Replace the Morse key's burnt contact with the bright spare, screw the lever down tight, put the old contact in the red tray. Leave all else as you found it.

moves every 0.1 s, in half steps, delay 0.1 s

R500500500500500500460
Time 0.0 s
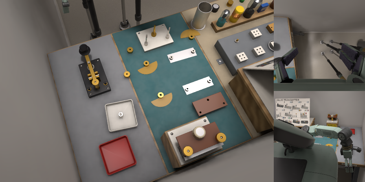C569 R436639393475596511467481592120e537608381

R505498488493504500460
R513496467483512498460
R522494443473520497460
R532492424465526495460
R538490411458532492460
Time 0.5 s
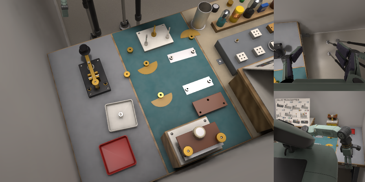C569 R439638384477597499477495597096e538609382

R540490405455534489460
R540490402457534486460
R542490401462534483463e526482529
R541490400468536481500e523480528
R540492402476536479500
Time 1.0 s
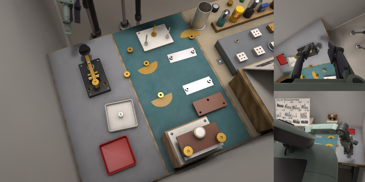C569 R450635358484594470510531594050e544609387

R542494401487538478500
R541496404497536479500
R540500405509538479500
R541502404517540478500e469470483
R540504410523538480500e458468476
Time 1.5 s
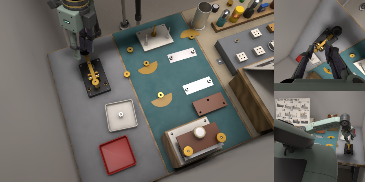C569 R461634333491596473548528583036e544609387

R536502419525534483500e450474469
R525508439523528489500e453472474
R519512457518520492500e461476481
R512518472513512495500
R505526485511504496500
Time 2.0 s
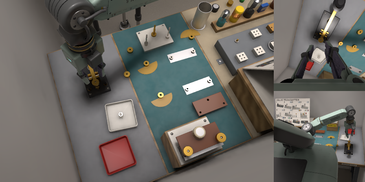C569 R469636316498600495570505571036e533602380

R501522495507502496500
R501512497
R500504500502500499500
hold
R500500500500500500500
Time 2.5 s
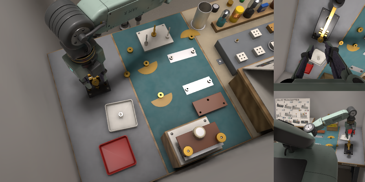C569 R470640314500600500571500570036e529603378

hold
hold
hold
hold
R495514507
R493528516
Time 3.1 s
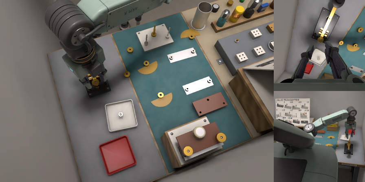C569 R470640314500600500571500570036e530603378

R493540516
R494544513
R495540507
R498530504
R500514500
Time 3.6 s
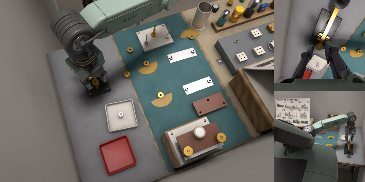C569 R468650318500600500571500570036e533608378

hold
R500500500
hold
R500500500500498500479
R500500500500488500500
R500500500500472500500
R500500500500438500500
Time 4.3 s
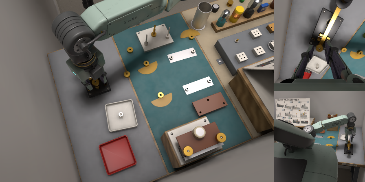C569 R468652318500600500569500572033e533609378

R500500500500404500500
R500500500500388500500
R500500500500384500500
R500498500500386500500
R500498500500386500500
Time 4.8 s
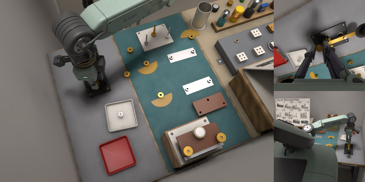C569 R468652318500600500492500600021e533604379

R500498500500384500500
R500500500500388500500
R500500500500386500500
R498498501500384500500e496484505
R498500501500386500500e502504499
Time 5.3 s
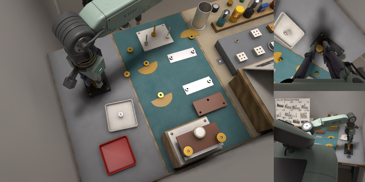C569 R468652318500600500409500542021e532598382

R498500501500386500500
R498500501501386502500e501506497
R499498498501386502500e502506499
R499500498500386500500
R497500499500386500500e500500500
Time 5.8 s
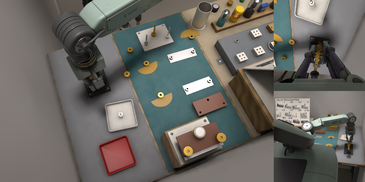C569 R468652318500600500419500441021e532598381

R499500498500384500500e502504499
R499498498500384500500
R499498498500384500500
R499498498500392500500
R499498498500430500500
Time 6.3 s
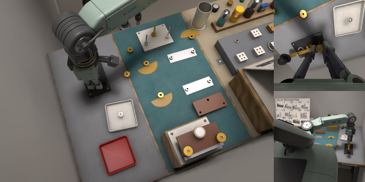C569 R468652318500600500511500401021e531595382

hold
R499500498500496500500
hold
R499500498500508500510
R499500498500550500500
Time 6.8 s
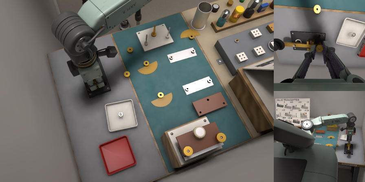C569 R468652318500600500541500409021e530592383

R499500498498596501500e508530491
R500500500500616500500
R503500501500620500500
R500500500500620500500
R500500500500622500500
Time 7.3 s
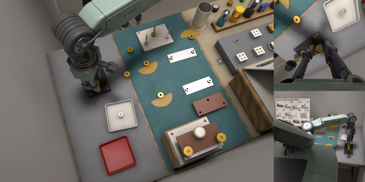C569 R468652318500600500465500406031e532598381

R500500500500622500500
R500500500500620500500
R500500500498620501500
R500500500498618501500
R500500500500622500500
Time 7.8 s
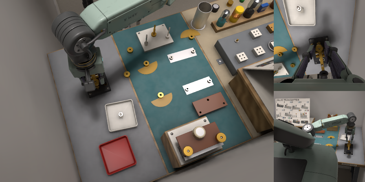C569 R468651318500600500401500489031e533605379

R500500500499618498500e500526493
R500500500499620498500e501512497
R500502500500618500500e498492501
R500500500500620500500
R500500500500618500500
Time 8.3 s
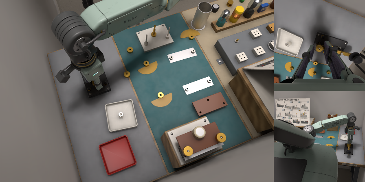C569 R468652318500600500447500585031e533608378

R500500500500618500500e501496502
R500500500500620500500e499490503
R500498500500622500500
R500500500500620500500
R500502500500620500500e501496502
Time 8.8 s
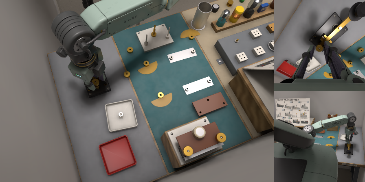C569 R468651318500600500552500586031e533608378

R500500500500620500500e499488503
R500498500500620500500
R500500500500620500500
R500502500500618500500
R500500500500610500500
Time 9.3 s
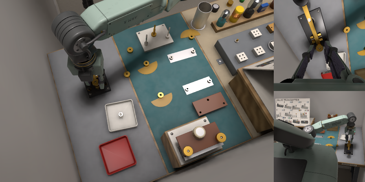C569 R468651318500600500600500492031e533609378

R500500500500572500500
R500500500500526500500
R500500500
hold
R500500500500498500484
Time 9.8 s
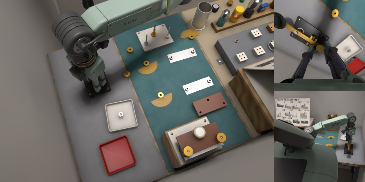C569 R468651318500600500582500442031e533612377

R500500500500488500500
R500500500500472500500
R500500500500436500500
R500500500500402500500
R500500500500386500500
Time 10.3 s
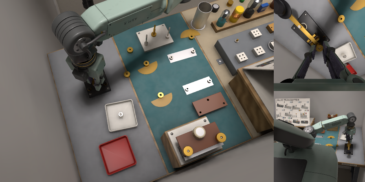C569 R468651318500600500596500473021e533611378

R500500500500382500493
R500500500500382500504
R500500500500384500500
R498500501500384500500
R498500501500382500500
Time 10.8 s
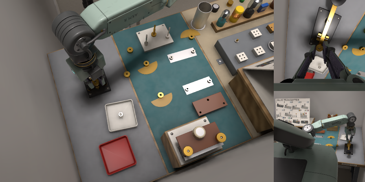C569 R468651317500600500569500572021e533605379

R498500501501382502500
R498500501501382502500
R498500501501382502500
R498500501500384500500
R497500499500382500500e497490502
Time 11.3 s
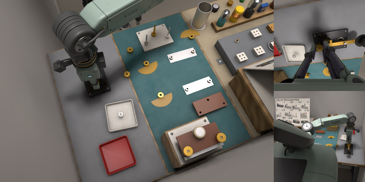C569 R468651318500600500469500595021e532599381

R497500499500382500500e499502498
R497500499501382502500
R497500499501384502500e500500500
R497500499500382500500e500500500
R497500499500384500500e498496501
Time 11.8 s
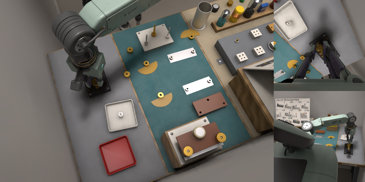C569 R468651318500600500401500517021e532597382

R499500498500382500500e502504499
R499500498500384500500
R499500498500380500500e499504498
R499500498500384500500e501508497
R499500498500384500500
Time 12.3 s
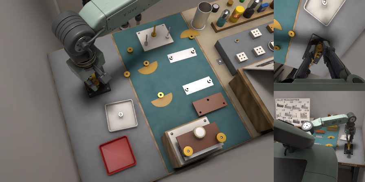C569 R468651318500600500439500421021e532597382

R499500498500382500500e499502498
R499500498500382500500
R499500498500392500500
R500500500500430500500
Re500500500
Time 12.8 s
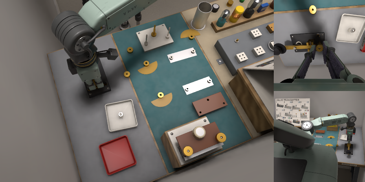C569 R468651318500600500536500407021e531596382

R500500500500496500500
hold
R500500500500508500510
R500500500500548500500
R500500500500594500500
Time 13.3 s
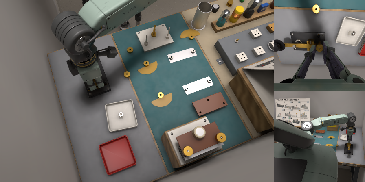C569 R468651318500600500535500406022e531596382

R502500499500616500500
R502500499500620500500
R500500500500620500500
R498500501500622500500
R499500498498618501500
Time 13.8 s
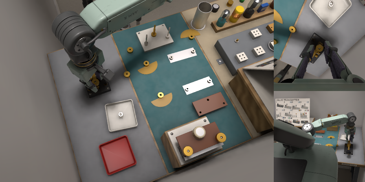C569 R468651318500600500435500424031e532602380

R500500500498620501500
R500502500499622498500
R500502500499620498500e499526491
R500500500500620500500
R500500500500622500500e501496502
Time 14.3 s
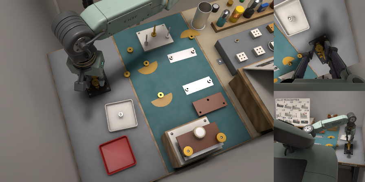C569 R468651318500600500403500523031e533608378

R500500500500622500500
R500498500500620500500
R500500500500620500500e500502500
R500502500500618500500e500488504
R500500500500620500500
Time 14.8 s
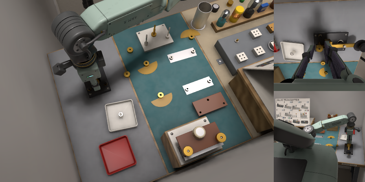C569 R468651318500600500478500598031e533609378

R500500500500620500500
R500500500500622500500e503504501
R500500500500620500500e503490505
R500498500500620500500
R500500500500620500500
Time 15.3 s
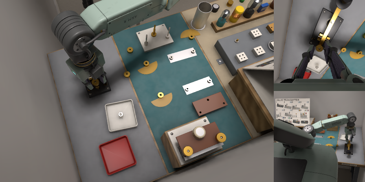C569 R468651318500600500577500563031e533608378

R500502500500620500500e501496502
R500500500500618500500e500488504
R500498500500618500500
R500500500500610500500
R500502500500572500500
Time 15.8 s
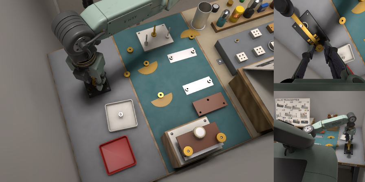C569 R468651318500600500592500461031e533608378

R500500500
R500500500500504500500
hold
R500500500500498500484
R500500500500488500500
R500500500500472500500
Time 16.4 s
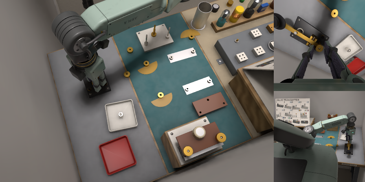C569 R468651318500600500582500442028e533610378

R500500500500436500500
R500500500500402500500
R500500500500384500500
R500500500500382500493
R500500500500384500504
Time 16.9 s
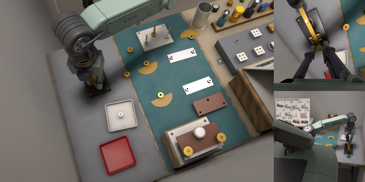C569 R468651318500600500600500504021e533607379

R500500500500384500500
R500500500500382500500
R500500500500384500500
R500500500500384500500
R500500500501382502500
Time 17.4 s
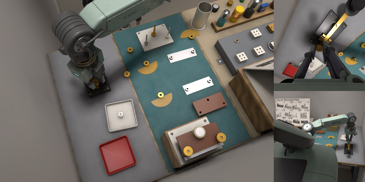C569 R468651318500600500543500590021e532601381

R500500500501384502500e499490503
R500500500500382500500
R498500501500382500500e497490502
R498500501500382500500e501506497
R498500501500384500500
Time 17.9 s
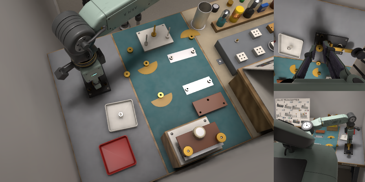C569 R468651318500600500440500580021e532597382

R498500501501384502500e499502498
R497500499501382502500e499504498
R499500498501384502500
R497500499500382500500e501506497
R499500498500380500500
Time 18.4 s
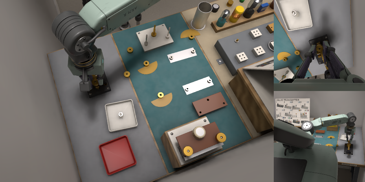C569 R468651318500600500401500485021e532596382

R499500498500384500500e500502500
R499500498500382500500e501506497
R499500498500384500500
R499500498500382500500e500500500
R499500498500382500500e499504498
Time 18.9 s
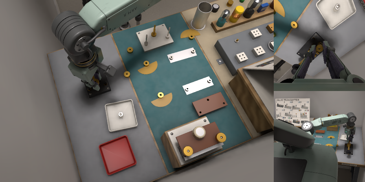C569 R468651318500600500478500402021e532597382

R499500498500390500500
R499500498500430500500
R499500498500474500500
hold
hold
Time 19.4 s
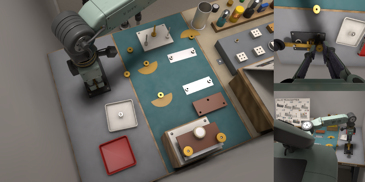C569 R468651318500600500540500409021e531595382

R499500498500550500510
R499500498500598500500
R500500500500620500500
R500500500500620500500e507532492
R500500500500622500500
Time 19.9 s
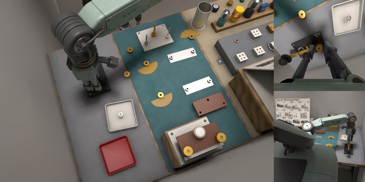C569 R468651318500600500486500401032e532599381

R500500500500618500500
R500500500498620501500
R500500500498620501500
R500500500500618500500
R500500500499620498500
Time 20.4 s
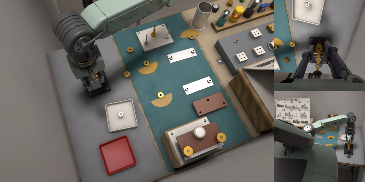C569 R468651318499600500405499469031e533606379

R500500500499618498500
R500500500500620500500e501498502
R500500500500622500500
R502500499500622500500
R500500500500618500500e501496502
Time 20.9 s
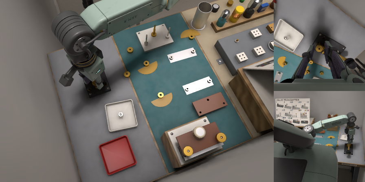C569 R468651318500600500431500572031e533608378

R500500500500618500500e499488503
R500500500500622500500
R500500500500618500500
R500500500500620500500e501496502
R500500500500618500500e500488504
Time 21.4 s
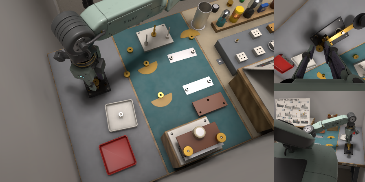C569 R468651318500600500533500594031e533609378

R500500500500622500500
R500500500500620500500
R500500500500618500500e502492503
R500500500498618501500
R500500500500618500500
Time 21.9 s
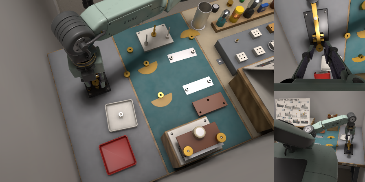C569 R468651318500600500600500502031e533608378

R500502500500614500500
R500500500500572500500
hold
R500500500500504500500
hold
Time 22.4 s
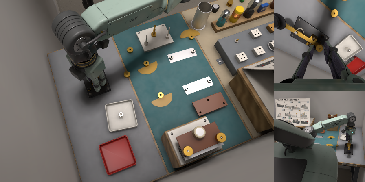C569 R468651318500600500581500441031e533610378

hold
R500500500500488500484
R500500500500470500500
R500500500500434500500
R500500500500402500500
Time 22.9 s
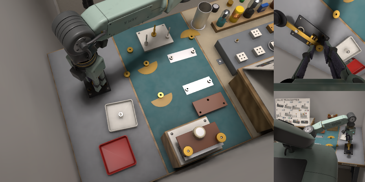C569 R468651318500600500586500450027e533610378

R500498500500388500500
R500498500500384500500
R500498500500382500493
R500498500500382500504e498472508
R500498500500384500500
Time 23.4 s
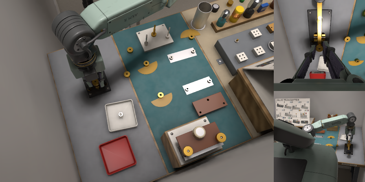C569 R468651318500600500583500555021e533603380

R500498500500382500500
R500498500500380500500
R500498500501384502500
R500498500501382502500e498490504
R500498500500384500500e498496501
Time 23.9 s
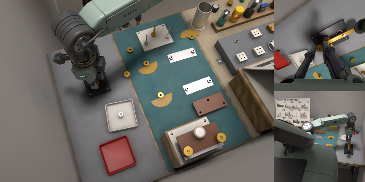C569 R468651318500600500501500600021e532598381

R498498501502384499500
R498498501500382500500e499500498
R498498501500382500500
R500498500501382502500e500498500
R500498500500384500500e501508497
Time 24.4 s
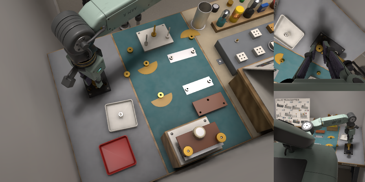C569 R468651318500600500412500547021e532597382

R499498498500382500500
R497498499500380500500e500504500
R497498499500380500500e500500500
R499498498500382500500e498494501
R499498498500384500500e502504499
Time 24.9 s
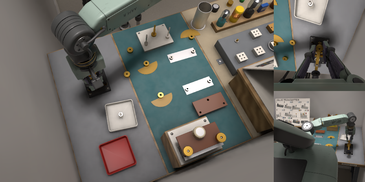C569 R468651318500600500417500444021e532598382

R499498498500384500500
R499498498500384500500
R499498498500380500500e493474508
R499498498500392500500
R499498498500428500500
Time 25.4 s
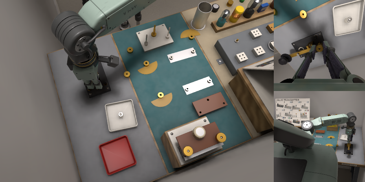C569 R468651318500600500510500401021e531594383

hold
hold
hold
R499500498500550500510
R499500498498598501500
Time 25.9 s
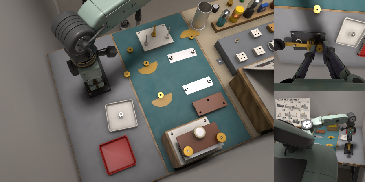C569 R468651318500600500541500409021e530592383

R500500500498618501500
R503500501500620500500
R500500500499618498500
R499500498500618500500
R500500500500618500500
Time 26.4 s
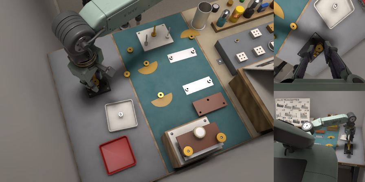C569 R468651318500600500444500417031e532599381

R500500500500618500500e504530491
R500500500500622500500
R500502500500620500500
R500500500498618501500
R501500502498618501500
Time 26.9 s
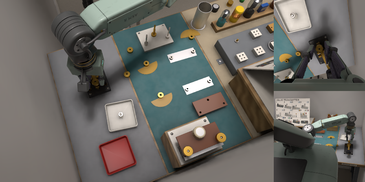C569 R468651317500600500401500513031e533606379

R500500500499620498500
R500500500499620498500e498494501
R500500500500620500500
R500500500500620500500
R500502500500620500500e500502500
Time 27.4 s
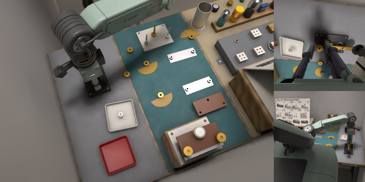C569 R468651318500600500466500594031e533608378

R500500500500618500500e500488504
R500498500500622500500
R500500500500620500500
R500502500500618500500e501496502
R500500500500622500500e499488503
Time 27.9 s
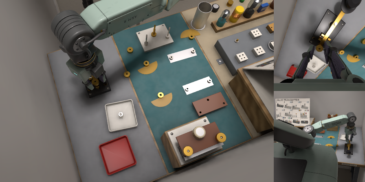C569 R468651318500600500568500573031e533609378

R500498500500620500500
R500500500500620500500
R500500500500618500500
R500500500500612500500
R500500500500570500500
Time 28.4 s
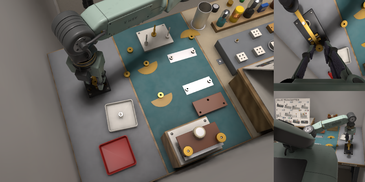C569 R468651318500600500596500471031e533610378

R500500500500528500500
R500500500
hold
R500500500500496500484
R500500500500486500500
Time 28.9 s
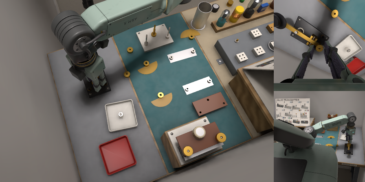C569 R468651318500600500582500442031e533611377

R500500500500472500500
R500500500500438500500
R500500500500404500500
R500500500500390500500
R500500500500386500493
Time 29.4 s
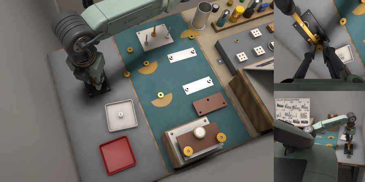C569 R468651318500600500600500494021e533608378

R500500500500386500504
R500500500500384500500
R500500500500384500500
R500500500500386500500
R498500501500386500500
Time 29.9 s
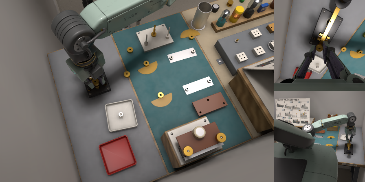C569 R468651317500600500563500578021e533604380

R498500501501386502500
R498500501501384502500
R498500501500386500500
R498500501500388500500e497490502
R498500501501384502500e500498500
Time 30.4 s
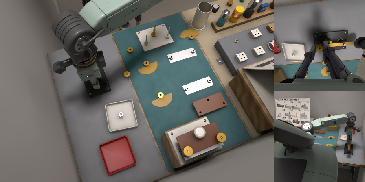C569 R468651318500600500464500593021e532598382

R497500499501386502500
R497500499500384500500e499502498
R497500499500384500500
R497500499501386502500e500500500
R499500498500386500500e501508497
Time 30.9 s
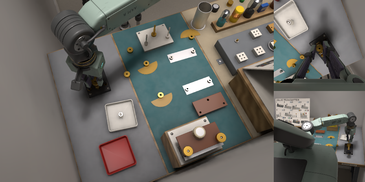C569 R468651318500600500400500502021e532597382

R499500498500386500500
R499500498500384500500e502506499
R499500498500384500500e504508500
R499498498500386500500
R499498498500384500500e500498500
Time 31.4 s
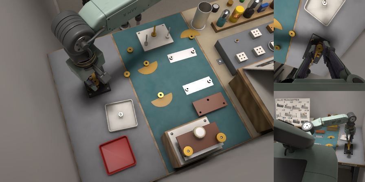C569 R468651318500600500440500420021e532598381

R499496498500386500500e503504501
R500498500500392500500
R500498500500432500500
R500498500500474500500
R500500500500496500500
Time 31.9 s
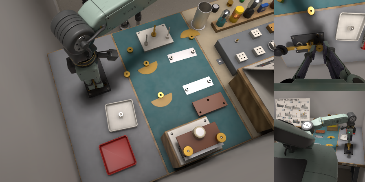C569 R468650318500600500527500404021e531595382

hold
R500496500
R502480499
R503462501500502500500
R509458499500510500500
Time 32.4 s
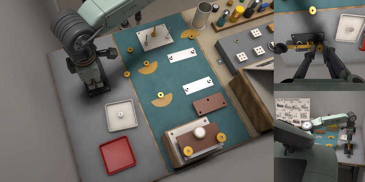C569 R468649318500600500529500404021e531595382

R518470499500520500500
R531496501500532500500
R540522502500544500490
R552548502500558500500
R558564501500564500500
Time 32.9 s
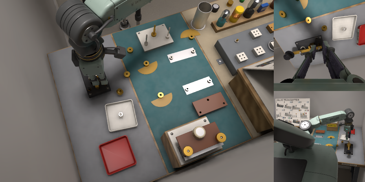C569 R474645318500600500505500400017e534595385

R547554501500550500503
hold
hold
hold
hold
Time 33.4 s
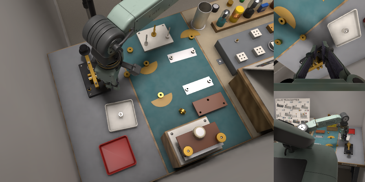C569 R483654318499600500472500404015e541602387

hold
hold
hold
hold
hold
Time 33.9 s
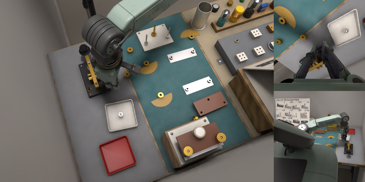C569 R483654318500600500473500404015e541601387

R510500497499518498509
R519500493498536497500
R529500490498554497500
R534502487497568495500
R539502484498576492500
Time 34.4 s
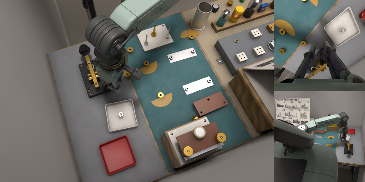C569 R487654317501600499450500413024e542603387

R544500484497582490500
R544500484498582489500
R544502484501584490500
R542502485501582490500
R544500484500582488500
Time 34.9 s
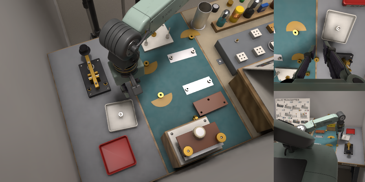C569 R498654313507600495405505469024e545605389

R542500485502582487500
R539500484504582486500
R542502485505580485500
R542500485505580485500
R544500484507582484500
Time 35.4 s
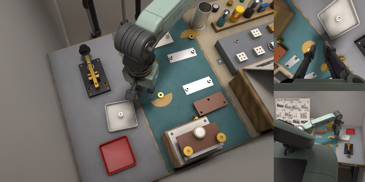C569 R511655308513599490414517548024e548606392

R541500483507582484500
R542502485508582482500
R542502485510580481500
R544500484510580481500
R542500485511580482500
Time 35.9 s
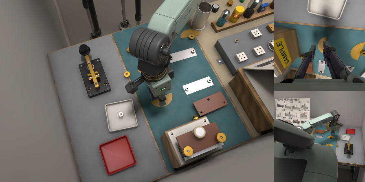C569 R521655304519597486467520592024e549606393

R542500485512580481500
R544500484513578479500
R543500482515578478500
R542500485515578478500
R542500485516578477500
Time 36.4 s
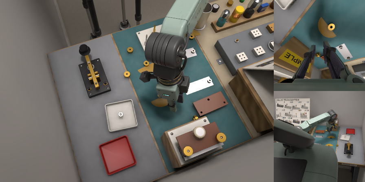C569 R532655300524595481540508591024e551606395

R542500485516576477500
R536500486515570478500
R532502488514562480500e506504506
R524500490512546484500e503506501
R517500493508530491500
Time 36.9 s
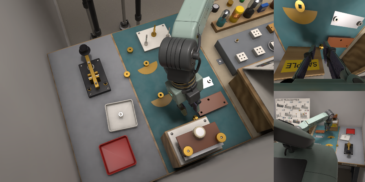C569 R543655296530593477587484547024e552606396

R510500497504516495500
R504500500501506497500
hold
hold
R500500500500500500500
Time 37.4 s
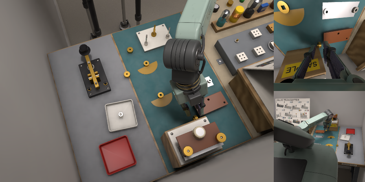C569 R545655295531592476592478532024e552606396

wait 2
R521502500499506503509
R542504501499512503500
R558506501499514505500
R553508495499514505500
R540512488
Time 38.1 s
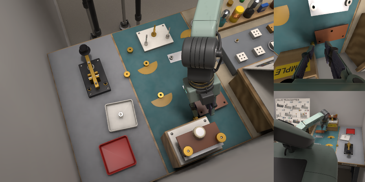C569 R556656295525593473595481523033e556609400

R520514483
R508516486
R500516493
R501510497
R502506499
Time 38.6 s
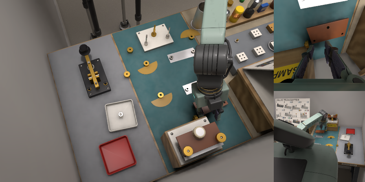C569 R558660292525593473596481523033e555611398

R500502500
hold
hold
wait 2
R496500500500502500500
R491500501
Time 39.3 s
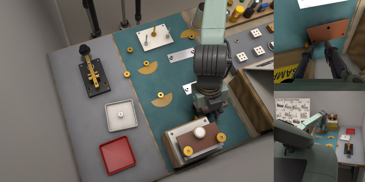C569 R559660292525593473596481523033e555611399

R488498503
R487498501
R486498499
R483500498
R481502499
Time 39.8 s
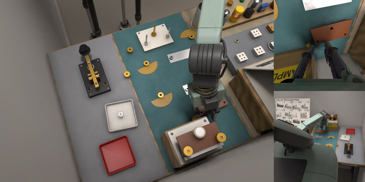C569 R555660293525593472596481522033e555611398

R480502498501498502500
R480500498499494505500
R479498500498488508500
R479496503498482513500
R479494503497478515500
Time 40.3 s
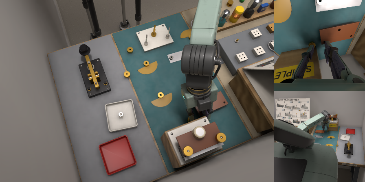C569 R550660292523593473595484527033e554611397

R479494503496476516500
R479496503497476515500
R485496502498482513500
R491498501500490507500
R496498500500494504500
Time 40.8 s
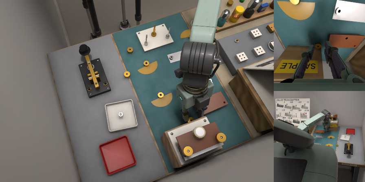C569 R545659293516595474589498545033e554611397

R496500500499496503500
R498500501
hold
hold
hold
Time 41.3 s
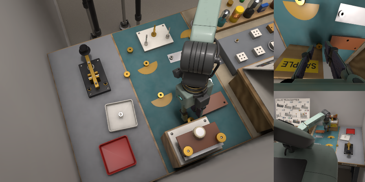C569 R544658293514596474588500548033e554611397

hold
R501504497500494500496
R500510496500488500500
R499514494501484502500
R500516496501484502500
R501516495500486500500
R501516495500492500500
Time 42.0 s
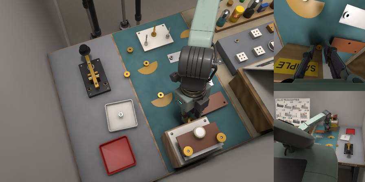C569 R544661292516596476582500557029e552612395

R502514496
R503514498
R502508499
hold
hold
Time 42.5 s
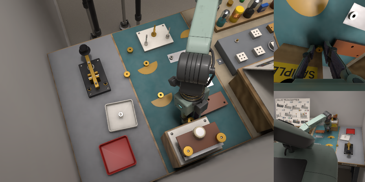C569 R545664291517596477580500560029e552614394

R500500500500500500483
hold
hold
hold
hold
hold
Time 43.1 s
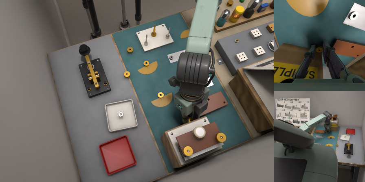C569 R544664291517596477580500560022e552614394

R498496501
R492480509500498500500
R483464519500496500500
R463464528502488499500
R442472532503480501500
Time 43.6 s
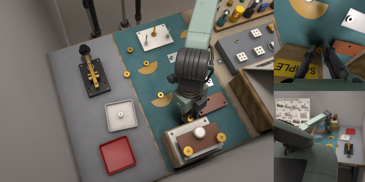C569 R543661293517596477579500561021e552611395

R427484533504472502500
R418492534502466503500
R412498535501462502500
R413500537503460501500e476490479
R414498536503462501500e473494474
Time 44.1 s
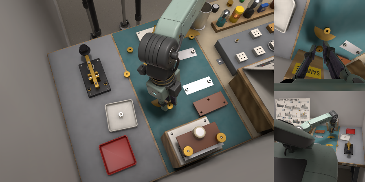C569 R524657302522596483560500580021e549606393

R414498536501462502500
R413498537500462500500
R416500535502462499500
R418500534501462497500
R424500533501466497500
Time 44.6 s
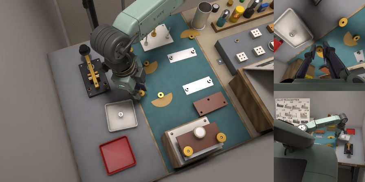C569 R501656311526596492529500596021e541603386

R441504525499474498500
R456514519500480500500
R472526512500486500500
R483532507500492500500
R492532502
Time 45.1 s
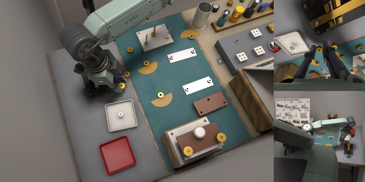C569 R485660318529596499506500600021e534603380

R497526499
R500514500
R500504500
hold
hold
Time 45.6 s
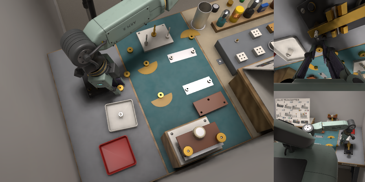C569 R485664318529596499505500600021e534605380

R500500500500500500510
hold
hold
hold
hold
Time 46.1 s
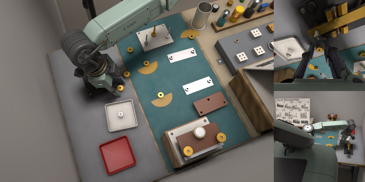C569 R485664318529596499505500600032e534605380

hold
R500488500
R500468500
R497450502498492501500
R491438508493476504500
R482442513488456507500
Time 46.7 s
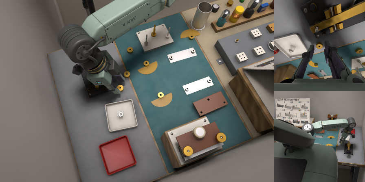C569 R485659318529596499503501600032e533602380

R477460516484438509500
R472480519484430512500
R470490520484426512500
R471494522486424513500
R469498523486424513500
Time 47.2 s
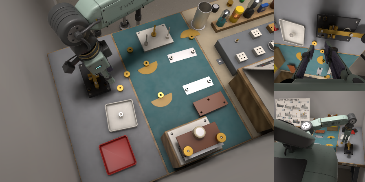C569 R478649322521598499449512585032e533596383

R470500520488424512500
R470500520491424512500
R471500522494424513500
R469500523494422513500e506506503
R470500520495424512500e510520497
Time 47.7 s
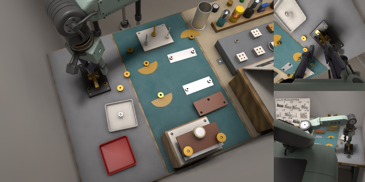C569 R470649328510599500405510531032e534593385

R472502519497428511500e509514499
R475508517499436510500e506502503
R480516514500448507500e507520496
R487524510500466504500e511536491
R495532503e506532490
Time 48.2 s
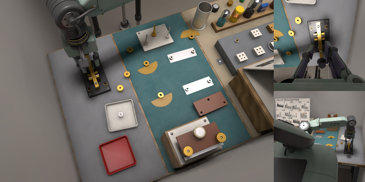C569 R463650333501600500405501470032e536597385

R498526501500496500500
R500512500
hold
R500500500
hold
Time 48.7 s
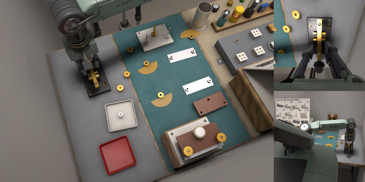C569 R462655333500600500407500464032e537601384

R500500500500500500468
hold
hold
hold
hold
hold
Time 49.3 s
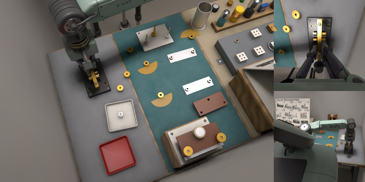C569 R462655333500600500407500464012e537601384

hold
hold
R500490500
R500470500
R500448500
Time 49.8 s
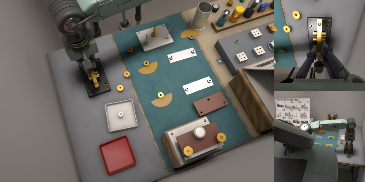C569 R462654333500600500407500464012e537601384

R501436502
R507444508
R515464514
R521494520
R528524528
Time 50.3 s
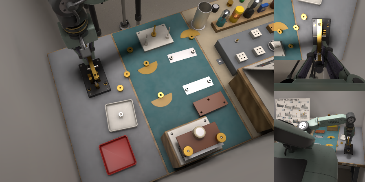C569 R464641335500600500407500464012e537595386

R535546535501500502500
R540558541
R541564543
R536558537
R526546524
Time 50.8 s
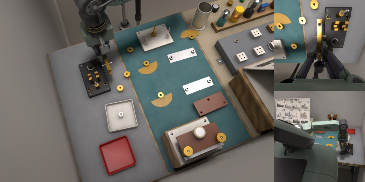C569 R474656345500600500407500464012e548600395

R515540514e519528510
R507534508e510524501
R502528503
R500516500
hold
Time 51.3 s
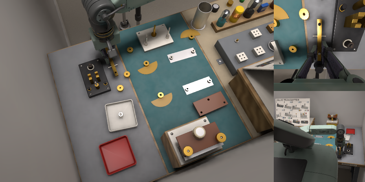C569 R477665348500600500407500464012e553606398

hold
R500502500500500500517
hold
hold
hold
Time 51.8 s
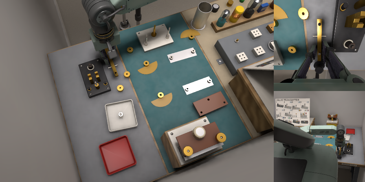C569 R477666348500600500407500464022e553607397

hold
hold
R500496500
R496480498496504500500
R492462493491510501500
R478454485478522501500
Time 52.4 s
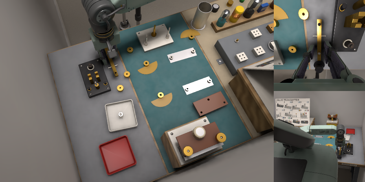C569 R477664348500600499406499465029e553606398

R465456476464536502500
R456466468454546501500
R453478467451548499500
R455486471454542497500
R463492476460534495500
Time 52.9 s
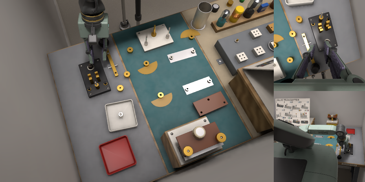C569 R467654342494594468400493499029e553603399

R474506483471524494500
R484518488482516497500
R492524493490508499500
R499524498
R501514502
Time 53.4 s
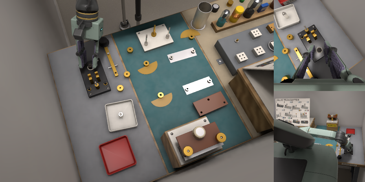C569 R461656337489585448402500520029e553605398

R501506502
hold
hold
R500500500500500500471
hold
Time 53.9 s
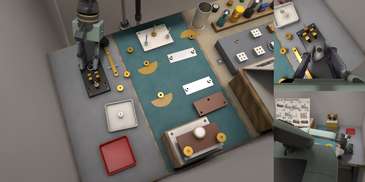C569 R461658337489585448402500520029e553606398

hold
hold
hold
hold
hold
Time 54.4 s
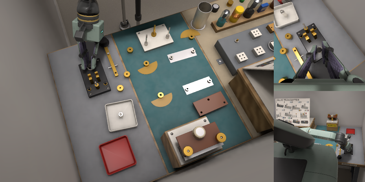C569 R461659337489585448402500520015e553606398

hold
R500496500
R500478500
R501458497
R500446488
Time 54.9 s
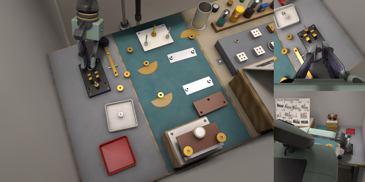C569 R461655337489585448402500520015e553605399

R498446473
R498462453500498500500
R498486434
R498502413500496500500
R497512404
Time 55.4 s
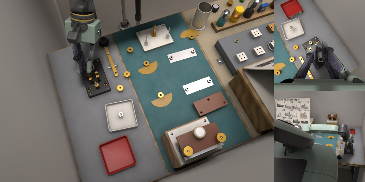C569 R461646325490585449402500519015e550601396

R498518402497496499500
R500522412497496499500
R499530431
R498540453498498501500
R498548473
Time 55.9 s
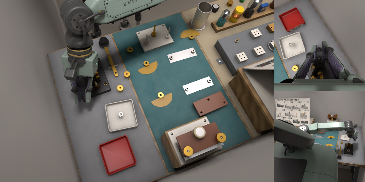C569 R461652303492585448401500516015e541606386

R501550486
R499540494
R500528500
R499514503
R500504500
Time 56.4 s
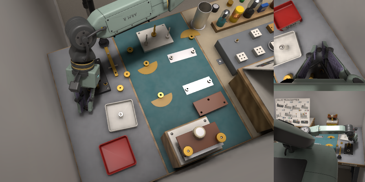C569 R461662300492585448401500515015e541611383

hold
hold
R500500500500500500516
hold
hold
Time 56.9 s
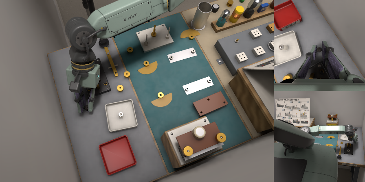C569 R461663300492585448401500515019e541611383

hold
hold
hold
R500498500
R504482500
R511464498500498500500
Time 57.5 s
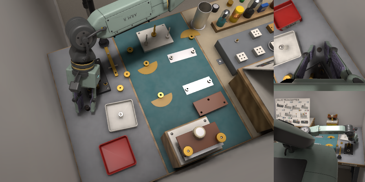C569 R461661300492585448401500515031e541611383

R529458497500494500500
R548466495500492500500
R571482491502486499500
R584494488502484499500
R586500489500484500500
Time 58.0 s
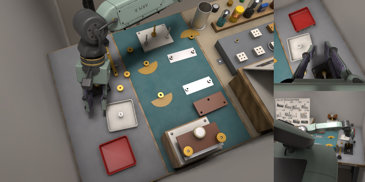C569 R473654299496585448400500507031e544608388

R577502492500486500500
R557502495500488500500
R535500496500492500500
R519500496
R510500497
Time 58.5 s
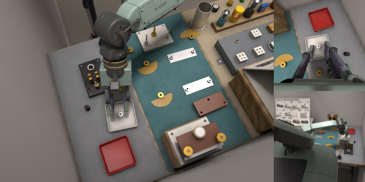C569 R488654297501585447400500497031e551608394

hold
hold
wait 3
R499516494
R499530487
R498534485
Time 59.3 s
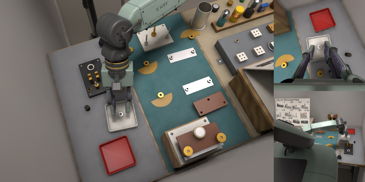C569 R489655297501585447400500497031e551609394

R498530489
R499516494497500499500
hold
hold
hold
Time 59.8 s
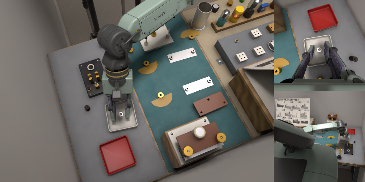C569 R489661294502585447400500497031e550612392

R500500500500500500469
hold
hold
hold
hold
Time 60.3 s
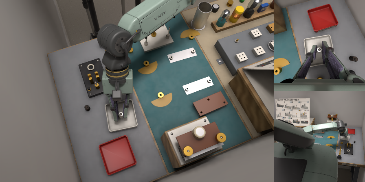C569 R489661294502585447400500497016e550612392

hold
hold
hold
R500488500
R500466500
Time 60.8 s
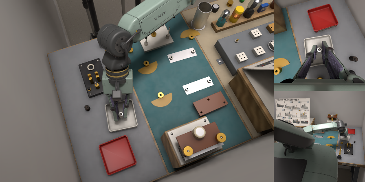C569 R489661294502585447400500497014e550612392

R494446510
R485440522502504499500
R474452543502506499500
R458470564501510502500
R450486580500512500500e514492520
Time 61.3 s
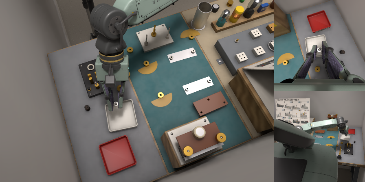C569 R484649301500585447400500500014e550605394

R445494588500514500500
R442498592503514501500
R442498592503514501500
R443500589500514500500
R449504579500512500500
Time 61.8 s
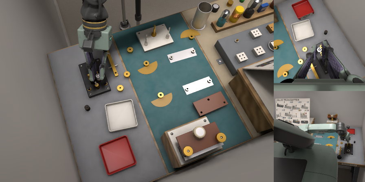C569 R469647324493585447401500513014e553603399

R462512562503510501500
R472524544503508501500
R483532526
R491534512
R496526505
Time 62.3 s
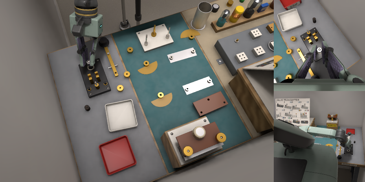C569 R461652337490585448402500519014e553602399

R498516501
R500506500
hold
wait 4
R500502500
R500506500
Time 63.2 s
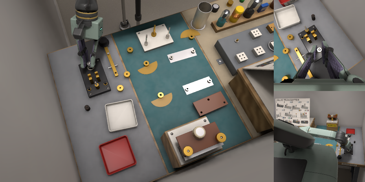C569 R461655337490585448402500519014e553604399

R500508500
R500510500
R500510500
R500510500
R500508500
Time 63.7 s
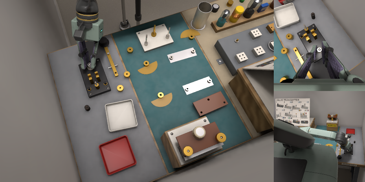C569 R461658337490585448402500519014e553604398

hold
hold
R500500500500500500515
hold
hold
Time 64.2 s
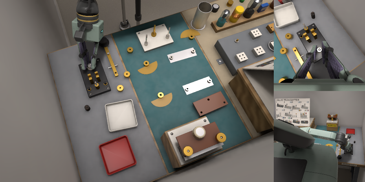C569 R461658337490585448402500519016e553605398

hold
hold
hold
R502492503503500501500
R506476506506496503500
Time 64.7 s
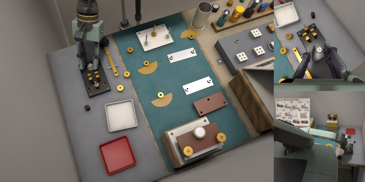C569 R461658337490585448402500519030e553605398

R515470510516486504500
R526478517528476504500
R536492523539466507500
R544506528545456506500
R546512531548454502500
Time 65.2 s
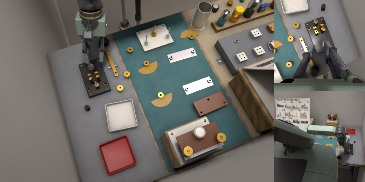C569 R468654342494594468400492498030e553602400

R540512530544458500500
R531508521534468499500
R522506515523478496500
R512504509514486496500
R506504506
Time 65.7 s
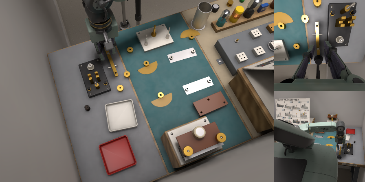C569 R476656348499600498406499466030e552601399

R503502501502498499500
hold
R500500500
hold
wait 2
R500522500
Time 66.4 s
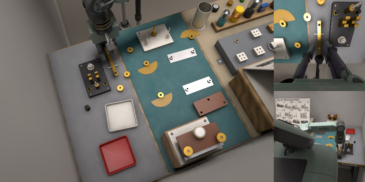C569 R477656348500600499407500464030e552600399

R500542500
R500546500
R501536502
R499522503
hold
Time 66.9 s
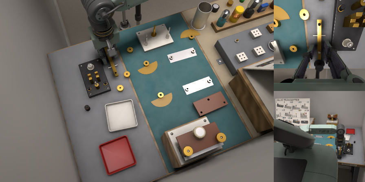C569 R477666349500600499407500464030e553604398

hold
R500500500502500499470
hold
hold
hold
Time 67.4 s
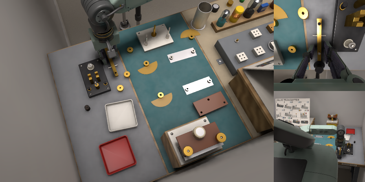C569 R477666349500600500407500464030e552604398

hold
hold
hold
hold
hold
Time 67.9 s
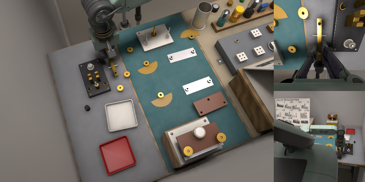C569 R477666349500600500407500464012e552604398

hold
R500496500
R499478498e500500500
R494458494e494490497
R481444479
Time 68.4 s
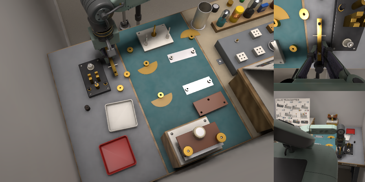C569 R476663348500600500407500464012e552604398

R467438464
R454442453
R449448449
R455460454
R466476466
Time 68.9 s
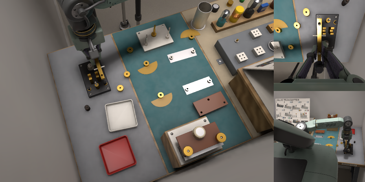C569 R466648337501600501407501464012e541597389

R481494479
R491508489
R496510498
R497506499
hold
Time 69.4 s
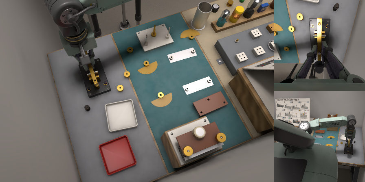C569 R462648333500600500407500464012e536597385

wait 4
R500500500
R501504502501500502500
R499508503
R501510502
R500510500
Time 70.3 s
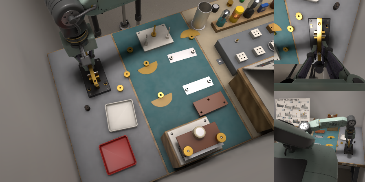C569 R462649333500600500407500464012e536598385

R500510500
R500510500
R500510500
R500510500
R500510500
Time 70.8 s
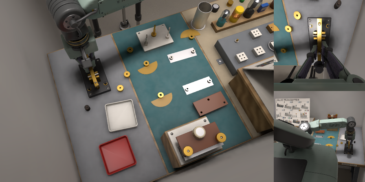C569 R462653333500600500407500464012e536599384

R500510500
R500508500
R500506500
R500502500
hold
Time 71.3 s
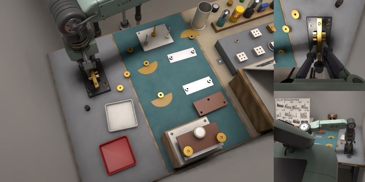C569 R462655333500600500407500464012e537600384

hold
R500500500500500500521
hold
hold
hold
hold
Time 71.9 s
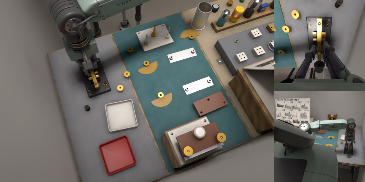C569 R462655333500600500407500464024e537600384

hold
R502490499500498500500
R502468499500496500500
R509454495500486500500
R519456489500466500500
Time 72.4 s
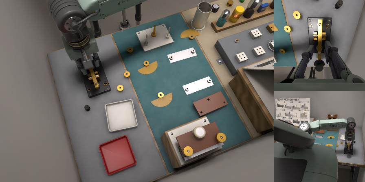C569 R462652333500600500407500463033e537599385

R531470482500446500500
R538490478500432500500e512500509
R544504472500424500500e517522502
R546514471500422500500e514516504
R544516472502420499500
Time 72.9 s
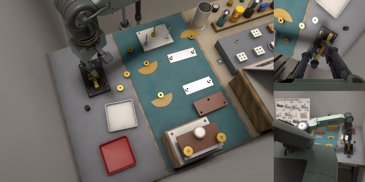C569 R471646328499600500437500422033e539596387

R544516472500420500500
R544516472499422498500
R543516475500426500500
R535518477500434500500
R529522483500446500500
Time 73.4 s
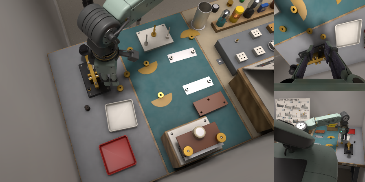C569 R483651321500600500504500400033e541595390

R521524488499464498500
R512526493499480498500
R504524495500488500500
R502516499
hold
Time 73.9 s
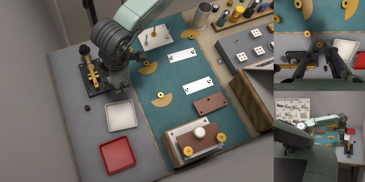C569 R488657318500600500535500406033e542596390

R500500500
hold
hold
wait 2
R500516500
R500530500
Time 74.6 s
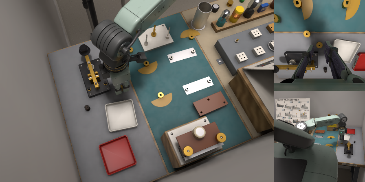C569 R488658318500600500536500407033e542596390

R500534500
R499528498
R500516500
R500504500
hold
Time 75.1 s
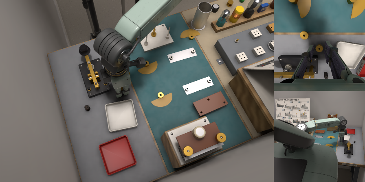C569 R488665318500600500536500407033e542599389

hold
R500500500500500500483
hold
hold
hold
hold
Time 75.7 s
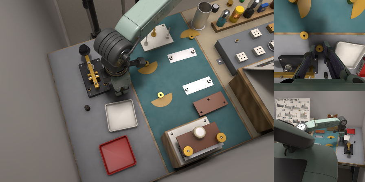C569 R488665318500600500536500407022e542599390

hold
R497490499
R496470500
R482454501e489484497
R463444501e478480490
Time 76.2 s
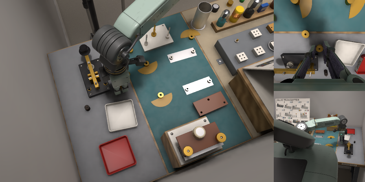C569 R487661318500600500536500407021e542598390

R444444500499498498500e465476483
R436446501
R440454500
R449464500
R465482500
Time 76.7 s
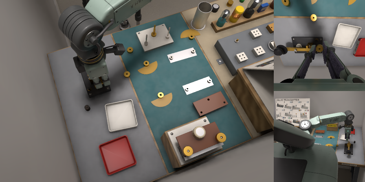C569 R472647318501600500536499407021e533592386

R481502499
R493512500
R497510499
hold
hold
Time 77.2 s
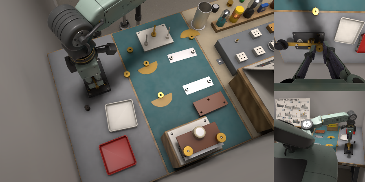C569 R468647318500600500537500407021e530591384

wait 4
R500502500
R500506500
R501510502
R501510502
R500510500
R499508498
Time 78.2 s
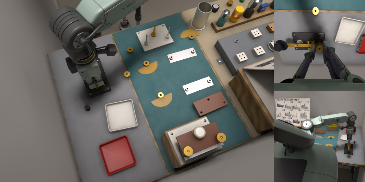C569 R468649318500600500537500407021e530592384

R500510500
R500510500
R500508500
hold
hold
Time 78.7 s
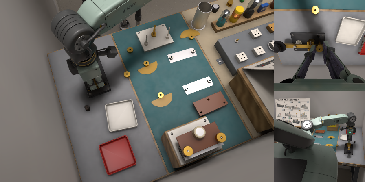C569 R468651318500600500537500407021e531593383

R500504500501548502492
R500504500501596502500
R500504500500616500500
R500504500500620500500
R500504500500620500500
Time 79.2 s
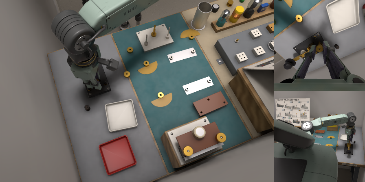C569 R469651318500600500472500404021e532597382

R498504501500620500500
R498504501500620500500
R498504501500622500500
R499504503500620500500
R499504503502622499500e501530490
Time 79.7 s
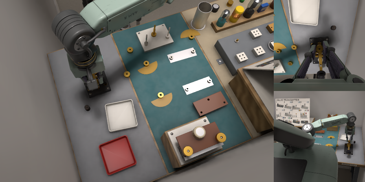C569 R468651318500600499402500481021e533603380

R499504503502622499500
R499504503502620499500
R499504503502620499500e500502500
R501504502502620499500e502494503
R501504502502620499500
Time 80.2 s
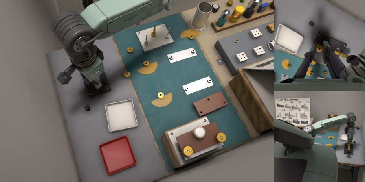C569 R468651317500600500449500586021e533607379

R501504502500618500500
R501504502500622500500e502494503
R501504502500622500500
R501504502501618497500
R503504501501620497500
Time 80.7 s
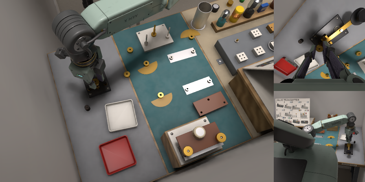C569 R468651318499600500542501591021e533608379

R503504501500622500500e502492503
R503504501500620500500
R503504501500620500500
R502504499500618500500
R502504499499622498500
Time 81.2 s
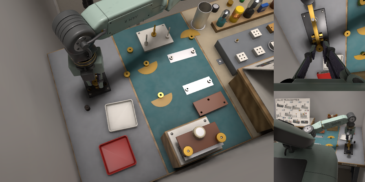C569 R468651318499600500600501493021e533610378

R502504499499614498500
R502504499500570500500
R502502499500528500500
hold
hold
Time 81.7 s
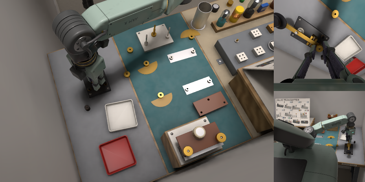C569 R468651318500600500582500443021e533612377

R500504500500452500510
R500504500502404499500
R500502500502382499500
R500498500500382500500
R500498500500380500500
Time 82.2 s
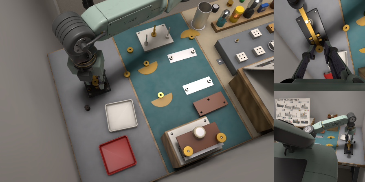C569 R468652318500600500600500506031e533610378

R500500500500378500500
R500500500500380500500
R500500500500382500500
R500500500500380500500
R500500500500380500500
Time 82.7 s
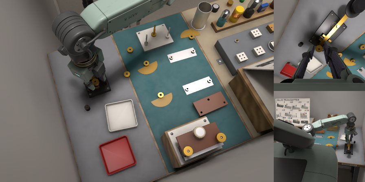C569 R468652318500600500528500596031e533603380

R500500500500382500500
R500500500500382500500
R500500500500382500500
R500498500500380500500e499492503
R500500500500380500500
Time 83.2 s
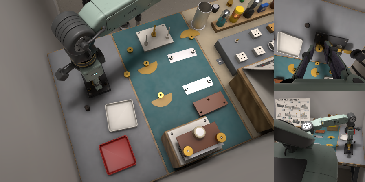C569 R468652318500600500436500577031e532597382

R500500500500380500500e500502500
R500500500500382500500e502506499
R500500500500382500500
R502500499500378500500e502504499
R500498500500378500500
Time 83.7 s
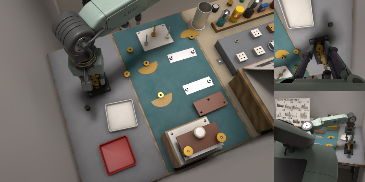C569 R468651318500600500403500477031e532597382

R500502500500382500500e500500500
R500500500500380500500e502504499
R500500500500380500500
R500500500500382500500e500502500
R500500500500380500500e502506499
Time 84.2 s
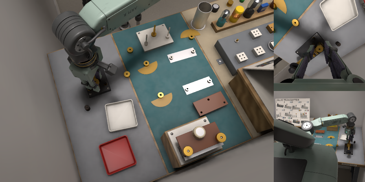C569 R469651318500600500477500403031e532597382

R500502500500390500500
R500500500500428500500
R498498501500472500500
hold
hold
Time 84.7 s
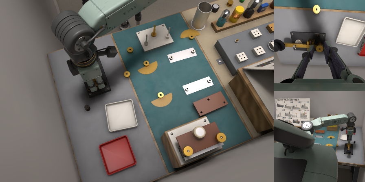C569 R468651318500600500540500408031e532596382

R500500500500512500483
R500500500500530500500
R500500500500566500500
R500500500500598500500
R500500500500614500500
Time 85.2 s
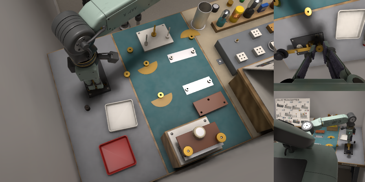C569 R468651318500600500506500400022e532597382

R500500500500618500500
R500500500500616500492
R500500500500616500500
R500500500500620500500
R500500500500618500500e502528492
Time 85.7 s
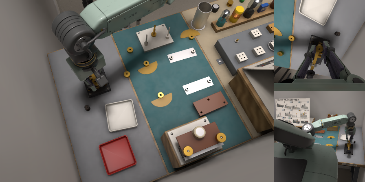C569 R468651318500600500415500447021e533603380

R501500502500618500500
R499500503500616500500
R499500503500616500500e498506497
R501500502502620499500e498492501
R501500502502620499500
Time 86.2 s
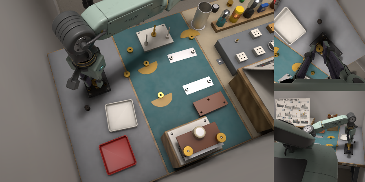C569 R468652318500600500414500551021e533609378

R501500502500612500500
R501500502500586500500
R501500502500554500500
R501500502500542500500e501484506
R501500502500540500500e500474507
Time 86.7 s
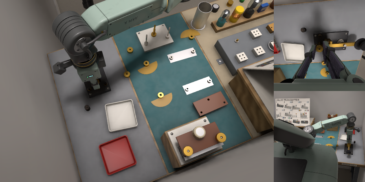C569 R468652318500600500475500597021e533610378

R501500502500538500500
R501500502500544500500
R501500502499570498500
R501500502499598498500
R501500502500614500500e501498502
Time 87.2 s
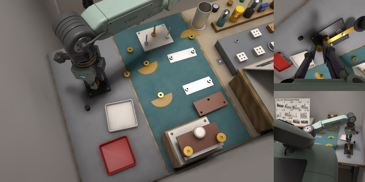C569 R468652318500600500536500593021e533609378

R501500502500618500500e499490503
R501500502500618500500
R503500501500620500500
R503500501500616500500e498490501
R503500501500610500500
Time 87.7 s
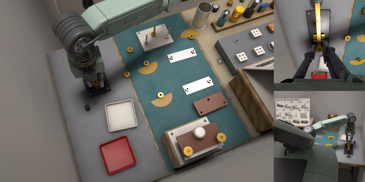C569 R468652318500600500598500522021e533609378

R503500501500586500500
R500500500500558500500
R500500500500542500500
R500500500500540500500
R502500499500538500500
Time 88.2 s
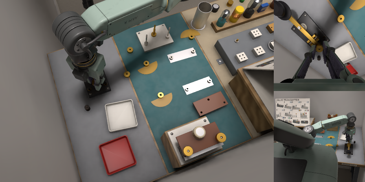C569 R468652318500600500589500455021e533610378

R502500499500534500500
R500500500500522500500
hold
hold
R500500500500452500510
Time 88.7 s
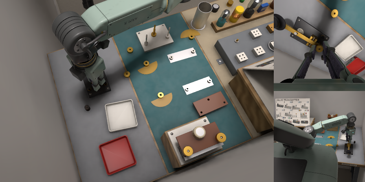C569 R468652318500600500581500441021e533610378

R500500500500402500500
R500500500499380498500
R500500500500380500500
R500500500500378500500
R502500499500382500500
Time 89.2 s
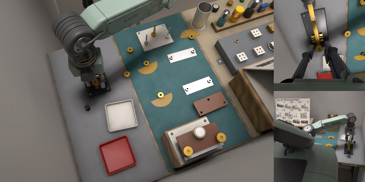C569 R468652318500600500597500526031e533607379

R500500500500378500500e499470510
R500500500500380500500
R501500502500378500500
R500500500500380500500
R500498500500380500500e499486505
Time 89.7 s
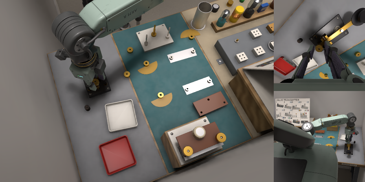C569 R468652318500600500520500598031e532600381

R500500500500378500500e501498502
R500500500500380500500
R500500500500382500500e499502498
R500498500500382500500e502504499
R500502500500380500500e501500502
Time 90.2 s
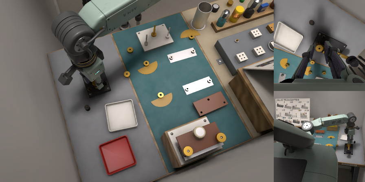C569 R468652318500600500421500561031e532597382

R500500500500378500500e503504501
R500500500500380500500
R500500500500382500500e500500500
R500500500500382500500e502504499
R500500500500380500500
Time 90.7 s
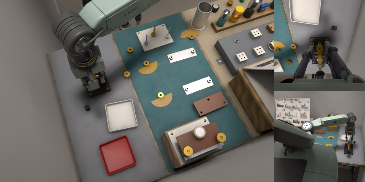C569 R468652318500600500410500457031e532597382

R500500500500380500500e502504499
R500498500500380500500
R500502500500380500500
R500500500500380500500e500500500
R500500500500388500500
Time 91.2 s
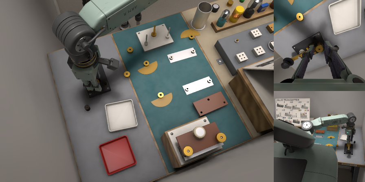C569 R468652318500600500500500400031e532596382

R502502499502430499500
R500498500
R498498501500496500500
R500500500
hold
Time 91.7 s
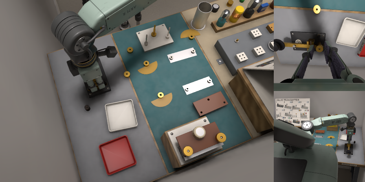C569 R468652318500600500541500409031e531595382

R500500500500502500469
R500500500500512500500
R500500500500528500500
R500500500500564500500e505522493
R500500500500600500500
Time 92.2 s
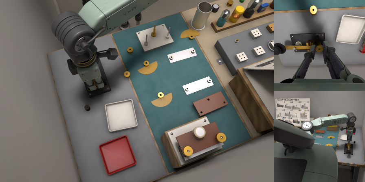C569 R468652318500600500526500403022e532596382

R500500500500614500500
R500500500500618500500
R500500500500616500500
R500500500500616500500
R500500500500616500500
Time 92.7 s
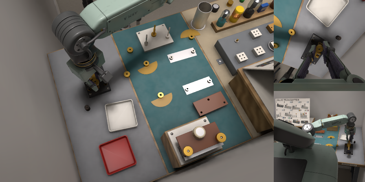C569 R468652318500600500429500430021e533603380

R501500502500618500500
R501500502500618500500
R501500502500618500500e500526493
R499500503500620500500e498506497
R501500502500618500500e498490501
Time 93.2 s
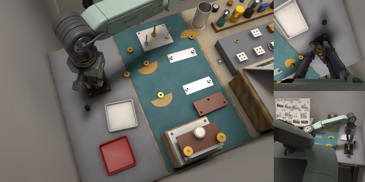C569 R468652318500600500405500531021e533608378

R501500502500616500500
R501500502502618499500
R501500502500618500500e497494499
R501500502500616500500
R501500502500620500500
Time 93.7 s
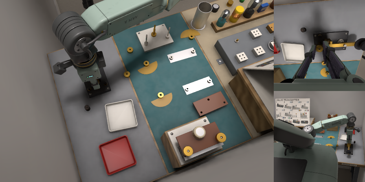C569 R468652318500600500483500598021e533608378

R501500502500612500500
R501500502500586500500e499502498
R501500502500556500500e500482504
R501500502500542500500e499478505
R501500502499538498500
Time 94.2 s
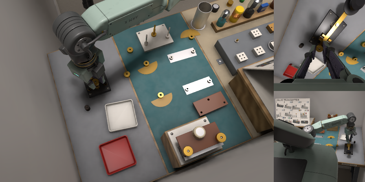C569 R468652318499600500558500581021e533608378

R501500502499538498500
R501500502500544500500
R501500502502570499500
R501500502500600500500
R501500502500614500500e501492502
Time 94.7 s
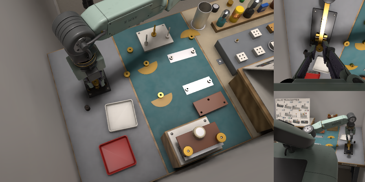C569 R468652318500600500591500542021e533609378

R501500502500616500500
R501500502500618500500
R501500502500610500500
R501500502500570500500
R501500502500528500500
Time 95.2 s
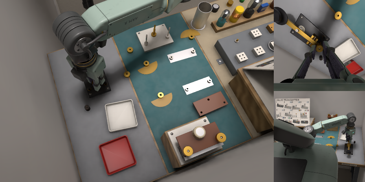C569 R468652318499600500584500445021e533610378

hold
hold
R501500502500450500510
R501500502502400499500
R500500500502380499500
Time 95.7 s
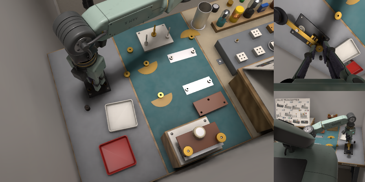C569 R468652318500600500592500461024e533610378

R499500498500380500500
R500500500500380500500
R500498500500380500500e499470510
R500500500500380500500
R500500500500382500500
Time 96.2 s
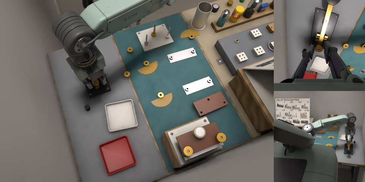C569 R468652318500600500575500566031e533604380

R500500500500382500500
R502500499500380500500
R500500500500378500500
R500500500500378500500e499496503
R500498500500382500500
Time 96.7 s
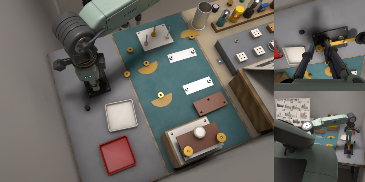C569 R468652318500600500474500597031e532597382

R500500500500382500500e502504499
R500498500500382500500e503506498
R500502500500380500500
R500502500500380500500e500502500
R500498500500380500500
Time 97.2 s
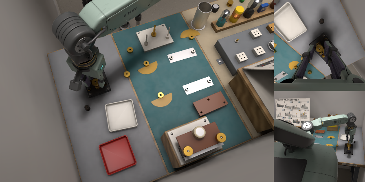C569 R468652318500600500402500522031e532597382

R500500500500378500500e500502500
R500498500500382500500e502504499
R500502500500380500500e502502499
R500500500500378500500e502510496
R500500500500380500500
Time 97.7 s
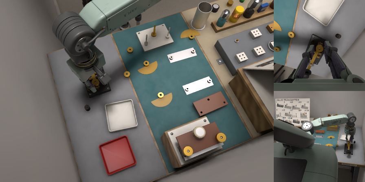C569 R469652318500600500437500422031e532597382

R500500500500378500500
R500500500500380500500
R500500500500390500500
R500500500500428500500
R500500500500474500500
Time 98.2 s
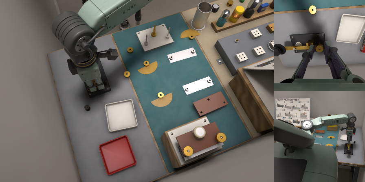C569 R468652318500600500536500407031e531593383

hold
hold
R500500500500512500469
R500500500500528500500
R500500500500562500500
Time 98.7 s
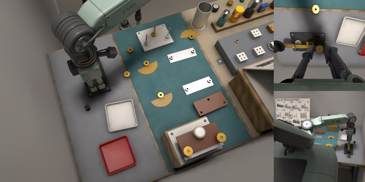C569 R468652318500600500535500406029e531592383

R500500500500592500500e508530491
R500500500500604500500
R500500500500606500500
R500500500500610500500
R500500500500608500500
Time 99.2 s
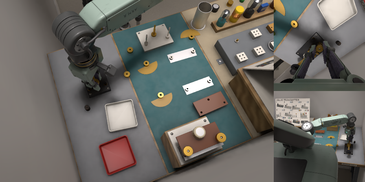C569 R468652318500600500452500412021e532598381

R500500500500610500500
R500500500500606500500
R500500500500580500500
R500500500500552500500
R500500500500538500500
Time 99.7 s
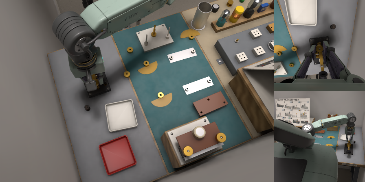C569 R468652318500600500402500479021e533604380

R500500500500536500500
R500500500500536500500
R500500500500542500500
R501500502500566500500
R501500502500592500500
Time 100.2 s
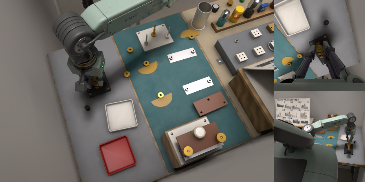C569 R468652318500600500402500518021e533605379

R499500503500606500500
R499500503500608500500
R499500503500610500500e500498500
R501500502500610500500
R501500502500608500500
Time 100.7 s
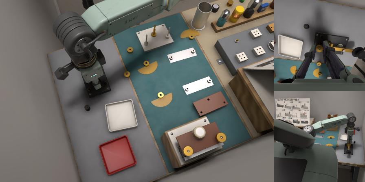C569 R468652318500600500460500591021e533608378

R501500502500608500500e499504498
R501500502500610500500e500486504
R501500502499610498500
R501500502499610498500
R501500502500610500500
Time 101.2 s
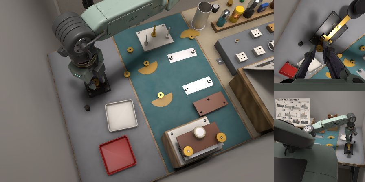C569 R468652318500600500555500584021e533608378

R501500502500610500500e503492505
R501500502500610500500
R501500502500608500500
R503500501500608500500
R503500501500610500500
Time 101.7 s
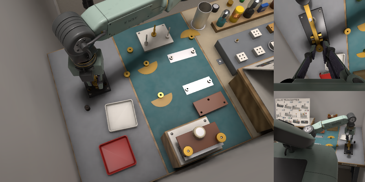C569 R468652318500600500600500497021e533609378

R503500501500600500500
R501500502500562500500
R500500500500524500500
R502500499500504500500
hold
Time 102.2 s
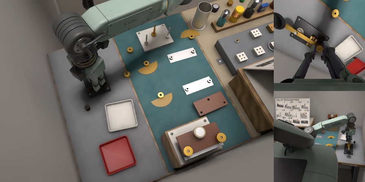C569 R468652318500600500582500442021e533612377

hold
R503500501500450500510
R502500499500402500500
R500500500500380500500
R498500501500382500500
R500498500500380500500
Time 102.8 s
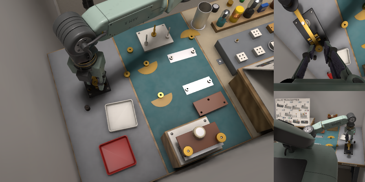C569 R469652318500600500600500495031e533610378

R500500500500382500500
R500500500500380500500
R500500500500382500500
R500500500501380502500e499470510
R500500500500380500500
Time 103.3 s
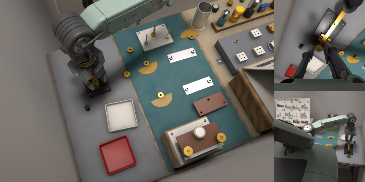C569 R468652318500600500549500587031e533604380

R500498500500382500500
R498500501500382500500
R500500500500380500500e499494503
R500500500500382500500e503504501
R500500500500382500500
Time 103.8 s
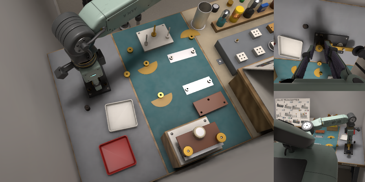C569 R468652318500600500444500583031e532598382

R500500500500380500500e502504499
R500498500500380500500
R500502500500378500500e502504499
R500500500500380500500e502504499
R500500500500382500500
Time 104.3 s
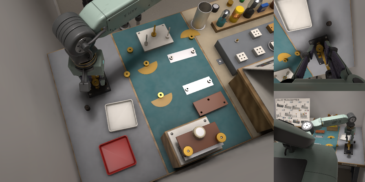C569 R468652318500600500403500476031e532598382

R502500499500382500500e500502500
R500498500500382500500e502506499
R500500500500382500500e499502498
R500500500500380500500e499502498
R500500500500380500500
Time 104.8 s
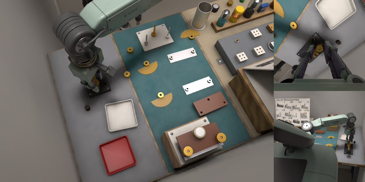C569 R468652318500600500466500406031e532598382

R500500500500390500500
R500500500500432500500
R500500500500474500500
R500500500
hold
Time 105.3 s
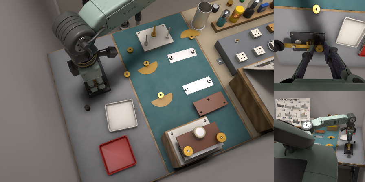C569 R468652318500600500540500409031e531595383

R500500500500504500469
R500500500500512500500
R500500500500528500500
R500500500500560500500
R500500500500590500500
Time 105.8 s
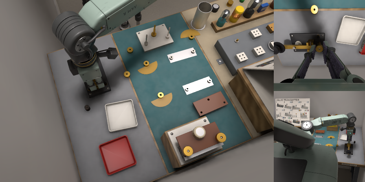C569 R468652318500600500526500403022e532596382

R500500500500606500500e506530490
R500500500500610500500
R500500500500608500500
R500500500500604500500
R500500500500580500500
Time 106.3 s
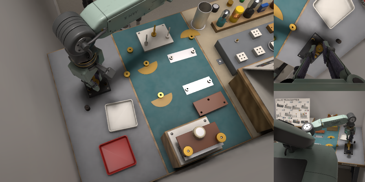C569 R468652318500600500443500418021e533602380

R498500501500552500500
R499500503500540500500
R499500503500536500500
R501500502500536500500
R501500502500540500500
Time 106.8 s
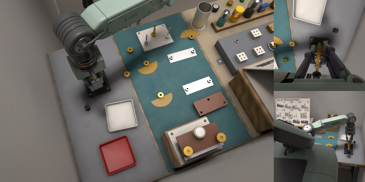C569 R468652318500600500409500459021e533605380

R499500503500566500500
R499500503500592500500
R499500503502608499500
R501500502502608499500
R501500502500610500500e500496500
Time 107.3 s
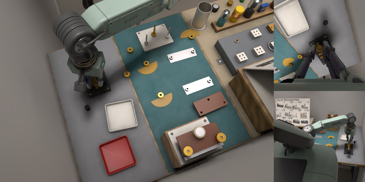C569 R468652318500600500403500525021e533608379

R501500502500604500500
R501500502500580500500
R501500502502554499500
R501500502500540500500
R500500500500500500500
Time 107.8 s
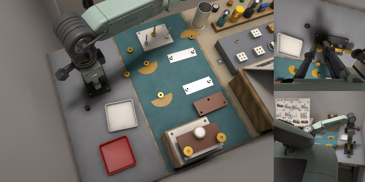C569 R468652318500600500450500587021e533609378

hold
hold
hold
hold
R500500500500504500500
R500500500500530500500
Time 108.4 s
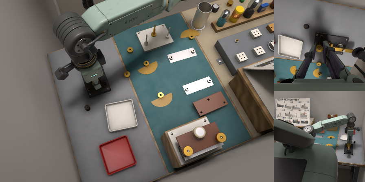C569 R468652318500600500451500587021e533609378

R500500500500560500500
R500500500500574500500e500486504
R500500500500574500500
R500500500500574500500
R500500500500570500500
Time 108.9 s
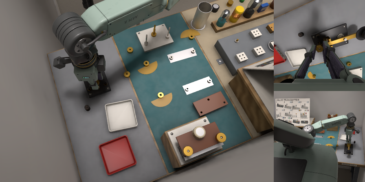C569 R468652318500600500503500600021e533608379

R500500500500546500500
R503500501500522500500
hold
hold
hold
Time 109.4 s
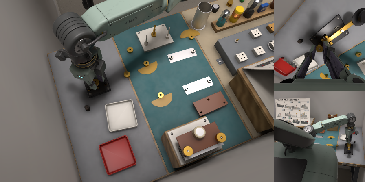C569 R468652318499600500531500595021e533609378

hold
hold
R500500500500500500510
hold
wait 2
R500488500497498499500
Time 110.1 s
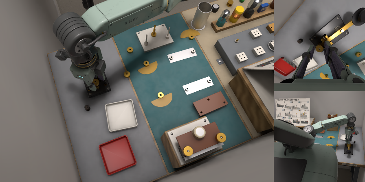C569 R468652318499600500531500595031e533609378

R499466498497494499500
R497454495492478502500
R492460486485454506500
R492476482480434509500
R489490481478426513500
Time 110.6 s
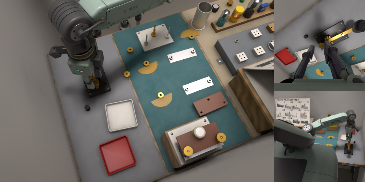C569 R467644316498600492507509599031e533605380

R489502481475424517500
R488508479477426520500
R490512478477426525500
R491514480477426527500
R489516481477428532500
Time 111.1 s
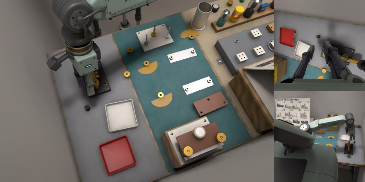C569 R464646310495594465434523571031e539602385

R488518479479430535500
R489526481481434539500
R490532483483440538500e518534503
R493532488487456529500
R495532491492472518500
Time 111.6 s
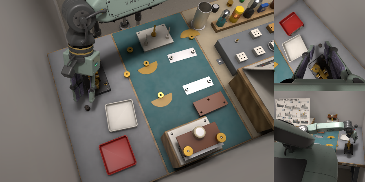C569 R461652305492584446403505522031e543608386

R498526497495486512500
R499514498499494505500
R502506499
hold
hold
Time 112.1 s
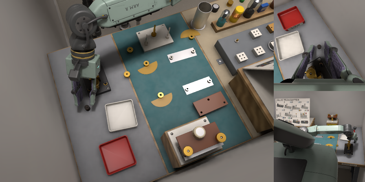C569 R461656304491582444401500515031e544611386

hold
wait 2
R498514492
R497530483
R498534480
R499528487
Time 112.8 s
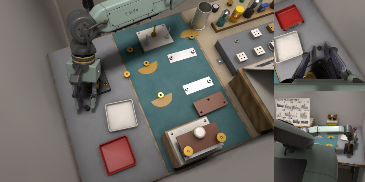C569 R461660302491582444401500515031e543613385

R499516494
hold
hold
hold
R500500500498500501477
hold
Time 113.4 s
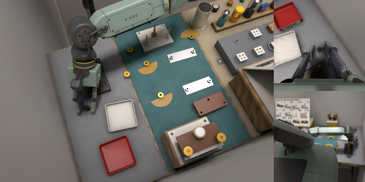C569 R461663301491582444401500515031e542615384

hold
hold
hold
hold
hold
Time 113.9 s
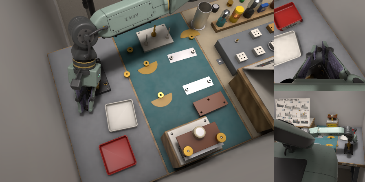C569 R461663301491582443401500515015e543615384

hold
R500488500
R502468499
R505452493500498500500
R512448484
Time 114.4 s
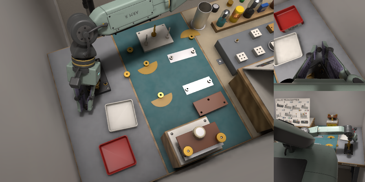C569 R461659300491582443401499515015e542613384

R521456469502496499500
R535476452502492499500
R544496437500492500500
R553508425497490499500
R558512420497490499500
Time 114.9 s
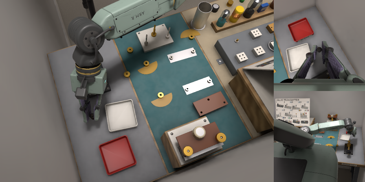C569 R470652288494583444400500510015e540610383

R559514419497488499500
R555514424498490501500
R549512432499490498500
R540510446499492498500
R525506464
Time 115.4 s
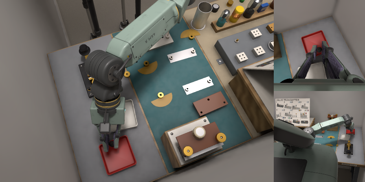C569 R484655269500583443400500500015e535614378

R515504478498498501500
R507502489
R504502495
R502500499
hold
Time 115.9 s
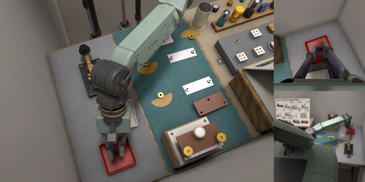C569 R487656264500582443400500499015e533616377

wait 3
R500514500
R500528500
R500532500
R500524500
R500512500
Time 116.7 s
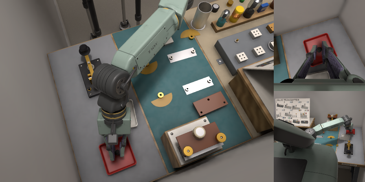C569 R487661264501582443400500499015e533618376

R500504500
hold
hold
R500500500500500500527
hold
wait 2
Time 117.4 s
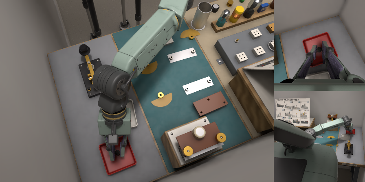C569 R487662264500582443400500499018e534619376

hold
hold
hold
hold
R500492504
R500474512
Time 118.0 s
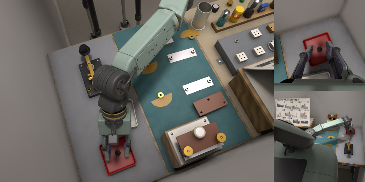C569 R487662264500582443400500499042e534619376

R499452522
R499436531
R499426538
R501420541
R500422539
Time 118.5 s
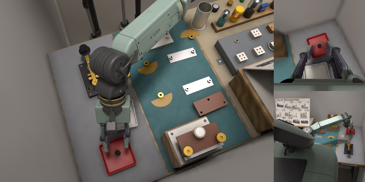C569 R487649271501582442400500499042e537611380

R500430535
R498446529
R500460521
R500476512
hold
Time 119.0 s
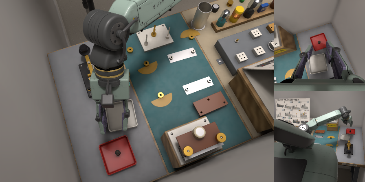C569 R487632280501582443400500498042e539603385

R500498500
hold
hold
hold
hold
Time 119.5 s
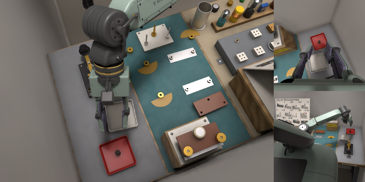C569 R487631280500582443400500499042e539602385

hold
hold
hold
hold
hold
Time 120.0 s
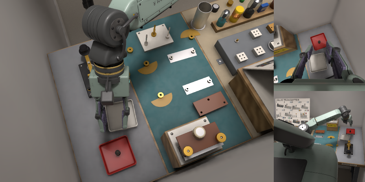C569 R487631280500582443400500499042e539602385

done
